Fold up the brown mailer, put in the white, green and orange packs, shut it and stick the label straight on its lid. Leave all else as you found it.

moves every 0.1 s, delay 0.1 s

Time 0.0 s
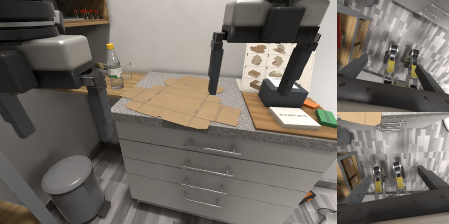C532 R535529311500600500600500496110e593488271 L464538294500600500600500496110e396496271 E503532

hold
R500499500 L500499500
R500495500e500495500 L500495500e500495500
R500490500e500490500 L500490500e500490500
R500486500e500485500 L500486500e500485500
R500483500e500482500 L500483500e500482500
R500478500e500479500 L500478500e500479500
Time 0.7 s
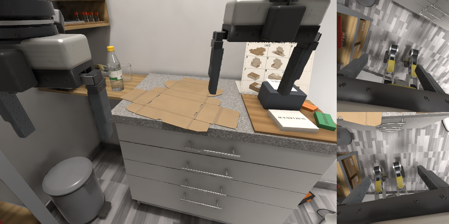C532 R535529311500600500600500496110e593486271 L463538294500600500600500496110e396495271 E503532

R500474500e499478500 L500474500e501477500
R500473500e499477500 L500474500e501477500
R500477500e500478500 L500477500e500478500
R500478500e500478500 L500478500e500478500
R500478500e500478500 L500478500e500478500
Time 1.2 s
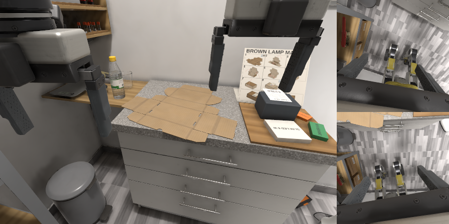C532 R535528311500600500600500496110e593486271 L463537294500600500600500496110e396494271 E503532

R500478500e500478500 L500478500e500478500
R500480500e500479500 L500479500e500479500
R500480500e500479500 L500479500e500479500
R500480500e500479500 L500480500e500479500
R500478500e500479500 L500479500e500479500
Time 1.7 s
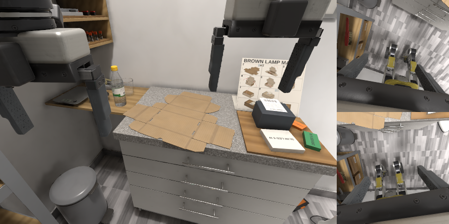C532 R535528311500600500600500496110e593486271 L463536294500600500600500496110e396494271 E503532

R500479500e500479500 L500480500e500479500
R500479500e500479500 L500478500e500479500
R500480500e500479500 L500480500e500479500
R500479500e500479500 L500479500e500479500
R500479500e500479500 L500479500e500479500
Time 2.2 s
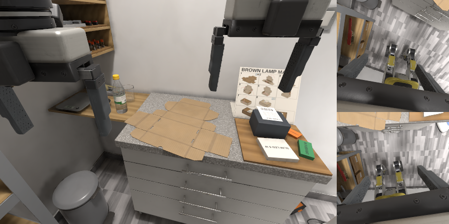C532 R535528311500600500600500496110e593486271 L463537294500600500600500496110e396494271 E503532

R500479500e500479500 L500478500e500479500
R500479500e500479500 L500480500e500479500
R500479500e500479500 L500479500e500479500
R500479500e500479500 L500479500e500479500
R500480500e500479500 L500480500e500479500
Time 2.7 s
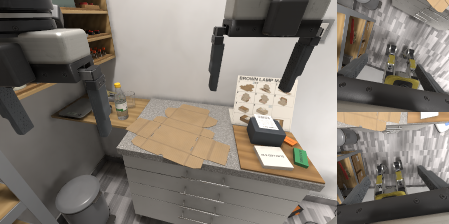C532 R535528311500600500600500496110e593486271 L463536294500600500600500496110e396494271 E503532

R500480500e500479500 L500480500e500479500
R500479500e500479500 L500479500e500479500
R500481500e501480500 L500481500e500480501
R500485500e502481501 L500485500e499481501
R500490500e501486500 L500490500e499486500
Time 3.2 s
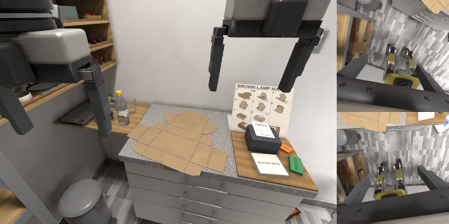C532 R535528311500600500600500496110e593486271 L463537294500600500600500496110e396495271 E503532

Re501493500 L500495500e500493500
hold
hold
R500499500
hold
L502500499499499499500
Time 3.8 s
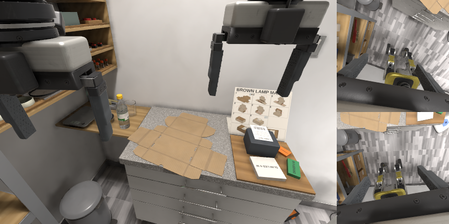C532 R535530311500600500600500496110e593488271 L463538294500600500600500496110e396496271 E503532

L505501498498497497500
L509502497497495495500
L512502496496493493500
L515502494495491492500
L518502493494489490500
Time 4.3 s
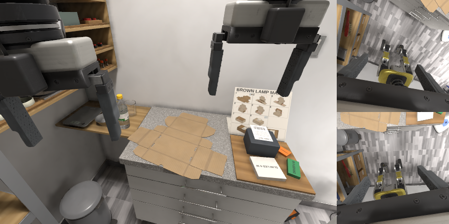C532 R535530311500600500600500496110e593488271 L469539292510599494599490507110e396497272 E503532

L521501492491487488500
L523500491489485487500e497511506
L526498490487483486500e497513506
L528495489484480485500e496513505
L530491490480478485500e496512505
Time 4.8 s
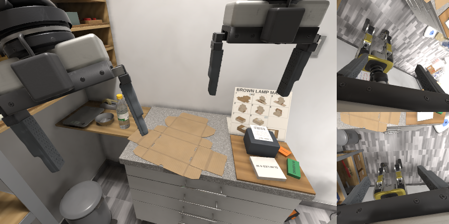C532 R535529311500600500600500496110e593488271 L482539287537591481588473539110e394502275 E503532

L531488491477477484500e496513505
L531484493474475484500e495515504
L530479495470473485500e495516504
L529475499466472485500e495516503
L527472503462472485500e495517503
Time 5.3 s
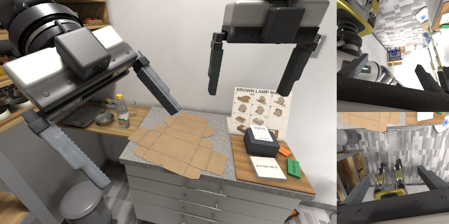C532 R535529311500600500600500496110e593488271 L498529284572561467550486585110e392510277 E503532

L524469509458472486500e495518503
L520467516455472486500e495518502
L515467524451473486500e494520501
L510468531447474486500e494519500
L504472538444476486500e494519499
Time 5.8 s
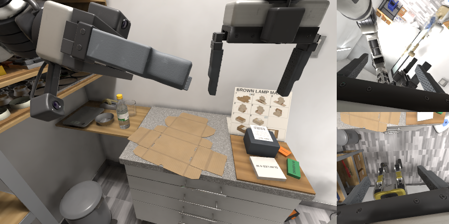C532 R535529311500600500600500496110e593488271 L508512294597514479509558581110e389519278 E503532

L498477545441477485500e493520498
L492484552439478483500e494520498
L485493556438479482500e493520496
L479503558437480480500
L474514559437480478500
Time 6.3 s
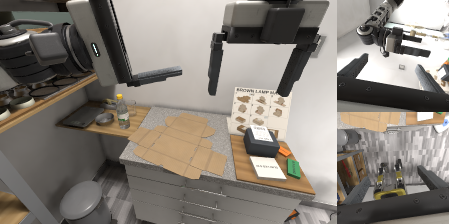C532 R535530311500600500600500496110e593488271 L502506321595483524521597486110e386529277 E503532

L469526557437480477500
L465536553438480476500e494516493
L462546547440479474500e493514491
L460555539442477473500
L458563529443475473500
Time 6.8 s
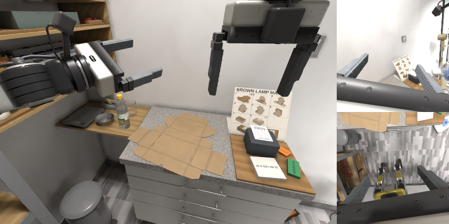C532 R535529311500600500600500496110e593488271 L483527348570500571570517431110e383538273 E503532

L457568519445473474500
L459570508450472477500
L478557505466480490500e504515503
L503538508486493507500e517525519
L518527510496502516500e526535526
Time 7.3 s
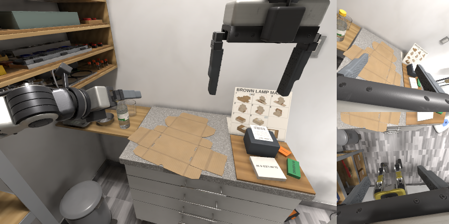C532 R535529311500600500600500496110e594488271 L470558354545541580587459472110e385548273 E503532

L519527508497505517500e529540522
L514528504495505514500e529542515
L504533500492502512500e527540507
L489540496487498511500e521535499
L477543491483494510500e515529494
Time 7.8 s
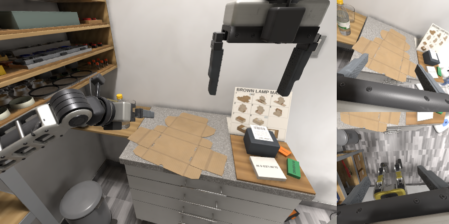C532 R535530311500600500600500496110e593488271 L473575355536561570593478471110e398569279 E503532

L473543486481493509500e511526492
L474540482481494508500e510523491
L476537480482494507500e509521490
L478534478483495506500e509518489
L480531477483496505500e508516489
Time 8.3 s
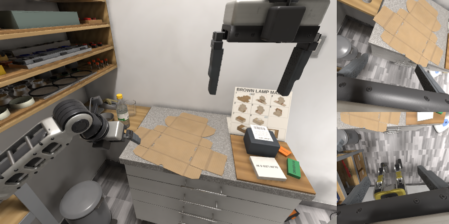C532 R535529311500600500600500496110e593488271 L460596346519585548598485488110e403581274 E503532

L482526478484497504500e507514491
L485523479486498504500e507513492
L487519481488499503500e506511492
L490515483490499503500e504509493
L492511486492499502500e503506495
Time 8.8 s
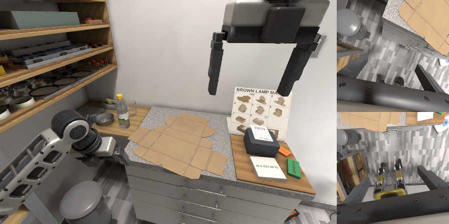C532 R535529311500600500600500496110e593488271 L452607335513596526599489494110e407587269 E503532

L494508490494499501500e503505496
L496505493496499501500
L498503496
L500501499
hold
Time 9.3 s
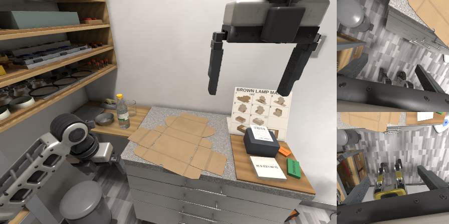C532 R535529311500600500600500496110e593488271 L450610331511597520599490496110e407588267 E503532

hold
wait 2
R498501500499501501500
R493504499498502504500
R487507498497503506500
R483509496495504508500
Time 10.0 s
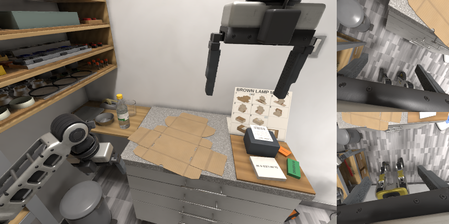C532 R532531311495600497600505493110e593489272 L450610332511597521599490496110e407588267 E503532

R478511495493506511500
R473512494491508513500
R469511492489510515500
R464510490486512517500
R461508489483514518500e502522515
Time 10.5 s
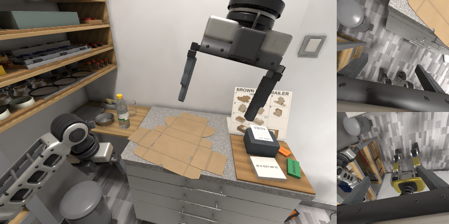C532 R517537307469594482593526474110e594495278 L450610332511597521599490496110e407588268 E503532

R459505489479517519500e502526517
R458501489475519520500e503528516
R458496490471521520500e502529515
R458490493466523519500e502532514
R460486498461524519500e502535513
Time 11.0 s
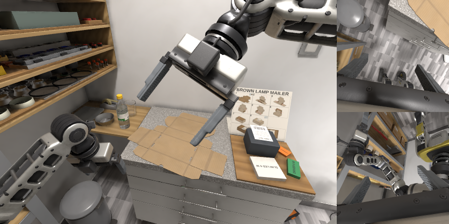C532 R495536302431562462565530430110e594510286 L450610332511597521599490496110e407588267 E503532

R464483504456525518500e503538511
R470481513451526516500e502541510
R476481522447525515500e503543507
R483485531442525515500e503546504
R489493540438524514500e502548501
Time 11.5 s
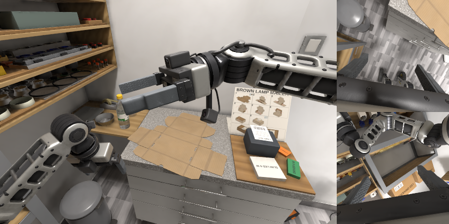C532 R480527310404504472524462411110e596531290 L450610332511597521599490496110e407588267 E503532

R496504548434522513500e501548498
R502518553431520512500e500547495
R504535551431520510500e500545492
R501551543436519506500
R498560532443517502500
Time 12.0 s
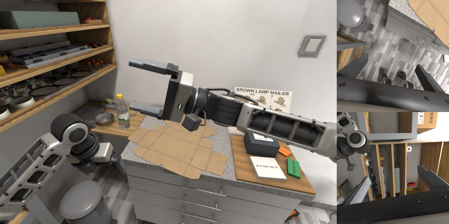C532 R480540336405483525518402499110e595554288 L450610332511597521599490496110e407588268 E503532

R496561521450516499500
R498556514455517498500
R503547512459518498500e491518497
R508537511461518499500e492511499
R513528511463519500500e493508500
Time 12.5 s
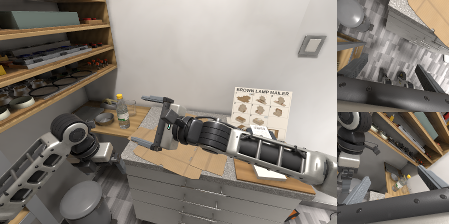C532 R480567344418518554528431566110e591565286 L450610332511597521599490496110e407588267 E503532

R517523507464519501500e493508500
R519520503465519501500e493507500
R521521499466519500500e493508500
R522522495468519500500e493509499
R524524492470520499500e493511497
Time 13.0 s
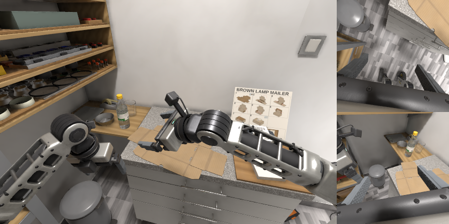C532 R490579345438554556556481581110e588569285 L450610332511597520599490496110e407588267 E503532

R527527491472521498500e493512496
R529530491474523498500e494514494
R530531491476524497500e494515493
R531529490478524496500e494515492
R531528488479524496500e494514492
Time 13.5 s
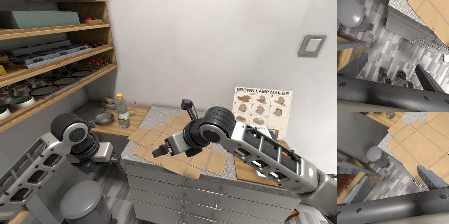C532 R506594340462581545585511552110e585577282 L450610332511597521599490496110e407588267 E503532

R529526487481523496500e495514492
R527524487484521496500e496513492
R524520486486519496500e496511492
R521517486488516496500e496509493
R518514488490514496500e497508494
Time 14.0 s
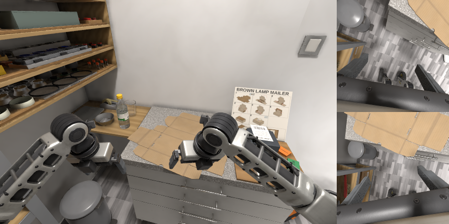C532 R520606333482594530598515513110e583583277 L450610332511597521599490496110e407588268 E503532

R515511490491512496500e497506496
R511507491493509497500e497504497
R508505493495506498500e498503497
R505504496497504499500
hold
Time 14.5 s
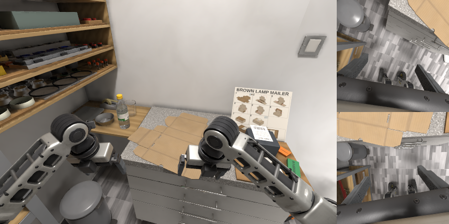C532 R525610328490597521599511496110e582586275 L450610332511597521599490496110e407588267 E503532

hold
hold
B500500497
B500500484
B500500466
R502500500 L501500500500501500500 B500500452
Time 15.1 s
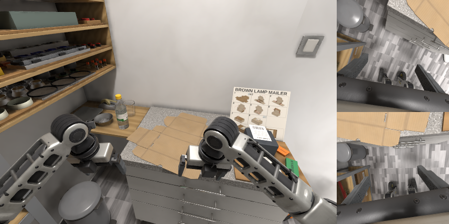C532 R525610328491597521599510496110e583586274 L450610332511597521599490496110e408588269 E503532

B500500447
L501500501 B500500453
B500500468
L499500500 B502500487
R498500500 L498500499 B509500499
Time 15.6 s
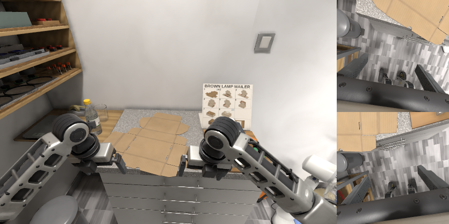C532 R525610328490597521599511496110e582586275 L451610332511597520599490495110e407588268 E503532

B521500503
B535500503
B547500502
B556500502
B562500502
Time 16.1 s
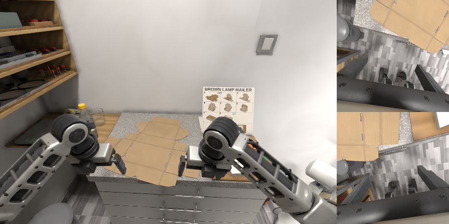C532 R525610328491597521599511496110e582586279 L450610332511597521599490495110e407588271 E503532

B564500503
B563500503
B558500502
B552500502
B542501502
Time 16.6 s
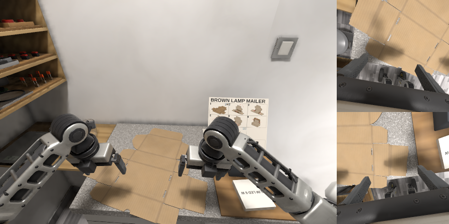C532 R525610328491597521599511496110e582586278 L450610331511597520599490495110e407588270 E503532

B530501501
B517500501
hold
hold
hold
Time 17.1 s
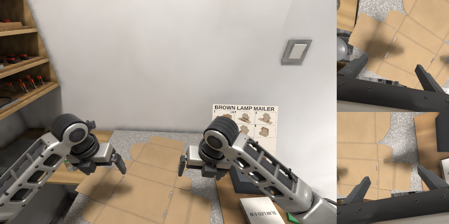C532 R525610328491597521599511496110e581586275 L450610332511597520599490495110e407588267 E503532

hold
hold
hold
hold
E497507
E486528
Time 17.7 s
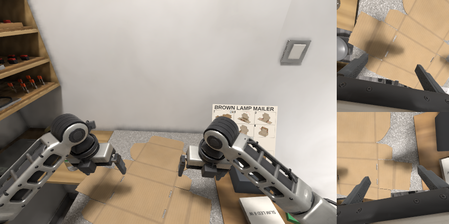C532 R525610328491597521599511496110e582586276 L450610332511597520599490495110e407588267 E503532

E473556
E464574
E465571
E476548
hold
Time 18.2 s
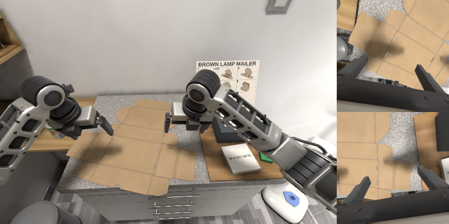C549 R510604334488597519599511510110e574580289 L436604326508597522599490509110e402582256 E494549

hold
hold
hold
hold
hold
R496507504498502500460 L497506512498503500460e495491508
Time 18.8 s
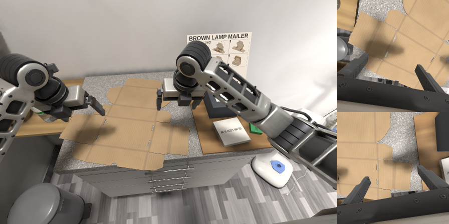C552 R508603335487597519599511513110e572579292 L433603325507597522599490512110e402581255 E493552

R491515510496505500460 L492512524497505500460e496486517
R487522515494507500460 L488517536495507500460
R486525516494508500468 L487521542495509500475
R488527515494508500500 L487523545495510500500
R490527514494508500500 L487524542495510500500
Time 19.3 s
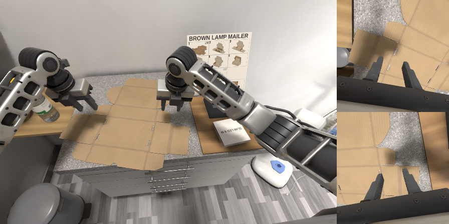C552 R502614342489599510599511499045e563579294 L428612344510599512600490500045e405574269 E493552

R493526513494507500500 L490526536495509500500
R495524511495506500500 L493527529496507500500
R498521508496505501500 L497527520497506501500
R499517506496505501500 L499524513498505501500
R500510503 L500514506499503500500
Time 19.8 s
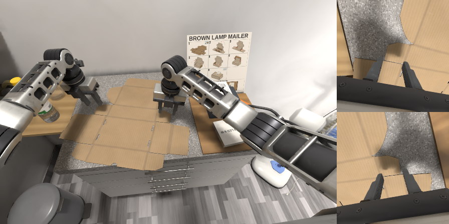C552 R499626347489599502599511487045e556578295 L424626357511599503599489487045e417566284 E493552

L500505502
R500500500
L500500500500500501500
hold
R500501500 L500501500
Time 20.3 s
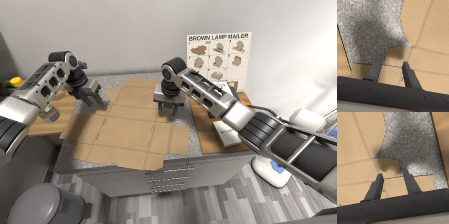C552 R499627347489599501598511486045e555578295 L424627358511599502599490486045e419565285 E493552

R500509500 L501509500
R499517500 L501517500
R499518500 L501518500
R499514500 L501514500
R499509500 L501509500
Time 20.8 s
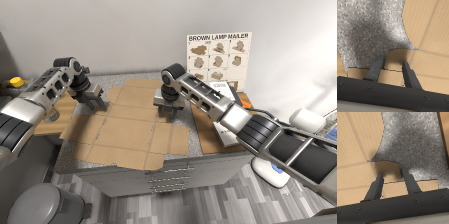C552 R499634347489599501598511486045e554580294 L425634358511599502599490487045e422566286 E493552

R498505500 L502505500
R495503501 L506502500
R491503501500500500500 L510502499
R490502501 L509501499
R491501501 L505500500
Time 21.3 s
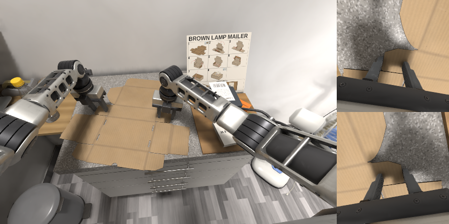C552 R498635348492600501599508486047e551579294 L426635358509600502599491487046e422567285 E493552

R492496501 L504496500
R492491500 L505491500
R492484501 L508486499
R490481501 L510483499
R486481502 L513483499
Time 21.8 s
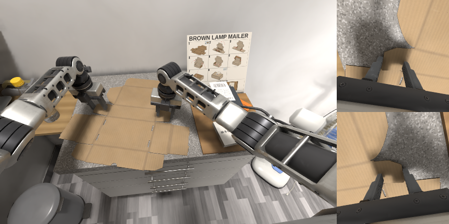C552 R497630348492600501599508486046e551578295 L427629357509600503599492487046e420567284 E493552

R484482501 L516484499
R481485502 L519488498
R479490502 L521492497
R476495502501500506500 L523496497499500494500
R473499503501500509500 L525501497498500490500
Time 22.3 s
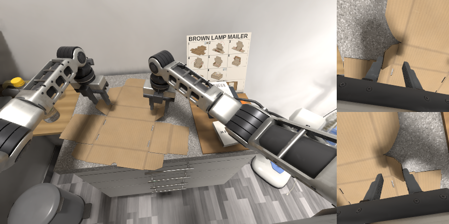C552 R489621350490599502598510486047e545574298 L434621357510599503599490487046e419568284 E493552

R472504503501499511500 L527505497498501488500
R473509503501499511500 L528509496498501488500
R476515503500500511500 L525514497498500489500
R480519502500500511500 L521518497498500489500
R485523501500500510500 L516522498498500489500
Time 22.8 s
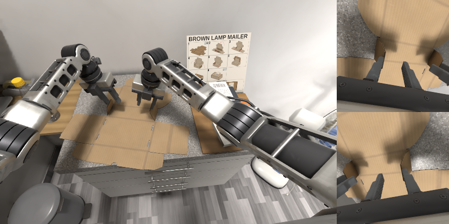C552 R476621351473596504595528487045e541574297 L447621355527596500595473487045e423570284 E493552

R486519502501501510500 L515519499499500490500
R488512501501500507500 L512512498500500493500
R491513501501500504500 L509514498500500496500
R494513502 L505514500
R497511501 L503511500
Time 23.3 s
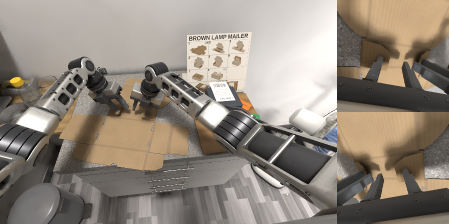C552 R471629351463593505592538487045e539576294 L453630354538593498592462488045e426572283 E493552

hold
R500500500 L500499500
R501484499504500497500e509501502 L498484499504500501500
R504466495508500495500 L495466497509500503500
R511458483510500493500 L485459487511500504500
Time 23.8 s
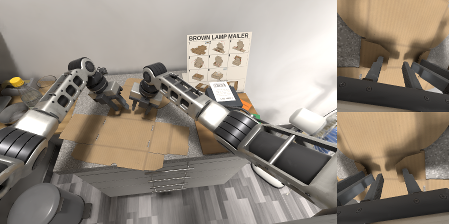C552 R472623350466593511593535489045e542577294 L452623353535593505593466485045e422575279 E493552

R519464471510501492500 L474463477511500504500
R525479460508501492500 L464479467509499505500
R527493451505501493500 L460493460506499505500
R527503446501501493500 L460502455502499506500
R525506445497501493500 L462505454498499506500
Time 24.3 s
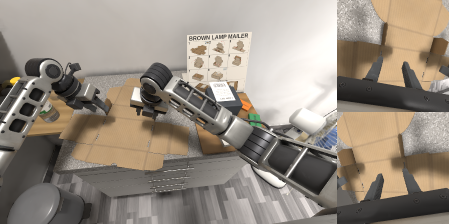C552 R484613329479595523597524492045e556586287 L434614336526595519596477482045e403580258 E493552

R520510446493501494500 L465509454494499507500
R516513448491501495500e511512481 L469513455492500507500
R513517455490501495500e509510483 L475516459491500507500
R510519463489501496500 L481519466490500506500
R506523475490500497500 L488523478491500505500
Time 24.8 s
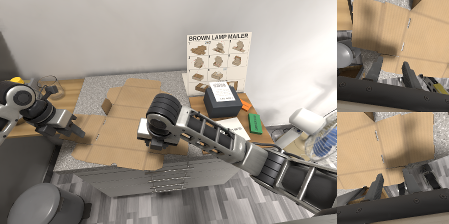C552 R492620304487599509598514487045e562593277 L420621314514599506598487485045e393578242 E493552

R503524487492500498500 L494524489492500504500
R502517495495500498500 L498516496
L499505499498500501500
hold
hold
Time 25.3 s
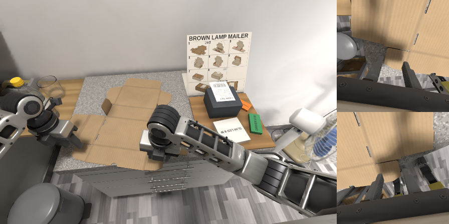C552 R493627300490599502599510486045e562594274 L418627311510599498598489486045e394579242 E493552

R499509500 L500509500
R498517500 L500518500
R499519499 L500519499
R500515500 L500515499
R500509500 L501509500
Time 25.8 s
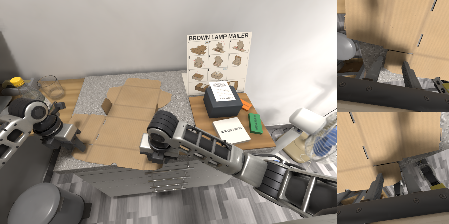C552 R492634300490599502599510486045e563595272 L418634310511599498598489486045e395581241 E493552

R498504500 L502505500
R494503501 L505503500
R491502501 L509502499
R490502501 L510502499500500499500
R492500501 L507500500
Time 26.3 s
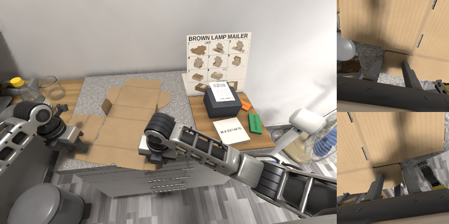C552 R491635301492600502599508486046e560595273 L419635310509600499599491487046e396581241 E493552

R494496501 L506496500
R494491501 L506491499
R492485500 L508486499
R490481500 L510483499
R487480501 L513483499
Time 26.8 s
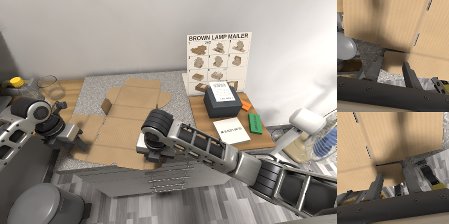C552 R490630301492600502599508486047e559594274 L420629310508600499599492487046e395581242 E493552

R484482502 L516484498
R481486502 L519487497
R479490503500500503500 L521491497
R476494503500500506500 L524496497499501494500
R474499504501500510500 L526500496498501490500
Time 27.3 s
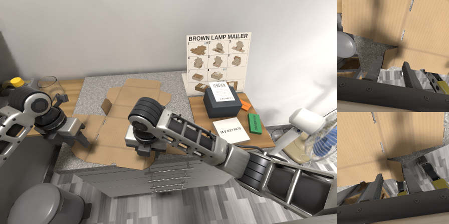C552 R482621302491600502599509486047e550592278 L427621310509600499599491487046e396581245 E493552

R472503504501500512500e497502498 L528504496498501488500
R472509504501500512500 L528508496498501487500
R475514503501500511500 L527514496497500487500
R481519502501500510500 L523518497497500488500
R485522502500500509500 L517522498498500489500
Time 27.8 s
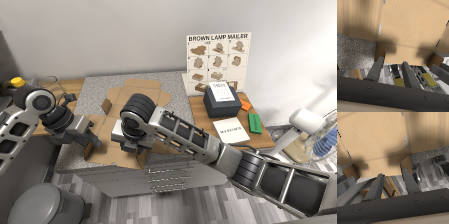C552 R470621304473596504595527487045e548593277 L440621308527596496596473487045e400584245 E493552

R485517503501500510500 L515518498499500489500
R488513501502500507500 L512513498500500493500
R492514501501500504500 L509514498
R494513501 L505513500500501499500
R497510500 L503510500500500499500
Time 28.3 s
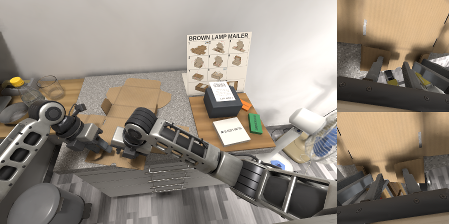C552 R464629304463593505592537487045e549595272 L446629307537593495592463487045e403587241 E493552

R499505500
R500500500501500500500 L501500500501500500500
R501485501504500497500 L499485501505500501500
R505467502508500495500 L496467503509500503500
R516458505510500493500 L485458509512500504500
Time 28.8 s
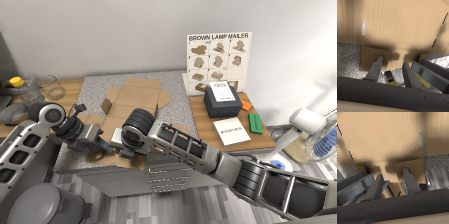C552 R465623305467594511593534489045e548594274 L445624307535594502593466485045e401586240 E493552

R530462509510501492525 L474462516512499505525
R543476513508501491500e523493514 L462476524510499506500
R552490515505501491500 L455490529507499506500
R556498517501501492500 L451498531503499507500
R555502517497502493500 L452502531499498507500
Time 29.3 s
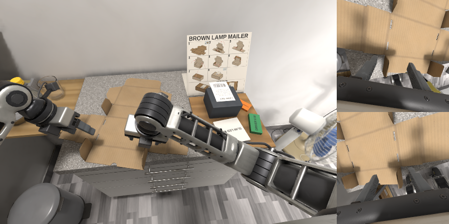C552 R488613311481596522597522491070e560591279 L425613320524596517596478482070e394579243 E493552

R552508518494502494500 L455508532496498508500
R547514519492501494500 L460514531493499508500
R539520518490501495500 L468519526492500508500
R530523514490501496500 L476523521492500507500
R519525508491500496500 L485526514493499506500
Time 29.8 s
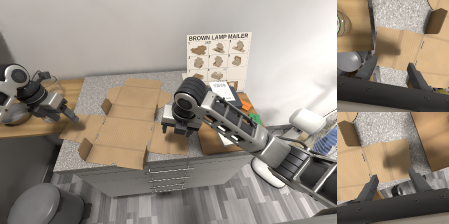C552 R510620320490599508599511487070e574589279 L406620334512599505598489485070e397573260 E493552

R510524505493500497500 L492524508494499505500
R504515502496500498500 L497516502496500503500
hold
R500500500500500500500 L501501500
hold
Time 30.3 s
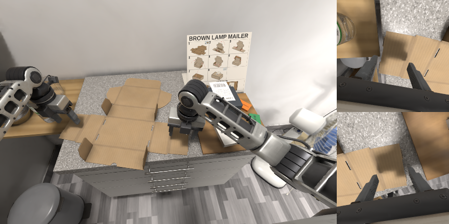C552 R513627321493600501599507486070e574589279 L403627336507600499599493486070e400573265 E493552

R500502500 L500502500
R499509500 L500509501
R499517501 L499517501
R499518501 L500519500
R499515500 L500515500
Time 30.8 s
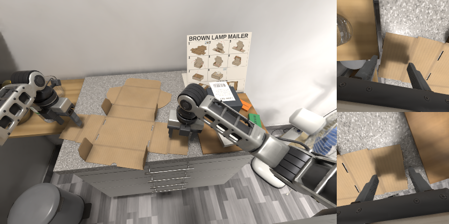C552 R513633322493600501599507486070e573589278 L403633337507600499599493486070e402574265 E493552

R499509500 L501509500
R498505500 L502505500
R492503501 L506502499
R487503502 L510501499
R487502502 L508500500
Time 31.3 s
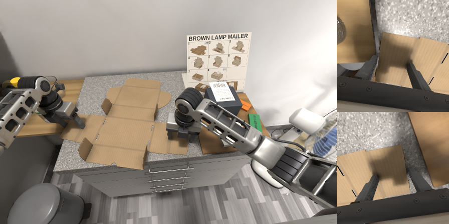C552 R511635322495600501599505486072e571590279 L405635336507600499599493486071e403575265 E493552

R491500501e499499503 L505498500
R491494501 L505493500
R491488501 L506488500
R488478501 L511480499
R486476501 L513478499
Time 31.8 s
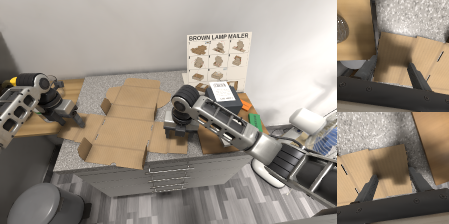C552 R510630322496600501599504486072e570588281 L406630336505600499599495487072e402575264 E493552

R496492500 L504495501
R508513498 L491516502
R510522498 L491523501
R504517499 L497517500
R496509500 L504509500
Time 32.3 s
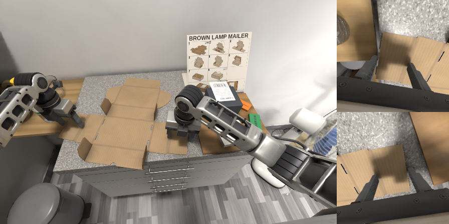C552 R511634322493600501599507486070e573589279 L404634336507600499599493486070e403575265 E493552

R492500501 L507501499
R491490501 L507490499
R491481501 L508481499
R488477502 L511478499500500499500
R486478502501499502490 L514481499501500498491
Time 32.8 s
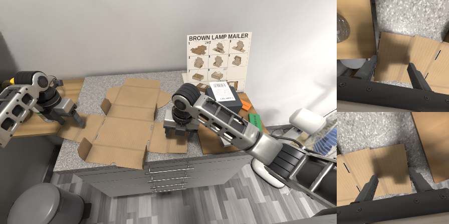C552 R509629322495600501599505486072e570588281 L406628336505600500599495487071e401574264 E493552

R483481502506500502500 L516484499505500497500
R480484502512500501487 L519487498511500496484
R479490502517500500500 L521493498516500495500
R483494502519501500485 L516496497518499496486
R491498500513501500500 L508498498512499497500
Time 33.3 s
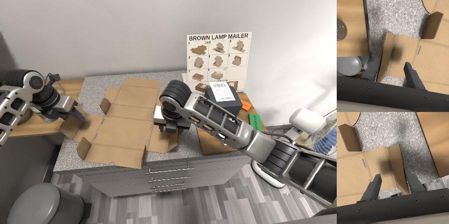C552 R502621323497597523599506487040e566589282 L414621335509597521599494486041e398578253 E493552

R499503500505501500484 L500503499504500498483
R506507500 L494507502501500499500
R509508499500500501475 L492509501500500500476
R506505499 L494505501500500500500
hold
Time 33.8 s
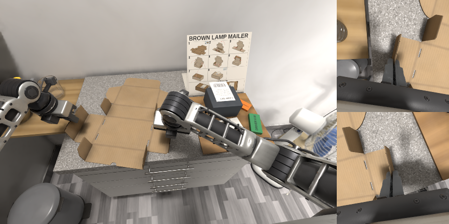C552 R504623323496596527599508486002e569590280 L412624336510596525599493486002e397579251 E493552

L500502500
hold
L500502500
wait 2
R501489504500497499500 L504489494500497500500
R501477508500494499500 L509477488500493500500
R499471513500490500500e501486519 L515472482500490500500
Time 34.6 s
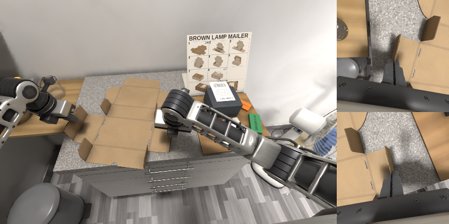C552 R504619324496596527599506491002e569588282 L413619333508596526599494491002e396578249 E493552

R496473515499488501500 L522474478500488499500
R491475515499487501500 L528476478500487499500
R486478512500489501500 L531479482500488499500
R480483507500492501500 L531484489500492499500
R479488503500495501500 L528488495500495499500
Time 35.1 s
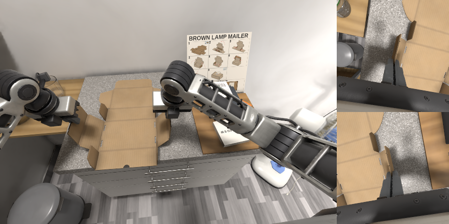C552 R499607331491596525599506510002e566581291 L427607323503596527599494511002e398581247 E493552

R485493500 L518493498
R496498500 L506498500
R510504502 L491504499
R521509503 L480509497500500499500
R524513503500500500500 L475514496
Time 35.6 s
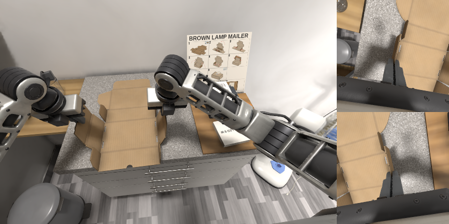C552 R500607332490596525599507513002e567581291 L427607322503596527599493513002e398581246 E493552

R523516503500500500528 L477516497500500500528
R518515503 L482515498
R512511501500500500540 L488510498500500500540
R507498499500500499530 L494497498
R501483497 L498483496
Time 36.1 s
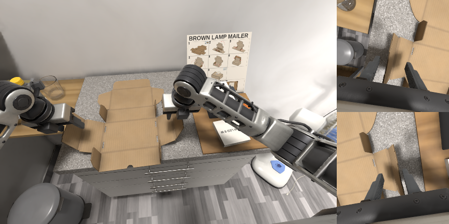C552 R508612332490596525599507513060e574582287 L419613321504596527599493512060e394580241 E493552

R491472494503500500500 L504473492500501501500
R480469491507498501500 L511470487500504501500
R470480492507487499500 L515478484499515501500
R464493495506474497500 L517491483498526502518
R461502497505468495500 L517500483498531503500
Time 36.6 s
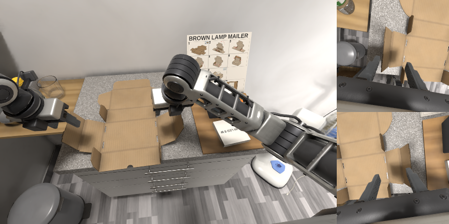C552 R497601329486594532595504532060e567580293 L424601314507597525600495492071e391576241 E493552

R461504496505467494500 L518502483499532503500
R461505496503467494500 L518503482499532503500
R461507497501467494500 L518503482498532503500
R463512497500467493500 L518504483498532503500
R466518497499467493500 L517505484499532502500e500499501
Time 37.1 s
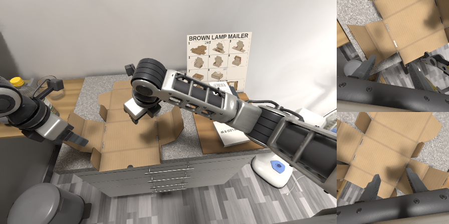C552 R476605327479595525559492581060e555574299 L434603305513598516578500437078e388573240 E493552

R472525497498467494500 L515510485499531502500
R477531497496467494500 L514515486498531503500
R481534497495467494500 L509519491498532503500
R482534498494469495500 L505522496499531503500
R484531498495476497500 L501524498499526502500
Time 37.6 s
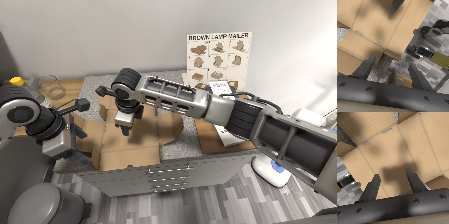C552 R463621326481598505502496600060e542570300 L440611299515599505531500405078e388573241 E493552

R487526498495485498500 L500523499499519501500
R493515498497493499500 L500515500500510501500
hold
hold
R501500500500500500500 L500499500500500500500
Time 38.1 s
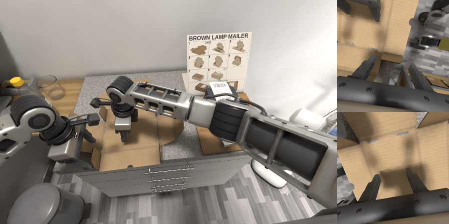C552 R460628325483598498488500599060e536570298 L440617299514599502513500401078e389574241 E493552

hold
hold
R501509501 L501513501
R501516501 L502525501
R501517500 L502530500
R500513500 L501525500
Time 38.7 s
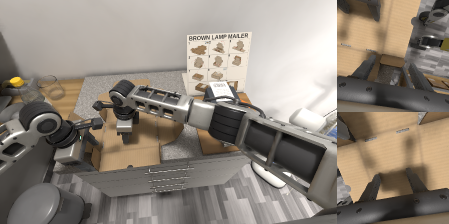C552 R460633325483599497487500599060e535571297 L441626299514599502513500401078e390576240 E493552

R500511500 L499515504
R500511500 L498505510
R500512500 L498494515
L498487516
L496485517
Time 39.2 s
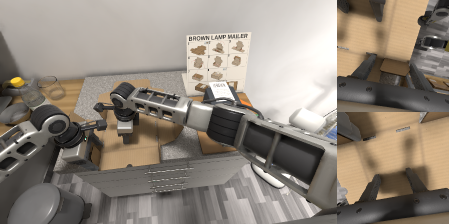C552 R460634326483598498488500599060e534571297 L440627304514599501513499401079e392577244 E493552

R501512499500499500500 L497487517
L498488518
L497489520
L497490522
L497492523
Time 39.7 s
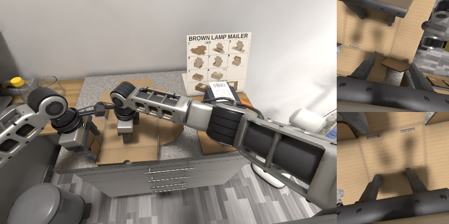C552 R460634327482598498487500599059e534571297 L439621311514599500513498401079e394576250 E493552

L498495523
L497498523
L497503523
R502511497 L497507522
R502505497 L498510519
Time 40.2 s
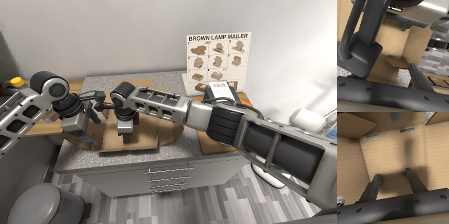C552 R460634327482598498487499599059e534571297 L438618321514599500513498401078e397575258 E493552

R502495497499500499473 L498512515
R506479495500500497500e509493508
R508461495501500496500e512487513 L499510501
R512455492501499495500
R512458488500500494500
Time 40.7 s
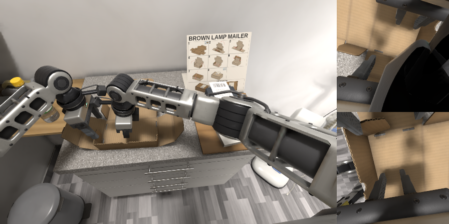C552 R463621323487599499487500599032e539567301 L438618325514599501513499401078e399575261 E493552

R510473476500500494500
R508491467501500494500
R505514472500500495500
R502529486500500495500
R500532495500500496500
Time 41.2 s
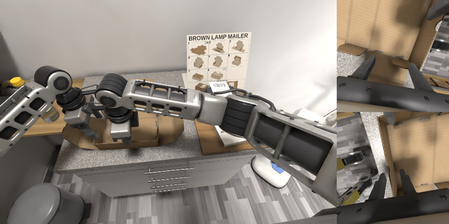C552 R467620311497600500487500599032e540570300 L438618325514599501513499401077e399575261 E493552

R499527499500500497468
R500517500500500498500
R499507501
hold
R499503500
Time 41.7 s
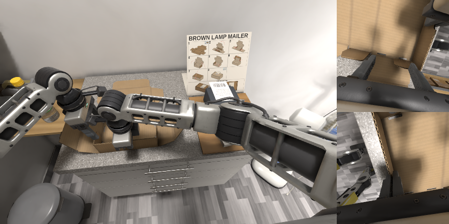C552 R467627311500600500487500599003e538572298 L438619325514599501513499401078e399575260 E493552

R499506500
R499509500
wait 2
L500501500
L500496501
L496491508
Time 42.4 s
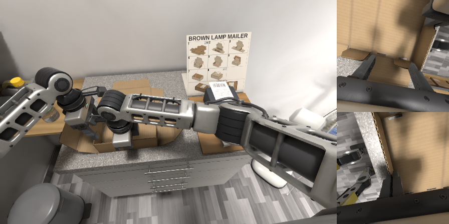C552 R467627311500600500487500599003e538572298 L438618325514599501513499401078e398575261 E493552

L490490518
L489493533
L492497545
L494501548
L494506542
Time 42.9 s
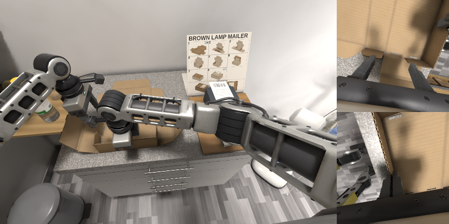C552 R467627311500600500487500599003e538572298 L434615340514599502513500401078e405570273 E493552

L496518525
L498529509
L499534501
L499529500
L501518496
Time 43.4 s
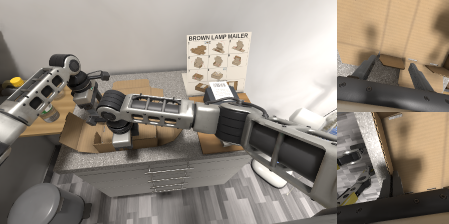C552 R467627311500600500487500599003e538572298 L433626348514599502513500401078e411571277 E493552

L501507491
L501495488
L501489484
R501509501 L501487484
L502490485
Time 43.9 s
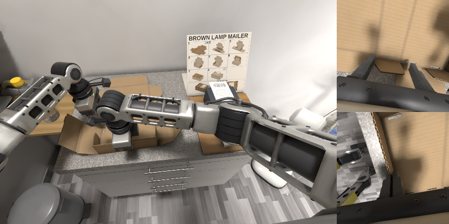C552 R467627311500600500486500599003e538572298 L434625344514599504513502401079e406573272 E493552

L502492483
L503493480
L503494479
L504497478
L503500478
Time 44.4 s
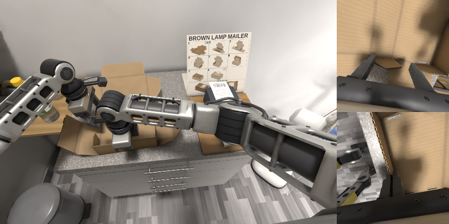C552 R467627311500600500485500599003e538572298 L435619336513599505513503401079e401573266 E493552

L503503478
L503506478
L503509478
L503511480
L503512483
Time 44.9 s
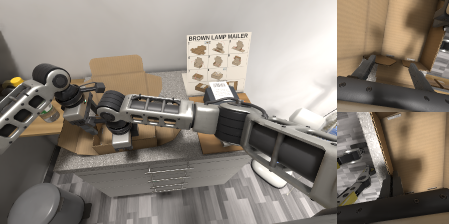C552 R467627311500600500485500599003e538572298 L436617327513599506513504401078e397575260 E493552

L502512489
hold
hold
L503511496496498499500
L505511495496496499497
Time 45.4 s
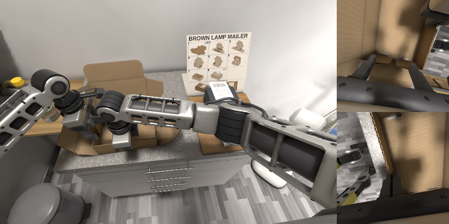C552 R467627311500600500485500599003e538572298 L437618324513599505513504401077e397575258 E493552

L505511494
L504511494
R501506503 L503511495
R501503503500502500517
R501500503
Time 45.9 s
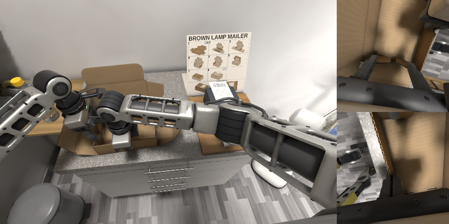C552 R467627311500600500485500599005e538572298 L439618323513599505517503401074e397576258 E493552

R500493501500501500497
R500477501503501500500
R501462502507501501500
R510457506509505502500
R520461510508510503500
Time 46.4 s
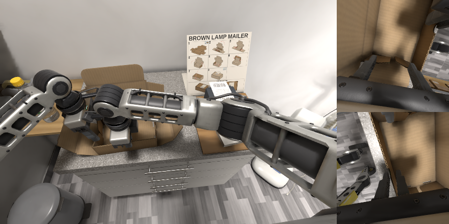C552 R468616311498600507488493599016e541568301 L439618323514599504517501401074e398576258 E493552

R528474513507518505500e531496507
R531486514506526507500
R532493514504530508500
R532494514503530508500
R532494515502529507500
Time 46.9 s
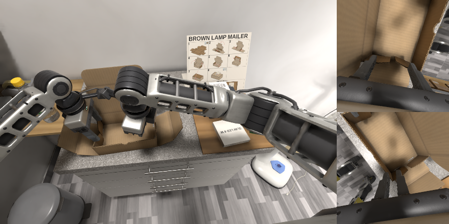C552 R483605318493598520530483594016e558570302 L439619323514599503517501401074e398576258 E493552

R532494515502529507500
R532495515501529507500
R532496515500530508500
R531498516499530507500
R531500517498529506500
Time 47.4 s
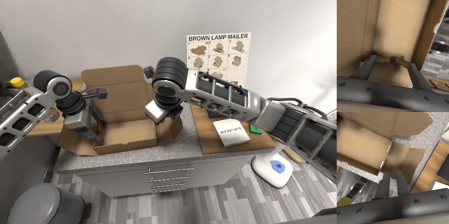C552 R501602326492596526577489563016e572574296 L439619323514599503517501401074e398576258 E493552

R531502518497529506500
R531504518497529505500
R530511518496523503500
R526518518495515502500
R517526515494508500500
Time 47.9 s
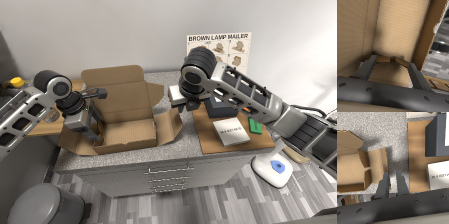C552 R517605335496597523598499521016e581576291 L439619323514599503517501401074e398576258 E493552

R507528510494503499500
R501519505
hold
R500501501
hold
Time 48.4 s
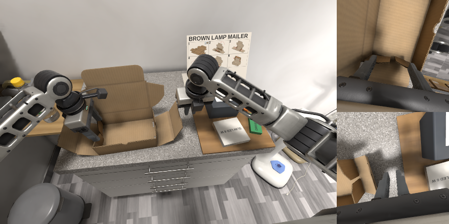C552 R520614338497598518599500516016e580577290 L439619323514599503517501401074e398576258 E493552

hold
hold
R492512499
R483522498500499500503 L501511496
R474518496499499502500
R472507496499500504511e485504503
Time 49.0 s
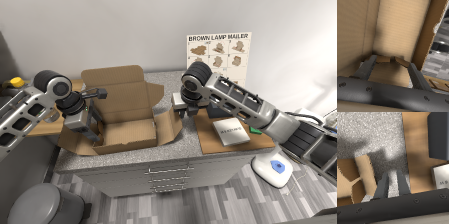C552 R514620337496598517599501517019e576580290 L439619323514599503517501401074e398576258 E493552

R478499498501500508500
R486495500502501511525
R490494501503501514500
R488495501504501517525
R488498502505502518500
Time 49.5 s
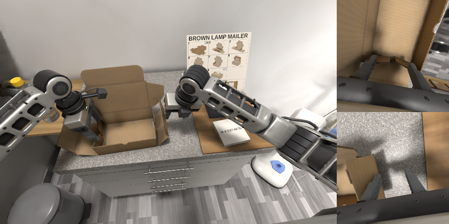C552 R506617337475595521596522516080e578582286 L439618323514599503517501401074e398576258 E493552

R487502503506503517500
R482503503507503517500
R477503502508504516500
R474502502510506513500
R474501502511507509486
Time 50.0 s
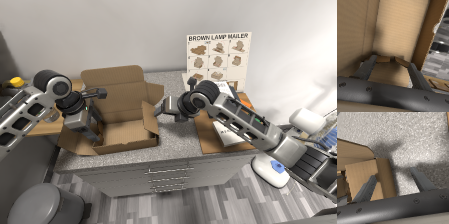C552 R496618337451579536587547515080e580589276 L439618323514599503517501401074e398576258 E493552

R476501503511507506500
R479502503511506502486
R478504500507503498500
R481508498503501494495
R487511498502500488500
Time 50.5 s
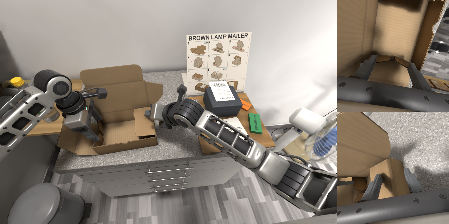C552 R485618338453571552587547515047e570594272 L439618323514599503517501401074e398576258 E493552

R494513499502500483497
R498513500503500481500
R501512501503500480492
R504512501503500480500
R505511502503500481491
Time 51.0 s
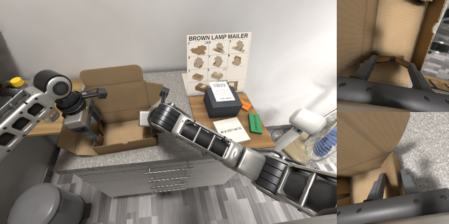C552 R484624338477580556597516517037e560593276 L439618322514599503517501401074e398576258 E493552

R508511502502501482500e487495510
R508509503502501483496
R509512502502501485500
R509514502501500489500
R508513502500500493497
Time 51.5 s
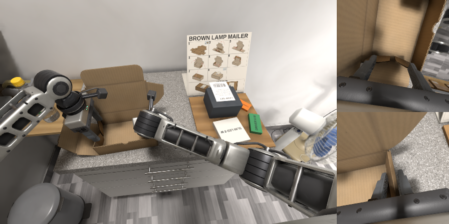C552 R486628338498580560598489517025e554591280 L439618323514599503517501401074e398576258 E493552

R506511502
R503508502
R502506501499501499492
hold
R502504502
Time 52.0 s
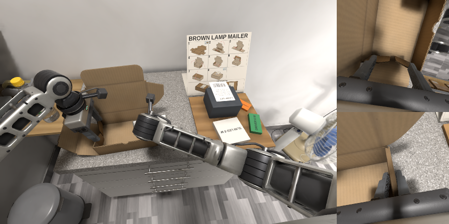C552 R487630338500580560598488517017e554591279 L439618322514599503517501401074e398576258 E493552

R502508502
R502513502500501498497
R503517502500501498497
R503521501
R503523501 L500511497
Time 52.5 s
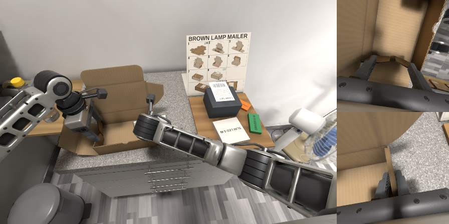C552 R487631339500580560598487517017e553592280 L439619323514599503517501401074e398576259 E493552

R503523502 L500511497499500500495
L500512497
L500512498
hold
hold
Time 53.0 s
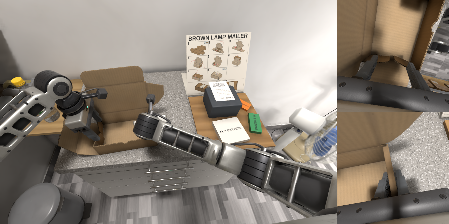C552 R487632339501581558598487517017e553592280 L439619323514599503517501401069e398576259 E493552

hold
hold
hold
L500509498
L500507498
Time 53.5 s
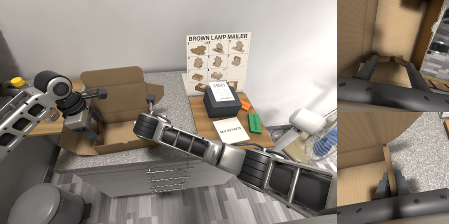C552 R487632338501581558598487517017e553592280 L439619323514599503517501401068e398576259 E493552

L501503499
L500497498
L494483497
L485470497500498500460
L480472497500489500460
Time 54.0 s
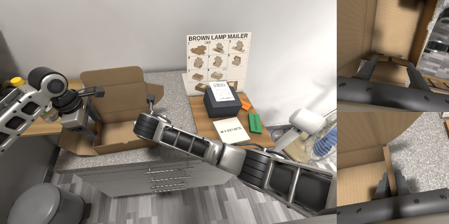C552 R487632338501581558598487517017e553592279 L436612321514599503518500402051e395573258 E493552

L479482496500478499465
L479490496500472499500
L478493496500471499500
L477494497500470500500
L477496498500470500500e495501485
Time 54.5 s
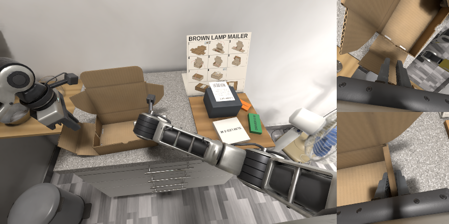C552 R487632338501581558598487517017e553592279 L425604318512599510561501421016e389571250 E493552

L476498499500471499500
L476499500500471499500
L476499501500470500500
L476501501500470500500
L476503502500471500500
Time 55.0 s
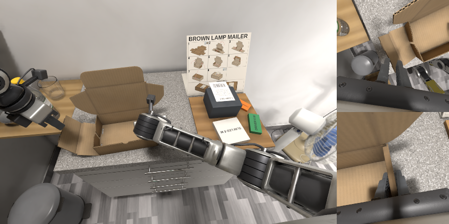C552 R487633338500582558598487517017e553592279 L413603317505599516594501465016e387571244 E493552

L476506502500471500500
L480511503501471499500
L483517504501472499500
L489523506500480500500
L494526507500489500500
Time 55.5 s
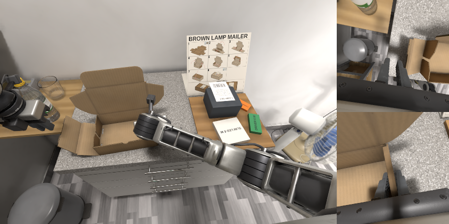C552 R487633338501582558598487517017e553592279 L403609318498598518599500513016e389574241 E493552

L497519505
hold
hold
hold
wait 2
L499502503
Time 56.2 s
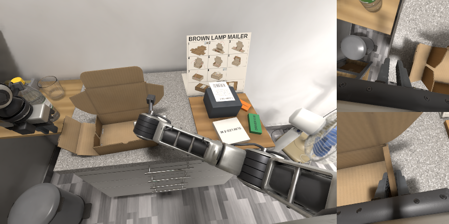C552 R487633338500582558598487517017e553592279 L402614319497598518599500516016e390576240 E493552

R503518502
L500502503
L500502502
hold
hold
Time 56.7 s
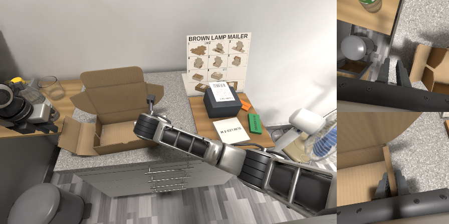C552 R487633338500582558598487517017e553592279 L402614319497598518599500516016e390576241 E493552

hold
L507514501499498500500
L516524501499497500503
L525520503500498498500
L527508506501499496511
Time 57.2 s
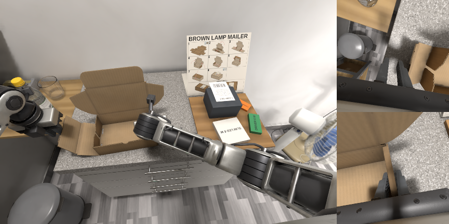C552 R487633338500582558598487517017e553592279 L408620319498598517598499519019e393579241 E493552

L522500507503500493500
L513495506506500490525
L509494506508499487500
L510496506509499486525
L510499507511498486500
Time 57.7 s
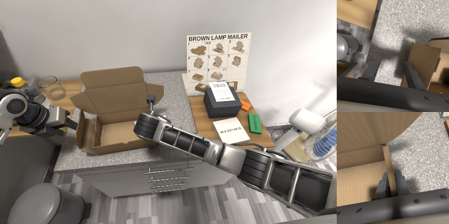C552 R487633338500582558598487517017e553592279 L416618322516595529596478519080e395582237 E493552

L511503508512498486500
L515504510512497486500
L520504511512495488500
L523503512513494491500e521518485
L523502512513494495486e524517486
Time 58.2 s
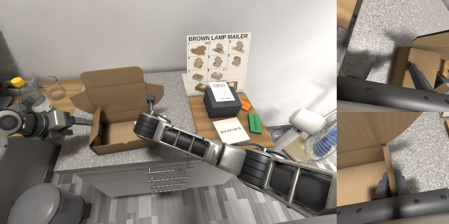C552 R487632338500582558598487517017e553592279 L426618326533580551587453517080e402588228 E493552

L521501512513493499500e523515487
L518503511511493502486
L519505509506496504500
L517509507501499507495
L513512505498500511500
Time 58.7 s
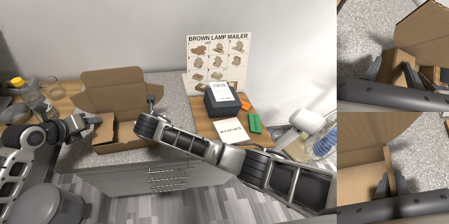C552 R487632338501582558598487517017e553592279 L436619330525571566587454517048e412594225 E493552

L506513503496500516496
L502513502495500519500
L498513501495500519493
L496513501495500519500
L494513500496500519491
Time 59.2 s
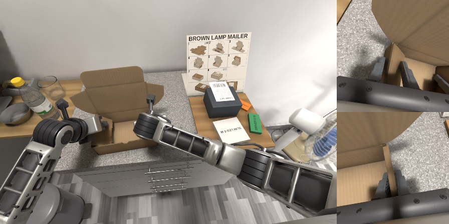C552 R487632338501582558598487517017e553592279 L437624330501580560597485519037e416596230 E493552

L492511500496500518500
L491511500496500516496
L491513500496499513500
L491514500497499511497
L492514500
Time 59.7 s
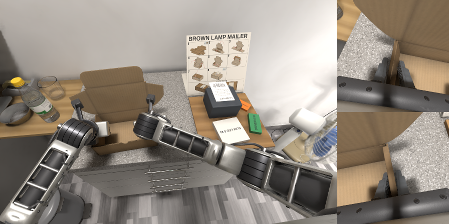C552 R487632338500582557598487517017e553592279 L434629330480580557598511519023e418597233 E493552

L494511500
L496508501
L498506501
L498505501
hold
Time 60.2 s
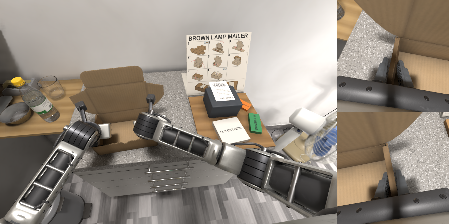C552 R487632338501582557598487517017e553592279 L434630330478580556597513519022e418597233 E493552

L498504501499500501492
hold
hold
hold
L498505501
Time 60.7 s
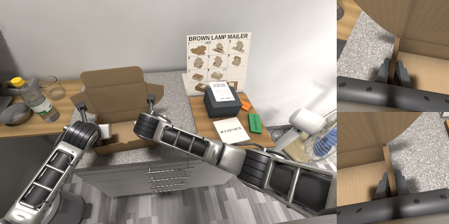C552 R487632338500582557598487517017e553592279 L434631330479580556597513518018e418597233 E493552

L497509501500499501496
L497513501
L497518501
L497522501
L497524501
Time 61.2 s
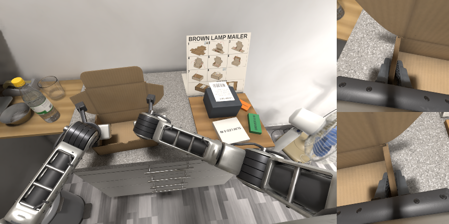C552 R487633339501582557598487517017e553592280 L433631330478580556597513519017e418597234 E493552

L497525501
hold
L497522501500500501500
hold
hold
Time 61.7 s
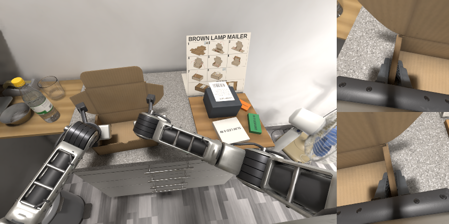C552 R487633339500582557598487517017e552592280 L433632330479581555597513519017e418597234 E493552

hold
hold
hold
hold
R501507504503499500513 L499509502501500500514
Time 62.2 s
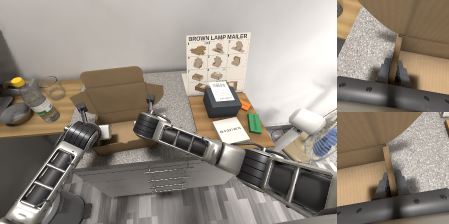C552 R487633339500582557598487517017e552592280 L433632330479581555597513519017e418597234 E493552

R499497506503498501500 L500499502501500499500
R499489507504498504500 L499490503504499497500
R500482503503499506500e512497502 L499483501504499496505
R502474490502500505500e512498501 L501474491503500496500
R504466480501500502500 L502468484502502498500
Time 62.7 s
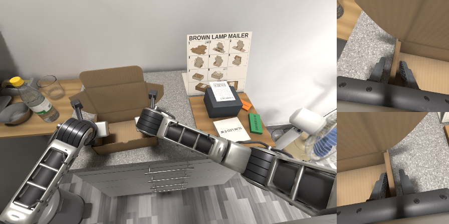C552 R487625337495581559598493519030e557591280 L434625328483581556598507519036e417597231 E493552

R510460473499500500500 L503469484500510500500
R520458472498500500540 L502472488499518500500
R537469480494500500540 L500475492499524499500
R553483490489500499540 L500477495499527499500
R561493498487499499540e546491496 L499477497499528499500
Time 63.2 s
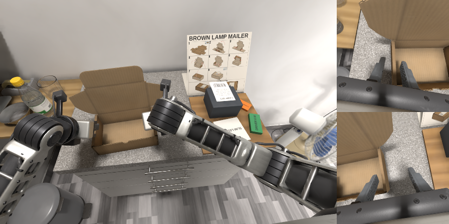C552 R502607326494585552598495520081e568591278 L435610322503582558599506486036e404589229 E493552

R563497502487499499500 L498477499499528499500
R564498503487499499500 L497477501499527499500
R564499502487500499500 L497478502499527499500
R563499502487500499500 L496478504499528499500
R562499502488499499500 L496478505498528499500
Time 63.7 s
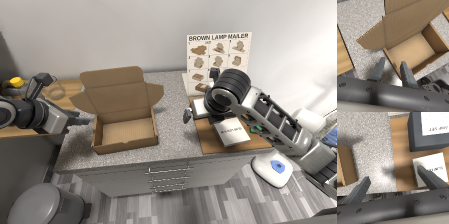C552 R536606327495595530598498522110e593583273 L433598322532582547580504440036e389576233 E493552

R559502503489499499500 L495479507498528499500
R553508502490500499500 L495480509499528499500
R539519502494500499500 L495482512499527498500
R525529501498500499500 L495483515499527498500
R513532500 L495486518499526499500
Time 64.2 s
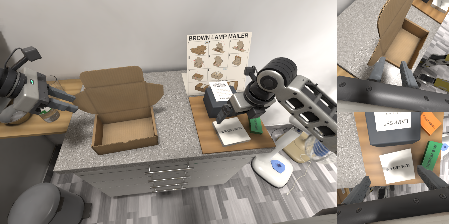C552 R560613328495598517597501523110e607576265 L430587328552582524540501408036e388569249 E493552

R506527500 L495489520499523500500
R501517500 L495493521500514500500
L496496519
L497499512
hold
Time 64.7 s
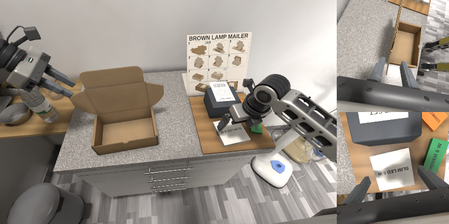C552 R561621328496598517597500523110e607577262 L428583337557582511519500402036e393564264 E493552

hold
L500500500500500500500
L500500500
R500501500
R500509500
R500517500
R500521500
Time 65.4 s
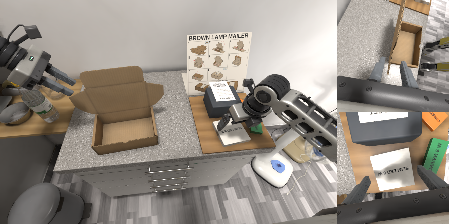C552 R561623328496598517597500523110e606578261 L428583337556582511519500402036e393564264 E493552

R500520500
R500517499
R500513500
R500507500
hold
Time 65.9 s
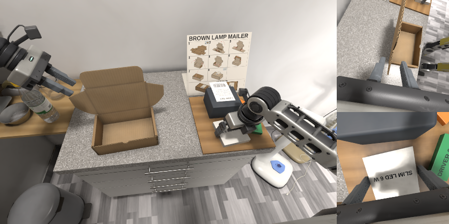C552 R561632328496598517597500523110e605580260 L428583337556582511519500402036e393564264 E493552

hold
R500500500500500500486
hold
hold
hold
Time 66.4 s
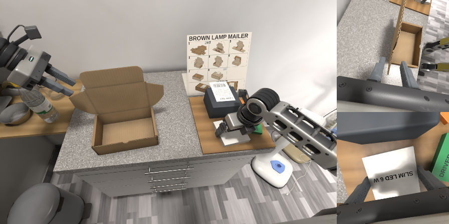C552 R561632328496598517597500523103e605580260 L428583337556582511519500402036e393564264 E493552

hold
R500500500500501500492
hold
R500500500500500500500
hold
R500498500
R500484500
R500467500
R497452500
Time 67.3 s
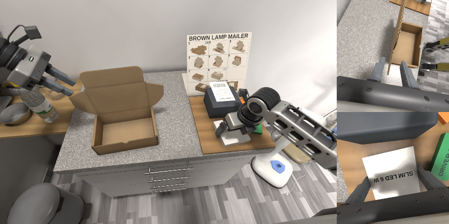C552 R561627328496598517597500523102e606578261 L428583337556582511519500402036e393564264 E493552

R491446500
R473455500
R453470500499501500500e478500537
R440486500e475495543
R438496499500501500500e471494541
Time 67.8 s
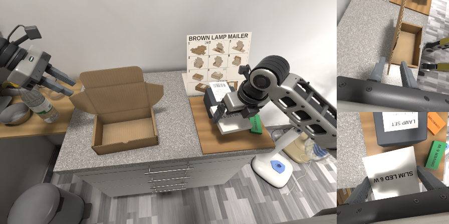C552 R547606328496599517598500522102e599576277 L428583337556582511519500402036e393564264 E493552

R436502498e465496538
R436502499500501501500e461495536
R436502499500501501500e454497531
R436501499e451495528
R436501499e447495523
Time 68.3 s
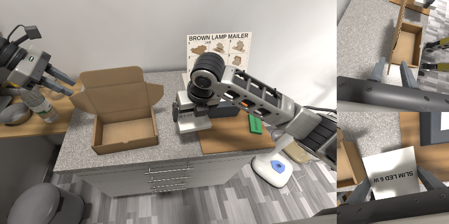C552 R513607327497599517598500520102e577574295 L428583337556582511519500402036e393564264 E493552

R437501499500501501500e444497516
R439502498e445498509
R443503499
R450505499
R458507500
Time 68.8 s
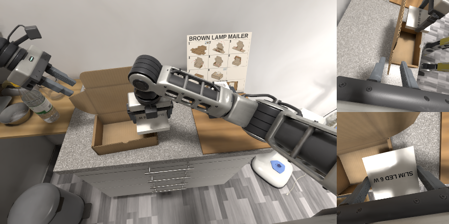C552 R481608327497599517598500519102e549572300 L428583337556582511519500402036e393564264 E493552

R465509499
R473509500
R485506500
R495502500501500500500
hold
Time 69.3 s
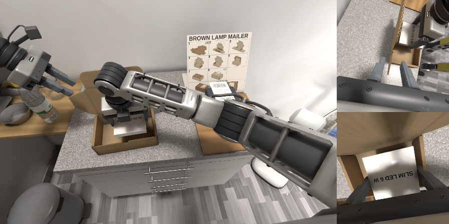C552 R467612326497599517598500519102e538570298 L428583337556582511519500402036e393564264 E493552

hold
R500512503
R500525504
R500532503
R500533501
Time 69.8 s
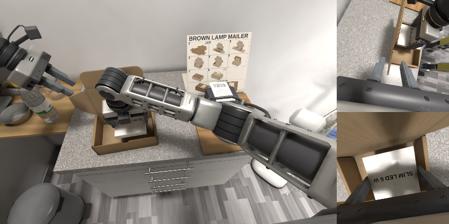C552 R467619327497598517598500519102e537573296 L428583337556582511519500402036e393564264 E493552

R500530501
R500525500
R500519500
R500514499
R499507500
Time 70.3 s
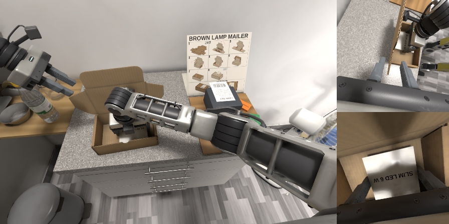C552 R467632328497598517598500519102e537576293 L428583337556582511519500402036e393564264 E493552

R500502500500500500510
hold
hold
R500500500
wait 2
R500480499e503493508
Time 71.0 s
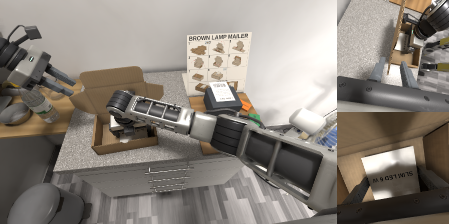C552 R467633328497598517598500519110e537576293 L428583337556582511519500402036e393564264 E493552

R501459498
R506444499
R516443499
R535457502499502500500
R554476504499504500460
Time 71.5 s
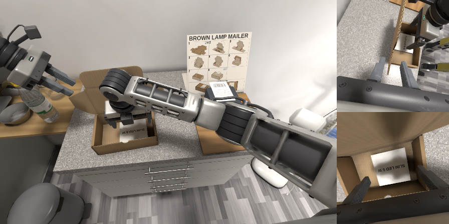C552 R472610327496598518598500519110e544571300 L428583337557582511519500402036e393564264 E493552

R565490506499506500500e557504501
R568497506500507499500e560503496
R569500506500508499500e563495495
R569500506499508499500e563490492
R568500506499508500500e560489486
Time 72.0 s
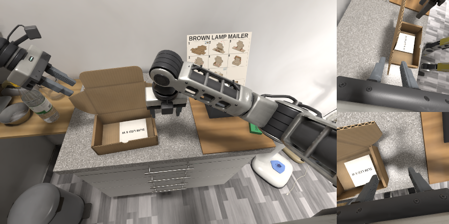C552 R506606330498598518600500507070e576570298 L428583337557582511519500402036e393564264 E493552

R568500506499508500500
R568500506500508500500
R568500506500508499500
R567500506500508499500
R567499506500508500500
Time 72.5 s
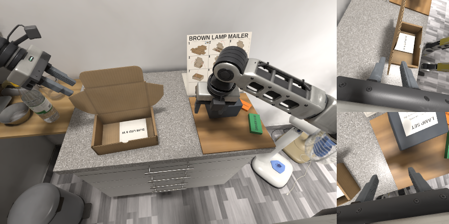C552 R542606333501598517600500492070e604564284 L428583337557582511519500402036e393564264 E493552

R567499506500508500500
R567500506500508500500
R563502506500506499500
R558506505500504499500
R545517504
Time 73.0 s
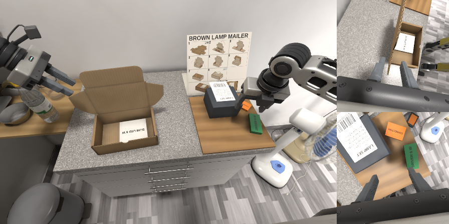C552 R577606337503598517598500480070e620551269 L428583337557582511519500402036e393564264 E493552

R531528503500501500500
R516533502
R506529501
R501518499
hold
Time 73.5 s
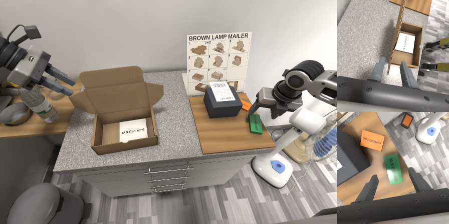C552 R588620338504598517598500478070e621553266 L428583337556582511519500402036e393564264 E493552

hold
hold
hold
R499509500
R499517500
R499522499
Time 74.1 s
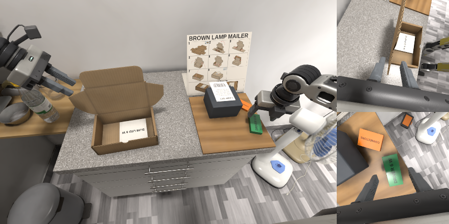C552 R588623337504598517598500478070e620554266 L428583337556582511519500402036e393564264 E493552

R501520500
R500518500
R500513500
R500507500
hold
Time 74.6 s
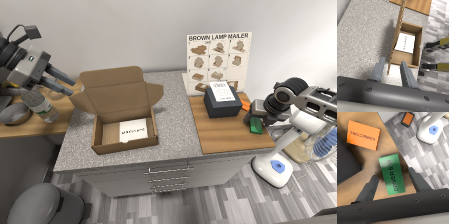C552 R588632337504598517598500478070e619558266 L428583337556582511519500402036e393564264 E493552

hold
R500500500500500500463
hold
hold
hold
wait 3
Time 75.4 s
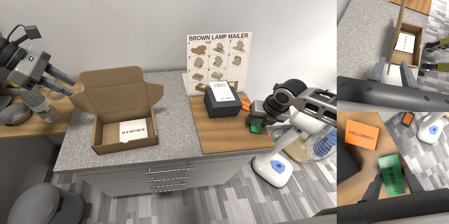C552 R588632337504598517598500478041e619558267 L428583337556582511519500402036e393564264 E493552

hold
hold
hold
R500500500500500500490
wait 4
R500483500
R499464500
R496448500
R489444499499499500500
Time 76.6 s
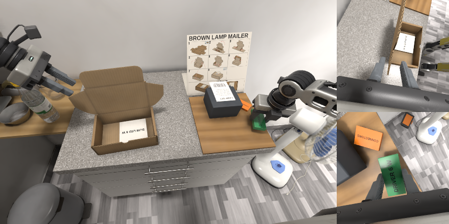C552 R588619337504598517598500478041e621553266 L428583337556582511519500402036e393564264 E493552

R470455497499496500500
R451473495500493500500
R438489494500492500500
R434497494500491500500
R433501494500491500500
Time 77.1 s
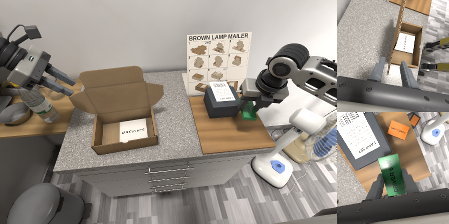C552 R562605335502598517600500490041e613559276 L428583337556582511519500402036e393564264 E493552

R433502494500491500500e463522530
R433501494500491501500e459519530
R434501494500491501500e456517528
R434502493500492500500e452515526
R434501493500492500500
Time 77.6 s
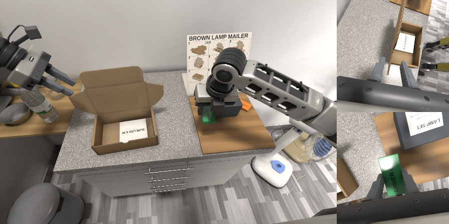C552 R527607331499598517600500506041e591569291 L428583337556582511519500402036e393564264 E493552

R434501493500491501500
R434501493500491501500
R433501494500493500500
R434501494500496500500
R437501494
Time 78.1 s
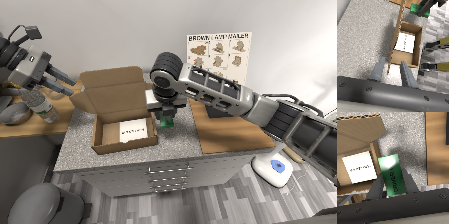C552 R491607328497599516598500519041e560572300 L428584337556582511519500402036e393564264 E493552

R441502494
R448504495
R455507497e461492498
R464509498
R472510499
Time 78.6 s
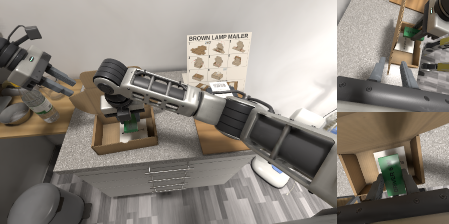C552 R465610325497599517598499519041e536568299 L428583337556582511519500402036e393564264 E493552

R484506500
R495502501
hold
hold
R499514503
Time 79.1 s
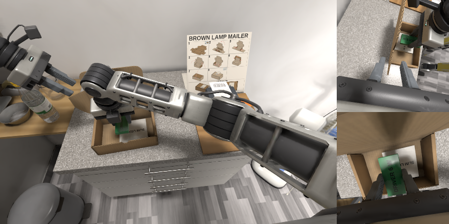C552 R461612326497599517598500519041e532568298 L428583337556582511519500402036e393564264 E493552

R498528505
R499533504
R500531502
R500525500
R500518500
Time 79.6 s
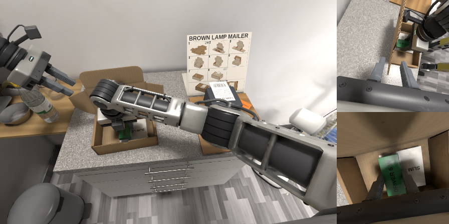C552 R460627327497599517598500519041e531572295 L428583337556582511519500402036e393564264 E493552

R500509500
R500503500500500500510
R500500500500500500509
R500500500
hold
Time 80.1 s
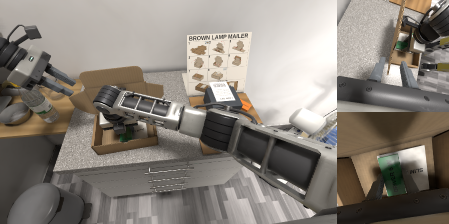C552 R460629327497599517598500519049e530572294 L428583337556582511519500402036e393564264 E493552

hold
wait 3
R501480499
R503460498
R512448498e515487515
R525449500e525488517
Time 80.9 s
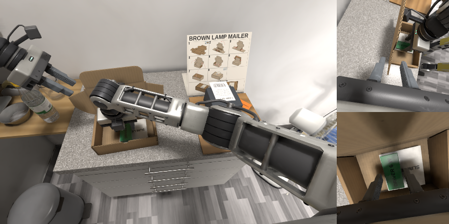C552 R461618327496599517598500519050e534569298 L428583337557582511519500402036e393564264 E493552

R543462504500498500500
R557479507500496500512
R565489509500493499500
R566492509500490499500
R566494509499488499500
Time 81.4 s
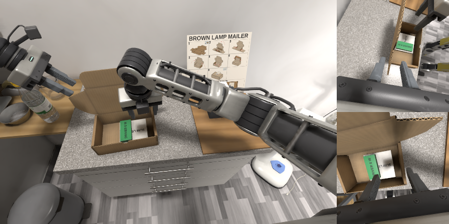C552 R488603329495598518596500527062e561569302 L428583337557582511519500402036e393564264 E493552

R566495511499488500500
R565495514500488500500
R564496517500488499500e556484487
R562497521499488499500
R561498525499489500500
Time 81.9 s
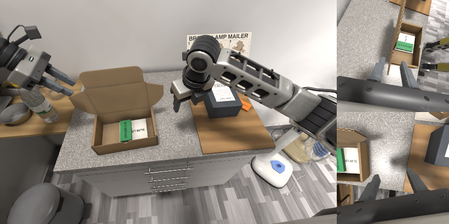C552 R522600337492598516588500548062e591563295 L428583337557582511519500402036e393564264 E493552

R561499526500489500500
R561499526500488500500
R561498526500488500500
R560498526500488500500
R560498525501489499500
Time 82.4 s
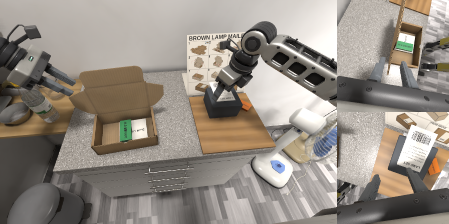C552 R554599350488598513576501565062e606555287 L428583337557582511519500402036e393564264 E493552

R559501525501489499500
R554510523500492500500
R545522519500495500500
R528533512
R513540505
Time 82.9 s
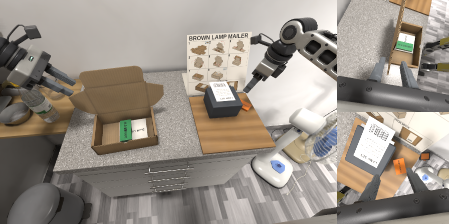C552 R582605362486598511566501575062e608554286 L428583337556582511519500402036e393564264 E493552

R503539501
R500531500
R499518500
hold
hold
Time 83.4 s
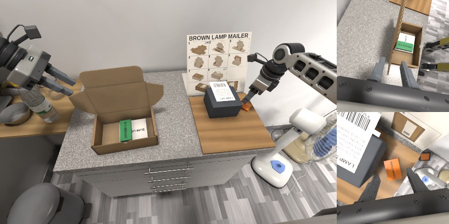C552 R584620363486598511566501576062e605559286 L428583337556582511519500402036e393564264 E493552

hold
hold
R500509499
R500517499
R499521499
R499520500
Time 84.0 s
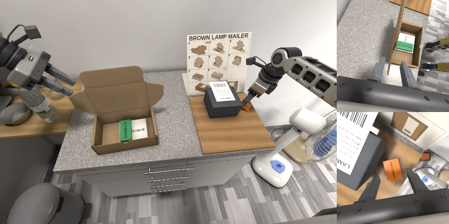C552 R584625363487598511566500575062e604561286 L428583337556582511519500402036e393564264 E493552

R500518500
R500513500
R501507500
hold
hold
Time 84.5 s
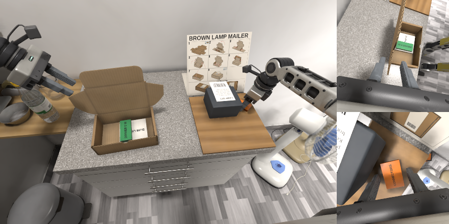C552 R584632362487598511566500576062e602563287 L428583337556582511519500402036e393564264 E493552

R500500500500501500471
hold
R500500500
hold
hold
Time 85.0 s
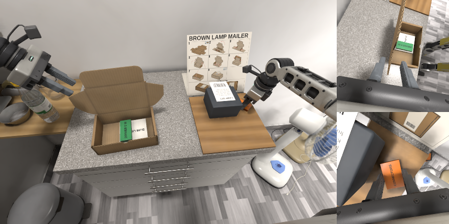C552 R584632362487598511566500575040e602563286 L428583337556582511519500402036e393564264 E493552

hold
R500500500500500500490
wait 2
R500483500e507490500
R500465500
R500449500
R497444499500501500500
R487444495500505500500
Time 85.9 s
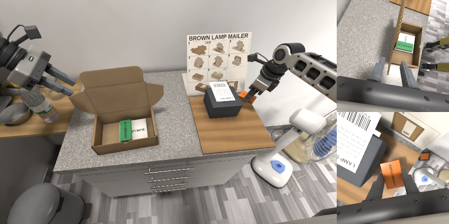C552 R583613362487598512567500574040e608555286 L428583337556582511519500402036e393564264 E493552

R473451489500510500500
R457470482499513500500
R446489478499514500500
R440500475499514500500
R440502475500514501500
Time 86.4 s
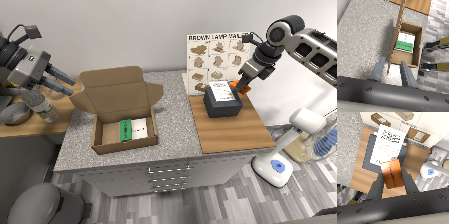C552 R561599353491599514582499558040e607555287 L428583337556582511519500402036e393564264 E493552

R441502475500514501500e481512512
R441502475500514501500
R441502476500514500500
R441502476499514500500
R440502477499514500500
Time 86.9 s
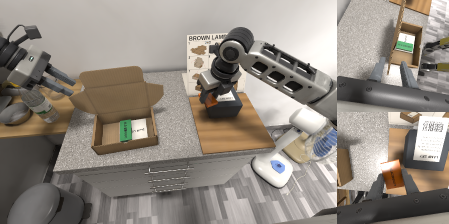C552 R529600340494598516594500535040e592563295 L428583337556582511519500402036e393564264 E493552

R439504478500513501500
R439507482500510501500
R439510486500507500500
R441511489
R445512492
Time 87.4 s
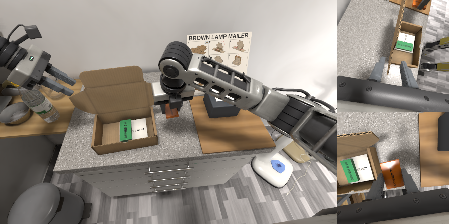C552 R497604331497599517598500520040e565570301 L428583337556582511519500402036e393564264 E493552

R452513495e459500503
R458513496e465498501
R466512498
R473511499
R485507500
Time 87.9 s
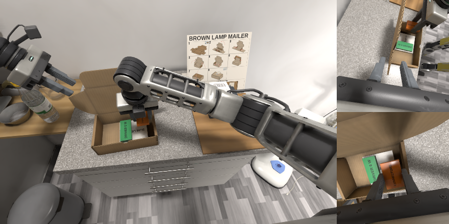C552 R476611329497599517598500520040e546570301 L428583337556582511519500402036e393564264 E493552

hold
hold
hold
hold
R500514502
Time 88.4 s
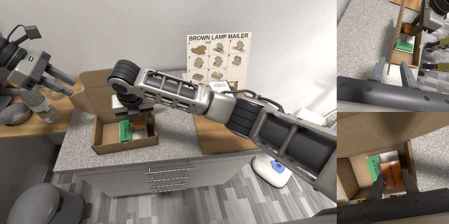C552 R474611329496598517598500520040e545570301 L428583337556582511519500402036e393564264 E493552

R499528504
R499534503
R500530501
R500525500
R500518500
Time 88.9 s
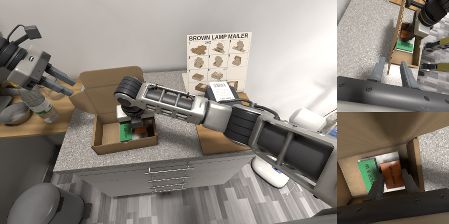C552 R474627330497599517598500520040e544574297 L428583337556582511519500402036e393564264 E493552

R500509500
R500503500500500500510
R500500500
hold
hold
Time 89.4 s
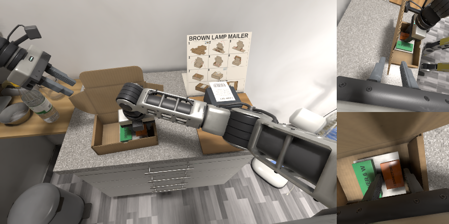C552 R474629330497599517598500520050e544575297 L428583337556582511519500402036e393564264 E493552

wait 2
R500480499500500500495
R501460498500499500500
R502453498501489501500e511484514
R504458498502478502500
R508462500502471503500
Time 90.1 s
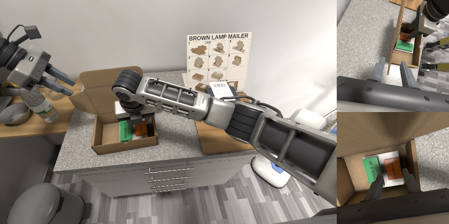C552 R475613329493598518595501530045e548569302 L428583337557582511519500402036e393564264 E493552

R512465502501468503500
R517468504502467503500
R520470505502467503500
R523472506502467503500
R524472507502467504500
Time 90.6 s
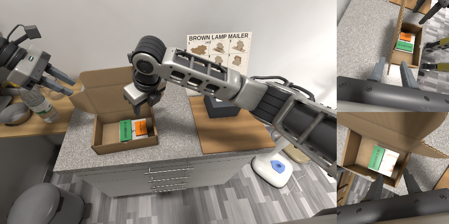C552 R483596331478597513562503578045e564562306 L428583337557582511519500402036e393564264 E493552

R524473509502467504500
R522475513502467503500
R516480521502467503500
R510485530502467503500
R502492538502472502500
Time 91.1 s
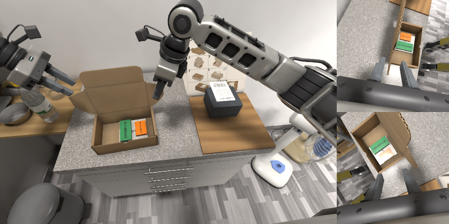C552 R494583339468595500506502600045e572553308 L428583337556582511519500402036e393564264 E493552

R496499542502480502500
R493510541501489501500
R494518537
R495525525
R497525515
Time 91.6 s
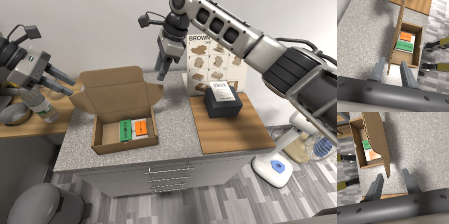C552 R492586359466594492480501598045e559549312 L428583337556582511519500402036e393564264 E493552

R499518506
hold
hold
hold
R500504500 L510512503501500495500
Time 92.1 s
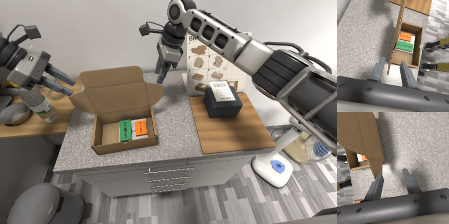C552 R491592361466594493481500598045e557550311 L428583337556582511519500402036e393564264 E493552

R500506499 L520523505502500490500
R500507499 L524529506502500489500
R501507499 L523526506502500490500
R501506499 L520523504502500491500
R500505499 L516518503502499492480
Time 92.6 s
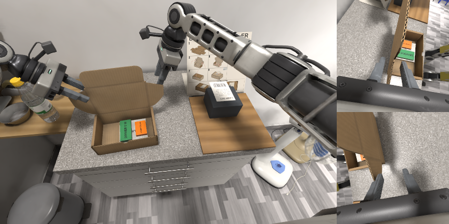C552 R492595361467594493481500598045e558552311 L438595340569571513519500402036e399573262 E493552

R500505499 L509510502501499495500
R500505498500500501500 L502504501500500498473
R502503490500500504500
R502501482499500507500
R498501478498500510500e524515491
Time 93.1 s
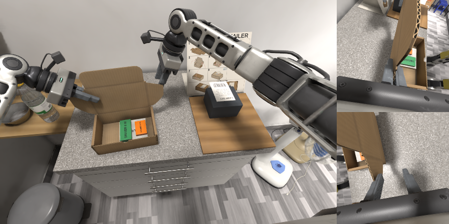C552 R492597358463593493481500598045e563556309 L441599340573567514519500402003e400575262 E493552

R492501478497500512500e520514490
R486501479497500513500
R481501482497500513500
R478501484497500513500
R477501487497499513500
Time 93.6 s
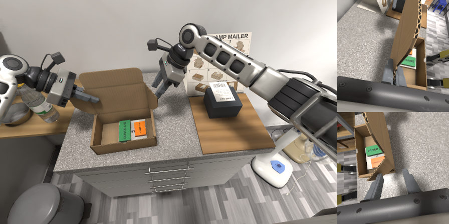C552 R487598348444582489481500598045e569564304 L441599340573567514518500402003e400575262 E493552

R478501494497499513500
R479501502498500512500
R483501506498501509500
R486500505499501507475
R491500502
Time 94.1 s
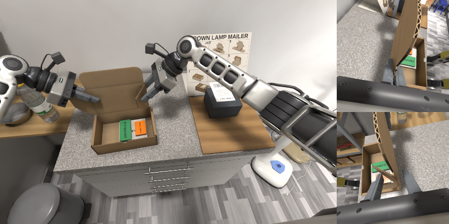C552 R477599346429569486481501598045e564569302 L441599341573567514519500402003e400575262 E493552

hold
R499500500500500500500
R500500500500500500480
hold
L501500500500500500518
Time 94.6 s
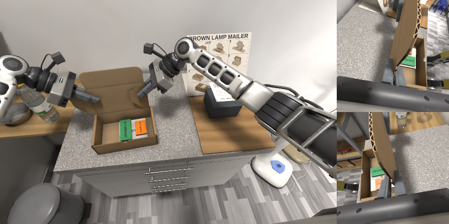C552 R475598346427567485480500598006e564569302 L441599340573567514519500402003e400575262 E493552

hold
hold
hold
L497498500500499501500
L486487498499500507500
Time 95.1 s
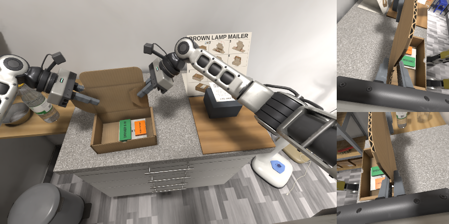C552 R475598346427567486481500598006e564569302 L441599340573567514519500402021e400575262 E493552

L474475496497500513525
L466468498497500516500
L464472504497500517500
L468490517496500518500
L475510527496500517500
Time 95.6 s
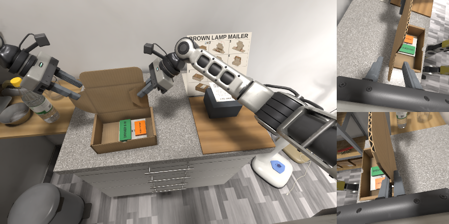C552 R475598346427567486481500598006e564569302 L426587341554583511519501402046e395562268 E493552

L486527520497500516500
L495533506498500514500
L499524499499500509500
hold
L500501501
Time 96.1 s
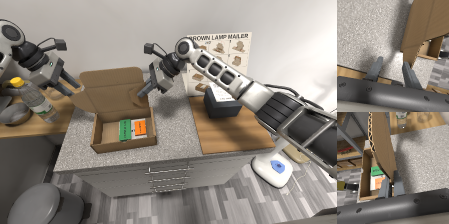C552 R475598346427567486481500598006e564569302 L421598347534594507519500402046e398561273 E493552

hold
L501500499500500499500
L502500494500502496500
L504501488501503493500
L509502484502502490500
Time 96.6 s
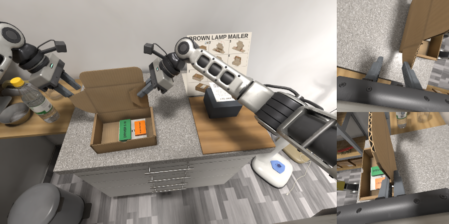C552 R475598346427567485480500598006e564569302 L422598345539592507517500402045e397563271 E493552

L515502483502501488500
L520502486502500487500
L524501489502500486500
L526501493502500486500
L526501496502500487500
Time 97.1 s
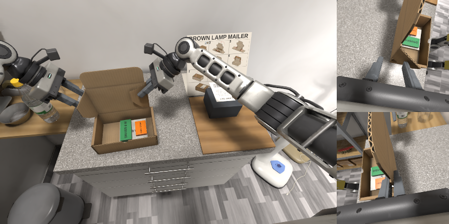C552 R475598346427567485480500598006e564569302 L431599338559580510517500401046e396570262 E493552

L523501502502500488500
L520501509502500488500
L515501512501500490500
L512501510501500493474
L508500505501500496500
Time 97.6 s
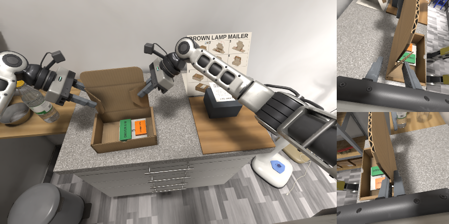C552 R475598347427567486481500598006e564569302 L440599342573568512516500401034e401574264 E493552

L504500501501500499466
hold
R499500498 L500500501500499500500
R499500495
R500500490499500501524
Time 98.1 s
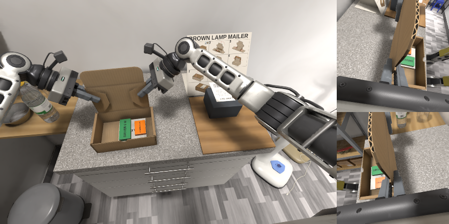C552 R475598346427567486481500598006e564569301 L442599341574567510514500401007e401574264 E493552

R501500485
R502499483500499500540
R505496488500499500535
R512491495
R525480502499500500500
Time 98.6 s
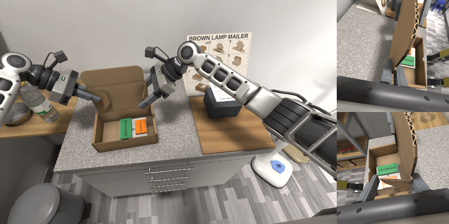C552 R478597341427567486481500598066e570571299 L442599342574567511515500401006e401574264 E493552

R536469510500501499477
R531464526
R516466539500500498500
R496470547
R480475544500500499500
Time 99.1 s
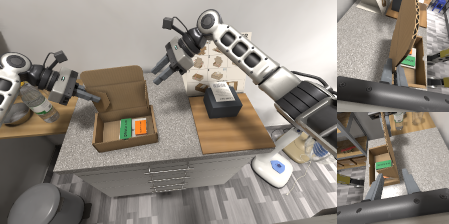C552 R488580356428568486482500598043e569559306 L442599342573567512517500401006e401574264 E493552

R461483523500501499500
R446489500501501498500
R440494487501501498500
R443496485e466490501
R451499485500501499500e471492498
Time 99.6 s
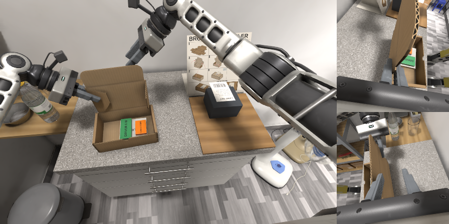C552 R462574357430570487482500598043e547550311 L442599342573567512517500401006e401574264 E493552

R461500487501502499500
R477500491
R492500497500500500500
hold
hold
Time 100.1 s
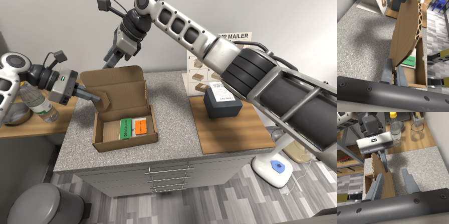C552 R451574354430571488483500599043e540548310 L441599342573567512516500401006e401574264 E493552

hold
hold
L500499499
L500499498
L500499498
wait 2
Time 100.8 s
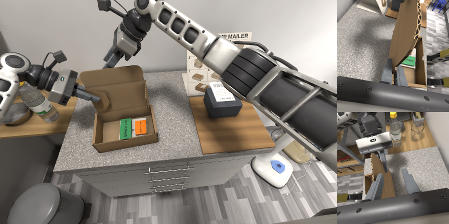C552 R452574354430571488483500599043e540549310 L442599341573567512517500401006e401574263 E493552

R501500493500498500500
R502500487500496500500
R503503483
R503507482
R504512483
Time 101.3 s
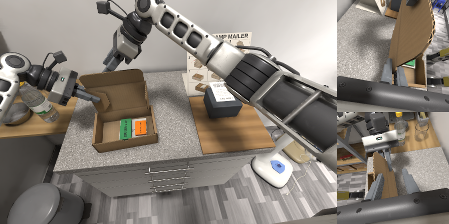C552 R453575348430570486480500598042e544552309 L442599341573567511515501401006e401574263 E493552

R503517484
R503522487
R502525489500499499500
R502524493 L501498498
R501520495 L502498493500499500524
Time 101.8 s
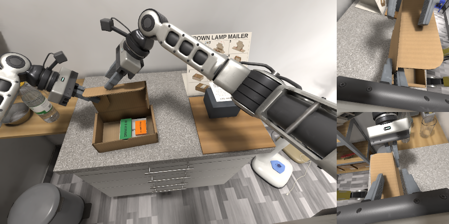C552 R454583341430570485479500598043e548560307 L442599341573567512516500401006e401574263 E493552

R501514497 L503498488
L502498486500500499540
L498498489499500499536
R501506501 L491493492
R502506499501500497500 L474487492
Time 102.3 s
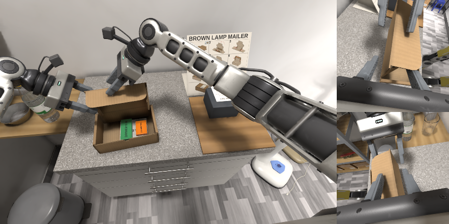C552 R454585340430570485479500598043e549561306 L441597335573567512517500401066e398575258 E493552

R502508496502501496500 L460485489500500501500
R502508494502501496500 L463495484499499506500
R502508493502500496500 L476509479497499512514
R502507494502500496500 L492523478496499516500
R502507494502500496500 L504532482497498517500
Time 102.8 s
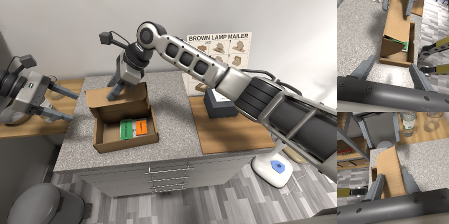C552 R455587337434574487479499598043e550562306 L427598326562577511518500402080e389571250 E493552

R502508494502500496500 L512537489497498517500
R502508495502500496500 L514536497497499516500
R502508495502501496500 L514532502498499512500
R502508494502501496500 L512527503499499506500
R502508494502500496500 L507524501499500502500
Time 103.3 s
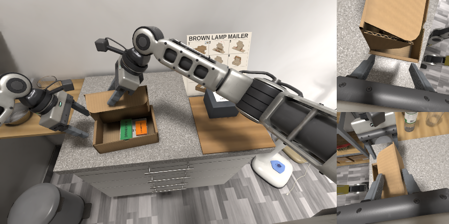C552 R455590333439578490480497598044e551563306 L433615324542590509521500402080e393575249 E493552

R502508495501500496500 L502520500
R501507497 L500512500
hold
R500505502500500499500
hold
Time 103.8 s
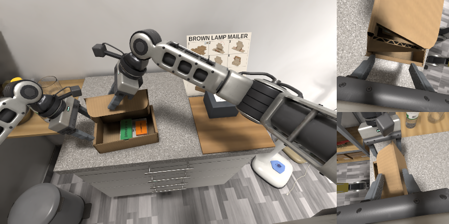C552 R456591332441580491479496598044e551563306 L434619324543590509520500402080e394576250 E493552

hold
hold
R502508495504500497500
R505512489509499495500
R505516487512500494500e510502499
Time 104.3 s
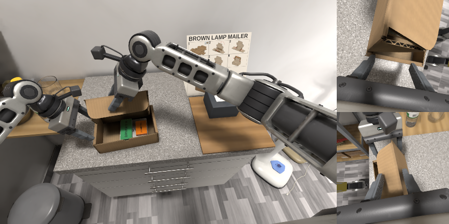C552 R457593329444582495479491597044e553564306 L434619324543590509520500402080e394576250 E493552

R504517488512501495500
R503518490513501498500
R503518492513500501500
R503516494514500502500
R502516496514501502500
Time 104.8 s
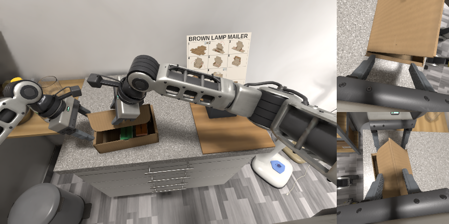C552 R458600323445582516479468592044e559568304 L434619324543590509520500402080e394576250 E493552

R502516497514501502500
R501515498513500503500
R501514499512500502500
R501514499510500502500
R501514499509500501500
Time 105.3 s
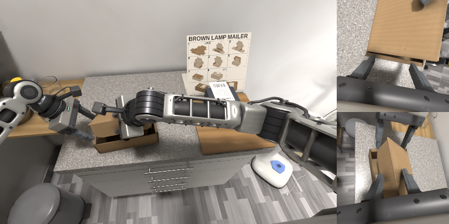C552 R459606320441573533481447583043e563574299 L434619324543590509520500402080e394576250 E493552

R501513499508500501500
R501512499506501501500
R501512498
R501508499501500500500
hold
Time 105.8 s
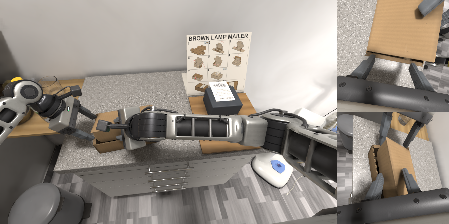C552 R459611318439569540483440578044e564578295 L434619324543590509520500402080e394576250 E493552

hold
R501506495494501498516
R502509488489501497500
R502510487486500497500
R501511490485500496500
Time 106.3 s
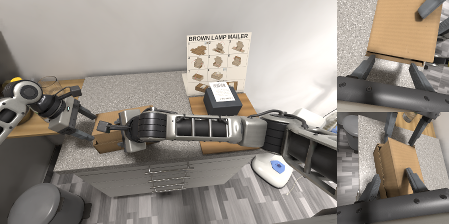C552 R460614314442575531482451585061e564578295 L434619324543590509520500402080e394576249 E493552

R501511493486500497500
R500511495489500497500
R500512498493500498500
R500510499
R500509500
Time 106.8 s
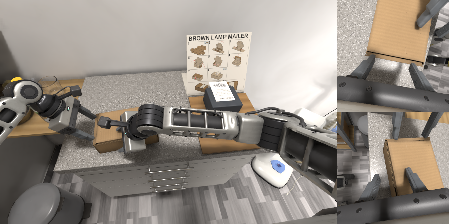C552 R460619312445581518480466592060e562578295 L434619324543590509520500402080e394576250 E493552

R500507501
hold
hold
hold
R503486501500500500504 L499505499500500501500
R509471503499500499500 L499501499501500499500
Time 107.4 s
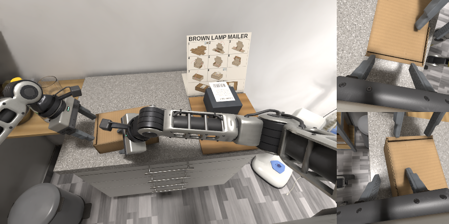C552 R461620311445581518480466592060e563578295 L434619324543590509520500402080e393576249 E493552

R525465511497501495500 L500496498502500498500
R542469519495502489500 L500490498503500498460
R554477526494503486500 L500485500504500497460
R559485529493504484500 L499485501504500496460
R561489530492504484500 L499485503504500495460
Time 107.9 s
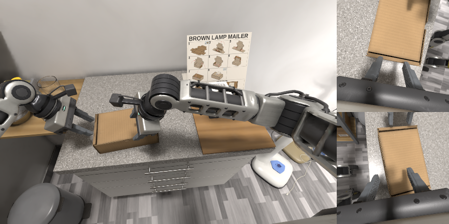C552 R480605320459590514479476595064e574565302 L434614323547587513520504402035e392575246 E493552

R562489531492503484500 L500485505503500496500
R563490531493503484500e522473505 L501486507503500496500
R562490531493504484500 L501488509503500496500
R562490530493504483500 L501491509503500496500
R561490530493504484500 L501492510503500496500
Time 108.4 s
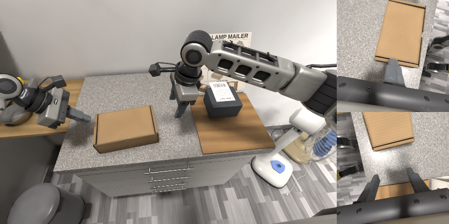C552 R513599336487599503481495598064e585552304 L434607327553583519521508403000e391575247 E493552

R562490530493504484500 L501494509503500497500
R561491531493504484500 L501494509503500497500
R556496534494503485500 L501495509502500497500
R548502537495502487500 L500495508502500498500
R537510538497501492500 L501496507502501498500
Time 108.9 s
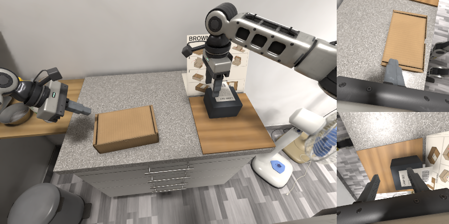C552 R544595353514598490488512599064e585544307 L434603332558578522521512403000e393575250 E493552

R527514537 L501497506502500498500
R519516533 L501497505502500498500
R514513527 L500497504
R507508516
L500500501
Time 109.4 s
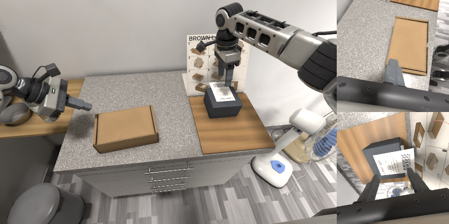C552 R556601369518597487489515598064e575543310 L435602334560576524521514403000e393575251 E493552

hold
hold
hold
R500501500
R500502500
hold
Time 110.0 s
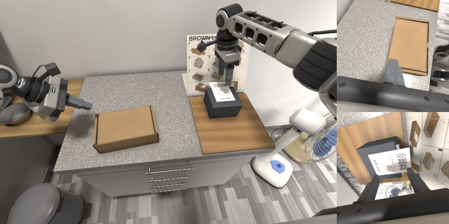C552 R556602370519598488489514598064e575543310 L435602334560576524521514403000e393575251 E493552

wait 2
R500500500
R501500500500501500500 L501500501 B499500502
R502500499 L502500501 B499500504
R503500499 L502500501500501499500 B500500506
R504500499 L503500502 B501500507
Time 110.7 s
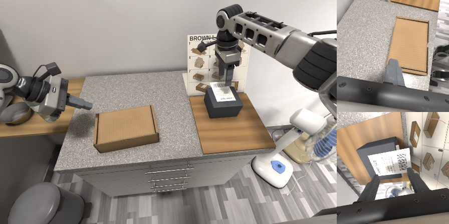C552 R557602370519598488490514599064e575544310 L435602335560576524521514403000e394575251 E493552

R505501498500501500500 L504500503500501500500 B500500509
R507500497500502500500 L506500503 B500500511
R509499496500502500500 L507500503500502500500 B500500513
R510500496500502500500 L508500505500502500500 B500500515
R512501496500502500500 L509500506500502500500 B500500516
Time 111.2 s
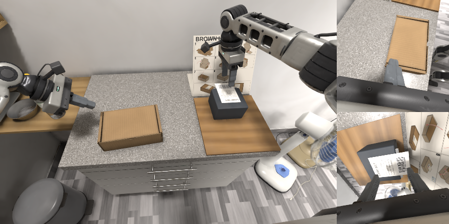C552 R561602368518598488492514599064e579544309 L438602336561576522519514403000e395575254 E493552

R514500494500503500500 L511500506500503500500 B500500517
R516500493500503500500 L513500506500503500500 B500500519
R517500493500503500500 L514500507500503500500 B500500520
R517500492500503500500e517497493 L514500507500504500500 B500500521
R519500491500504500500 L516500507500504500500 B500500522
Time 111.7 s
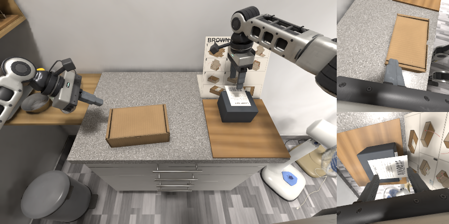C552 R569602365518598487498514599064e587544306 L445602340562576519514514402000e399576260 E493552

R520500490499504500500 L517500508500504500500 B500500523
R521500489499504500500 L518500508500504500500 B500500524
R521500489500505500500 L518500508500504500500 B500500524
R522500488500505500500 L519500507500504500500 B500500524
R522500487500505500500 L520499507501505500500 B500500525
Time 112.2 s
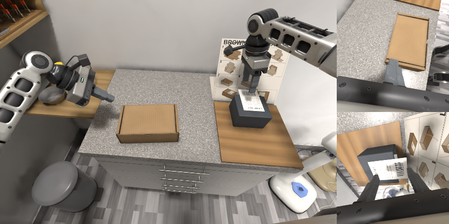C552 R579602359517598485506514599064e597544300 L454602344564576514506513401000e405575267 E493552

R522500487500505500500 L520500507500505500500 B500500525
R522500487500505500500 L520500507500505500500 B500500525
R523500486500504500500 L521500507500504500500 B500500524
R522500485500504500500 L521500507500504500500 B500500524
R522500485500505500500 L521500506500505500500 B500500523
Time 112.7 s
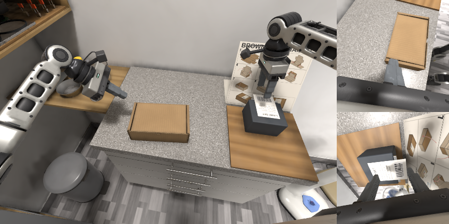C552 R591602352515598484514514598064e607543293 L465602347565576508497514401000e413574274 E493552

R521500485499505500500 L521500505500505500500 B500500522
R520500485499505500500 L521500505500504500500 B500500522
R519500485500504500500 L519500505501504500500 B500500521
R518500485500504500500 L518500504501504500500 B500500520
R517500485500504500500 L518499503500504500500 B500500518
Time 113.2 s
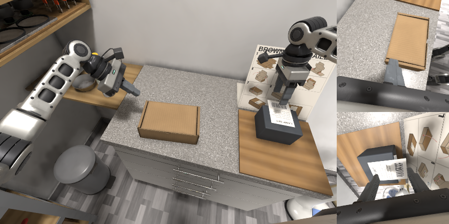C552 R602602344514597483522514597064e614542284 L476602350565576503489514402000e420572280 E493552

R516500486500504500500 L518500503500504500500 B500500517
R515500487500504500500 L517500503500504500500 B500500515
R514500488500503500500 L515500502500503500500 B500500514
R513500489500503500500 L514500502500503500500 B500500512
R511500490500503501500 L512500502 B500500510
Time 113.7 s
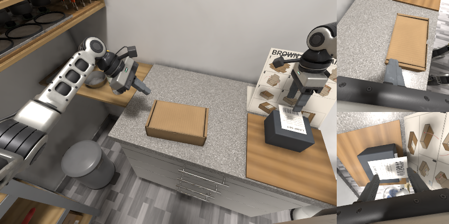C552 R610602337513598482529514595064e619540277 L485602352565576499482514403000e427570284 E493552

R510500491500503501500 L511500502500502500500 B500500508
R508500492500502500500 L509500501500502501500 B500500507
R506500493 L508500501500502500500 B500500505
R505500495500501500500 L506500500 B500500503
R505500496 L505500500500501500500
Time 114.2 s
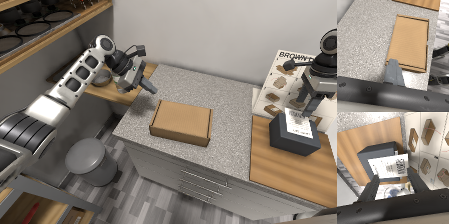C552 R615602332512598482532514594064e622538272 L490602352565576496478514403000e431569287 E493552

R504500496500501500500 L505500500
R502500497 L503500501500501500500
R501500498500501500500 L502500501
hold
L500500500
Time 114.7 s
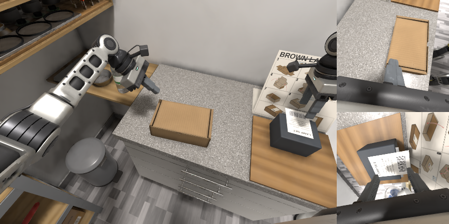C552 R616602331511598481534514593064e623538271 L492602353565576495477514404000e432568287 E493552

hold
hold
R503502504495500502500 L500500500
R505504508490500504500
R505505510487500504500
R505505510487500504500
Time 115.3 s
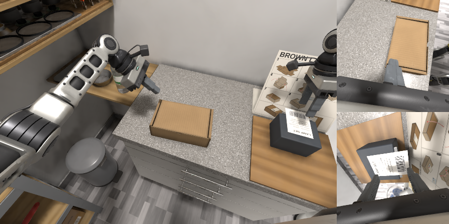C552 R618603334507595470533526591064e618541279 L492602353565576495477514404000e432568287 E493552

R505505510487500504500
R505506509488501504500
R502513504
R500520499498500500500
R500522496
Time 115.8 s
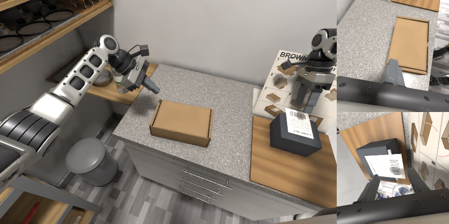C552 R619609336501589455532542585064e607546292 L492602353565576495477514404000e432568287 E493552

R499520496
R498515493
R496509490
R498501492
R499494496
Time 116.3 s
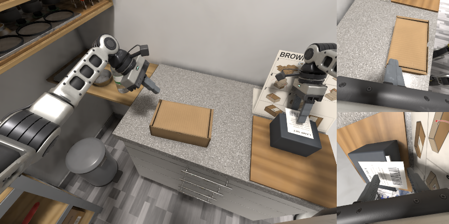C552 R618615333502589455532542585064e609548288 L492602353565576495477514404000e432568288 E493552

R499489498
R499487499
R499487498
R499488496
R498489494
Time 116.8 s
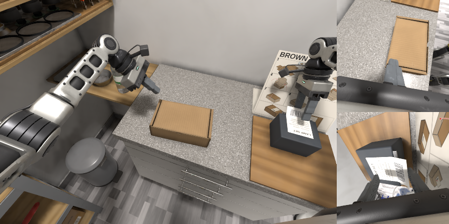C552 R618609332502589455532542585064e612546286 L492602353565576495477514404000e432568287 E493552

R497492493
R499497497
R501502502500500500474
R502504507
R503505508500500500460
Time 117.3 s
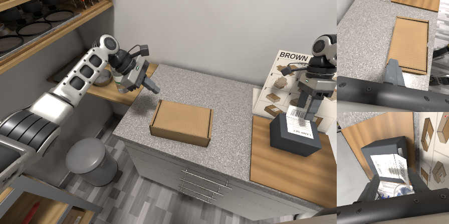C552 R618608331502589455532542585038e612545285 L492602353565576495477514404000e432568287 E493552

R502506507499500500476
R502505506
R502502504
hold
hold
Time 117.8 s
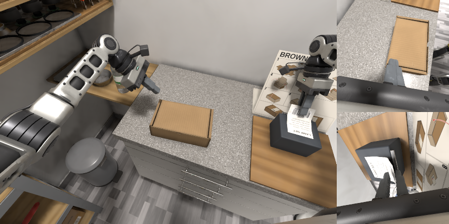C552 R619609334502589455532543585014e609546289 L492602353565576495477514404000e432568287 E493552

R500500500500500500486
hold
R500499501
hold
hold
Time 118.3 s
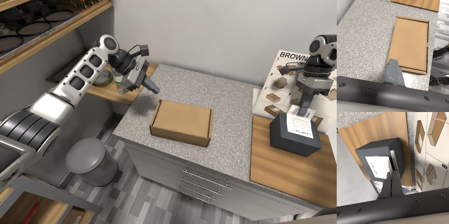C552 R618609334502589454532543585000e609546289 L492602353565576495477514404000e432568287 E493552

hold
hold
hold
R501500501
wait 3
R498490498503500499500
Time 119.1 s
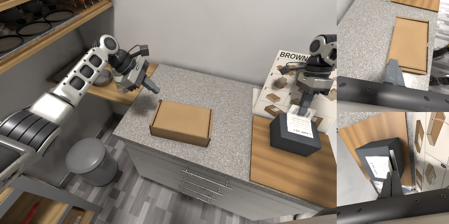C552 R619609334502589454532543585000e609546289 L492602353565576495477514404000e432568287 E493552

R498479496505500499500
R498471493508500497500
R497468492511500496500
R495466492513500495500
R492466491514500495500
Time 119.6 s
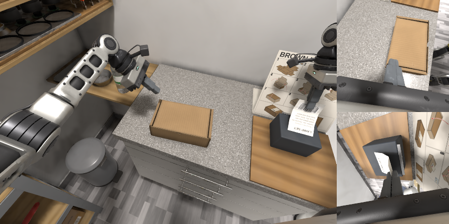C552 R617597331507594468533528590000e620539276 L492602353565576495477514404000e432568287 E493552

R486469491514497496500
R480473491513492496500
R474479491509485498500
R470485491506479499500
R467492493503474500500
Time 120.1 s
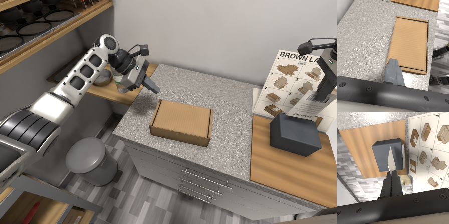C552 R607582327516598492520505598000e626532264 L492602353565576495477514404000e432568288 E493552

R465496494501471500500
R465499494500470500500
R465501494499468500500e498500507
R464501494499466501500
R464501494499464501500
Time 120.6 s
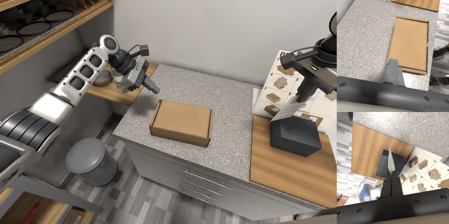C552 R589581323518598503465504594000e625533267 L492602353565576495477514404000e432568287 E493552

R464502494500463500500
R465502495500462500500
R465502496500461500500
R464503498499460500500
R464504499499460498500
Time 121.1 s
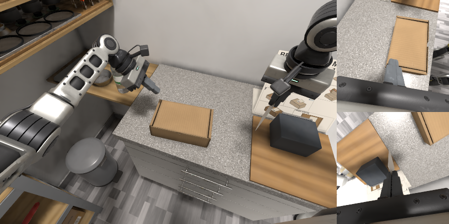C552 R570582320512598514412504548000e622536273 L492602353565576495477514404000e432568287 E493552

R464505501499460496500e486506524
R465506503499460492500
R465507504501460488500
R466509505503462484500
R466509507506463482500
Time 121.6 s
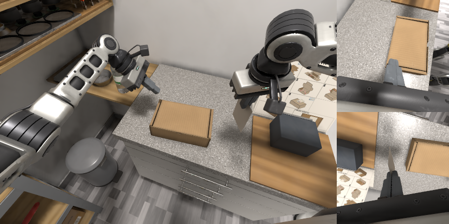C552 R551585321514597522405519477000e610541290 L492602353565576495477514404000e432568287 E493552

R466509508510464481500e464500533
R466509509513465481500e465493530
R467509509516467482500e467490526
R467510508518469485500e467494521
R467510508518471488500
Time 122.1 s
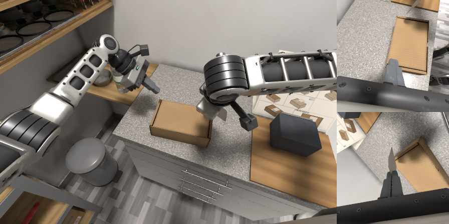C552 R533590326522581554448557436000e591539305 L492602353565576495477514404000e432568287 E493552

R467510508517473491500
R469508508516477493500
R472508507513482495500
R477507506509489498500
R482506504506496499500
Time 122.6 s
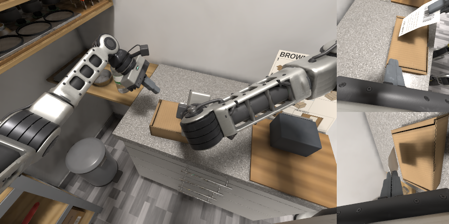C552 R517595330504559580485580442000e579541310 L492601353565576495477514404000e432568287 E493552

R489503502
hold
hold
hold
hold
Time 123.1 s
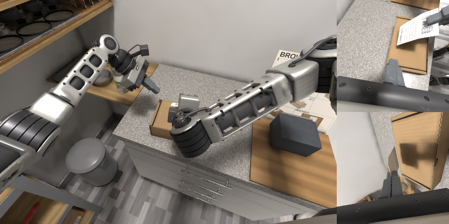C552 R513596331503556583486582444000e575543310 L492601353565576495477514404000e432568287 E493552

R501505505 L509504498
R503511509 L519508497
R503513507 L527511495
R501512502 L529512495
R498514495 L528512494500501500500
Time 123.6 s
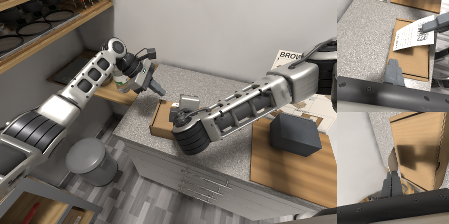C552 R514600333503556582486582444000e576544310 L500605351565576495477514404000e438570287 E493552

R497516489 L526512495
R498515490501500500500 L522513495
R498514494502500500500 L517513495
R499514496503500499500 L512512496
R499515495504500499500 L508511497
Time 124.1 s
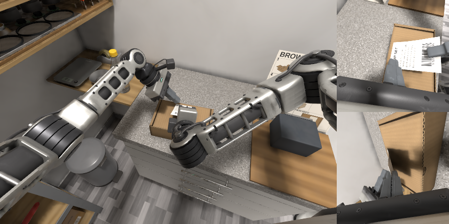C552 R513608330503555584486583446000e572551309 L512612348565576494476514404000e445571286 E493552

R499514495505500499500 L504510498
R499512496504500499500 L501509499
R499507498 L500507500
L500507500
hold
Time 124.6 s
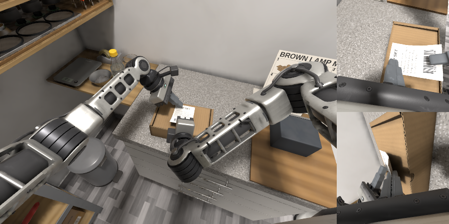C552 R512613328504549587488586451000e569555308 L513616348566575495476514404000e446572286 E493552

L500505500500500501500
hold
hold
R500500500500500500512
hold
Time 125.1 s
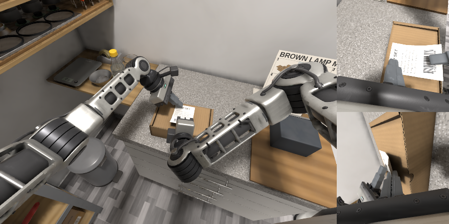C552 R512613328504550587488586451000e569555308 L513616348565575495476514404000e446572286 E493552

hold
hold
R499498498
R498495493
R497493488
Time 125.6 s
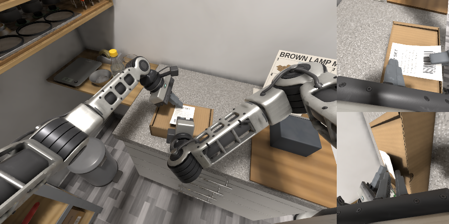C552 R512613327504550587488586451012e568555308 L513616348565575495476514404000e446572286 E493552

R496491484
R498486490496497500500
R501479501489493501500
R505481516484490502500
R508492527481488502500
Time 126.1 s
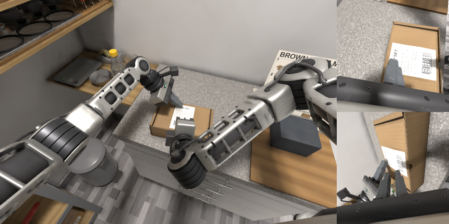C552 R511605323498558581490581442012e576547310 L513616348565575495476514404000e446572286 E493552

R510502533480488502488
R511507534481488502500
R508512528485491502500
R505519519
R502523510498499501500
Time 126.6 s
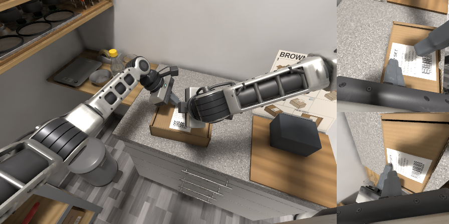C552 R516608339483580558501559419000e591535306 L513616348565576495476514404000e446572286 E493552

R501522504
R500516501
R500511500
R499507496
R497504490
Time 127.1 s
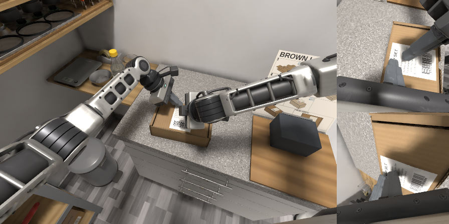C552 R516616340482580558501559419000e590539306 L513616348565575495476514404000e446572286 E493552

R496504483
R494505478
R494505477
R494505476
R494505475
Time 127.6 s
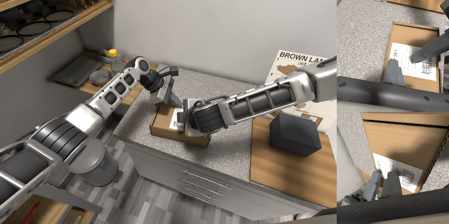C552 R514616333482579559501560420000e588542306 L513616348565575495476514404000e446572286 E493552

R495505475
R496505480
R497504488
hold
hold
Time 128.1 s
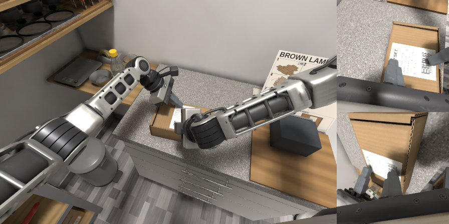C552 R512617325482579559501560420000e587544306 L513616348565575495476514404000e446572286 E493552

hold
R501487497 L499490500
R505472497498499500540 L495475501500500501540
R519465505500500500540 L482466506500500500540
R533471509500500500538 L468471509500500500540
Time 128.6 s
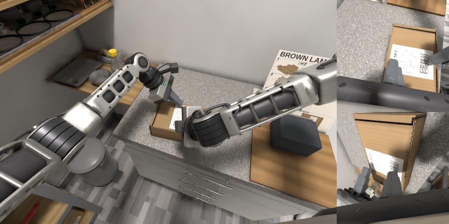C552 R514609324482580558502559419028e592537305 L512609348565576495476514404025e442571287 E493552

R538480512 L464480510
R536487511 L467487509
R529492509 L472492508
R522494507 L478494506
R512497504 L488497503
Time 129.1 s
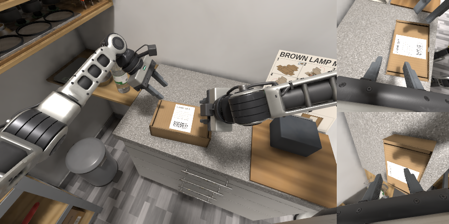C552 R531600330482580558502559419051e609529292 L495601353565576495476514404050e434567288 E493552

hold
hold
hold
hold
hold
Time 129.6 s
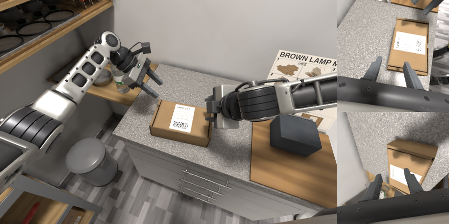C552 R533600330482580558502559419051e610529291 L493600353565576495476514404050e434567288 E493552

hold
L500501500
hold
hold
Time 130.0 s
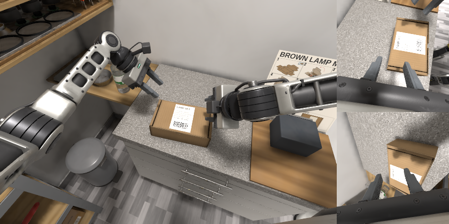C552 R533600331482580558502559419051e610529291 L493600353565576495476514404050e434567288 E493552

hold
hold
hold
hold
hold
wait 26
done
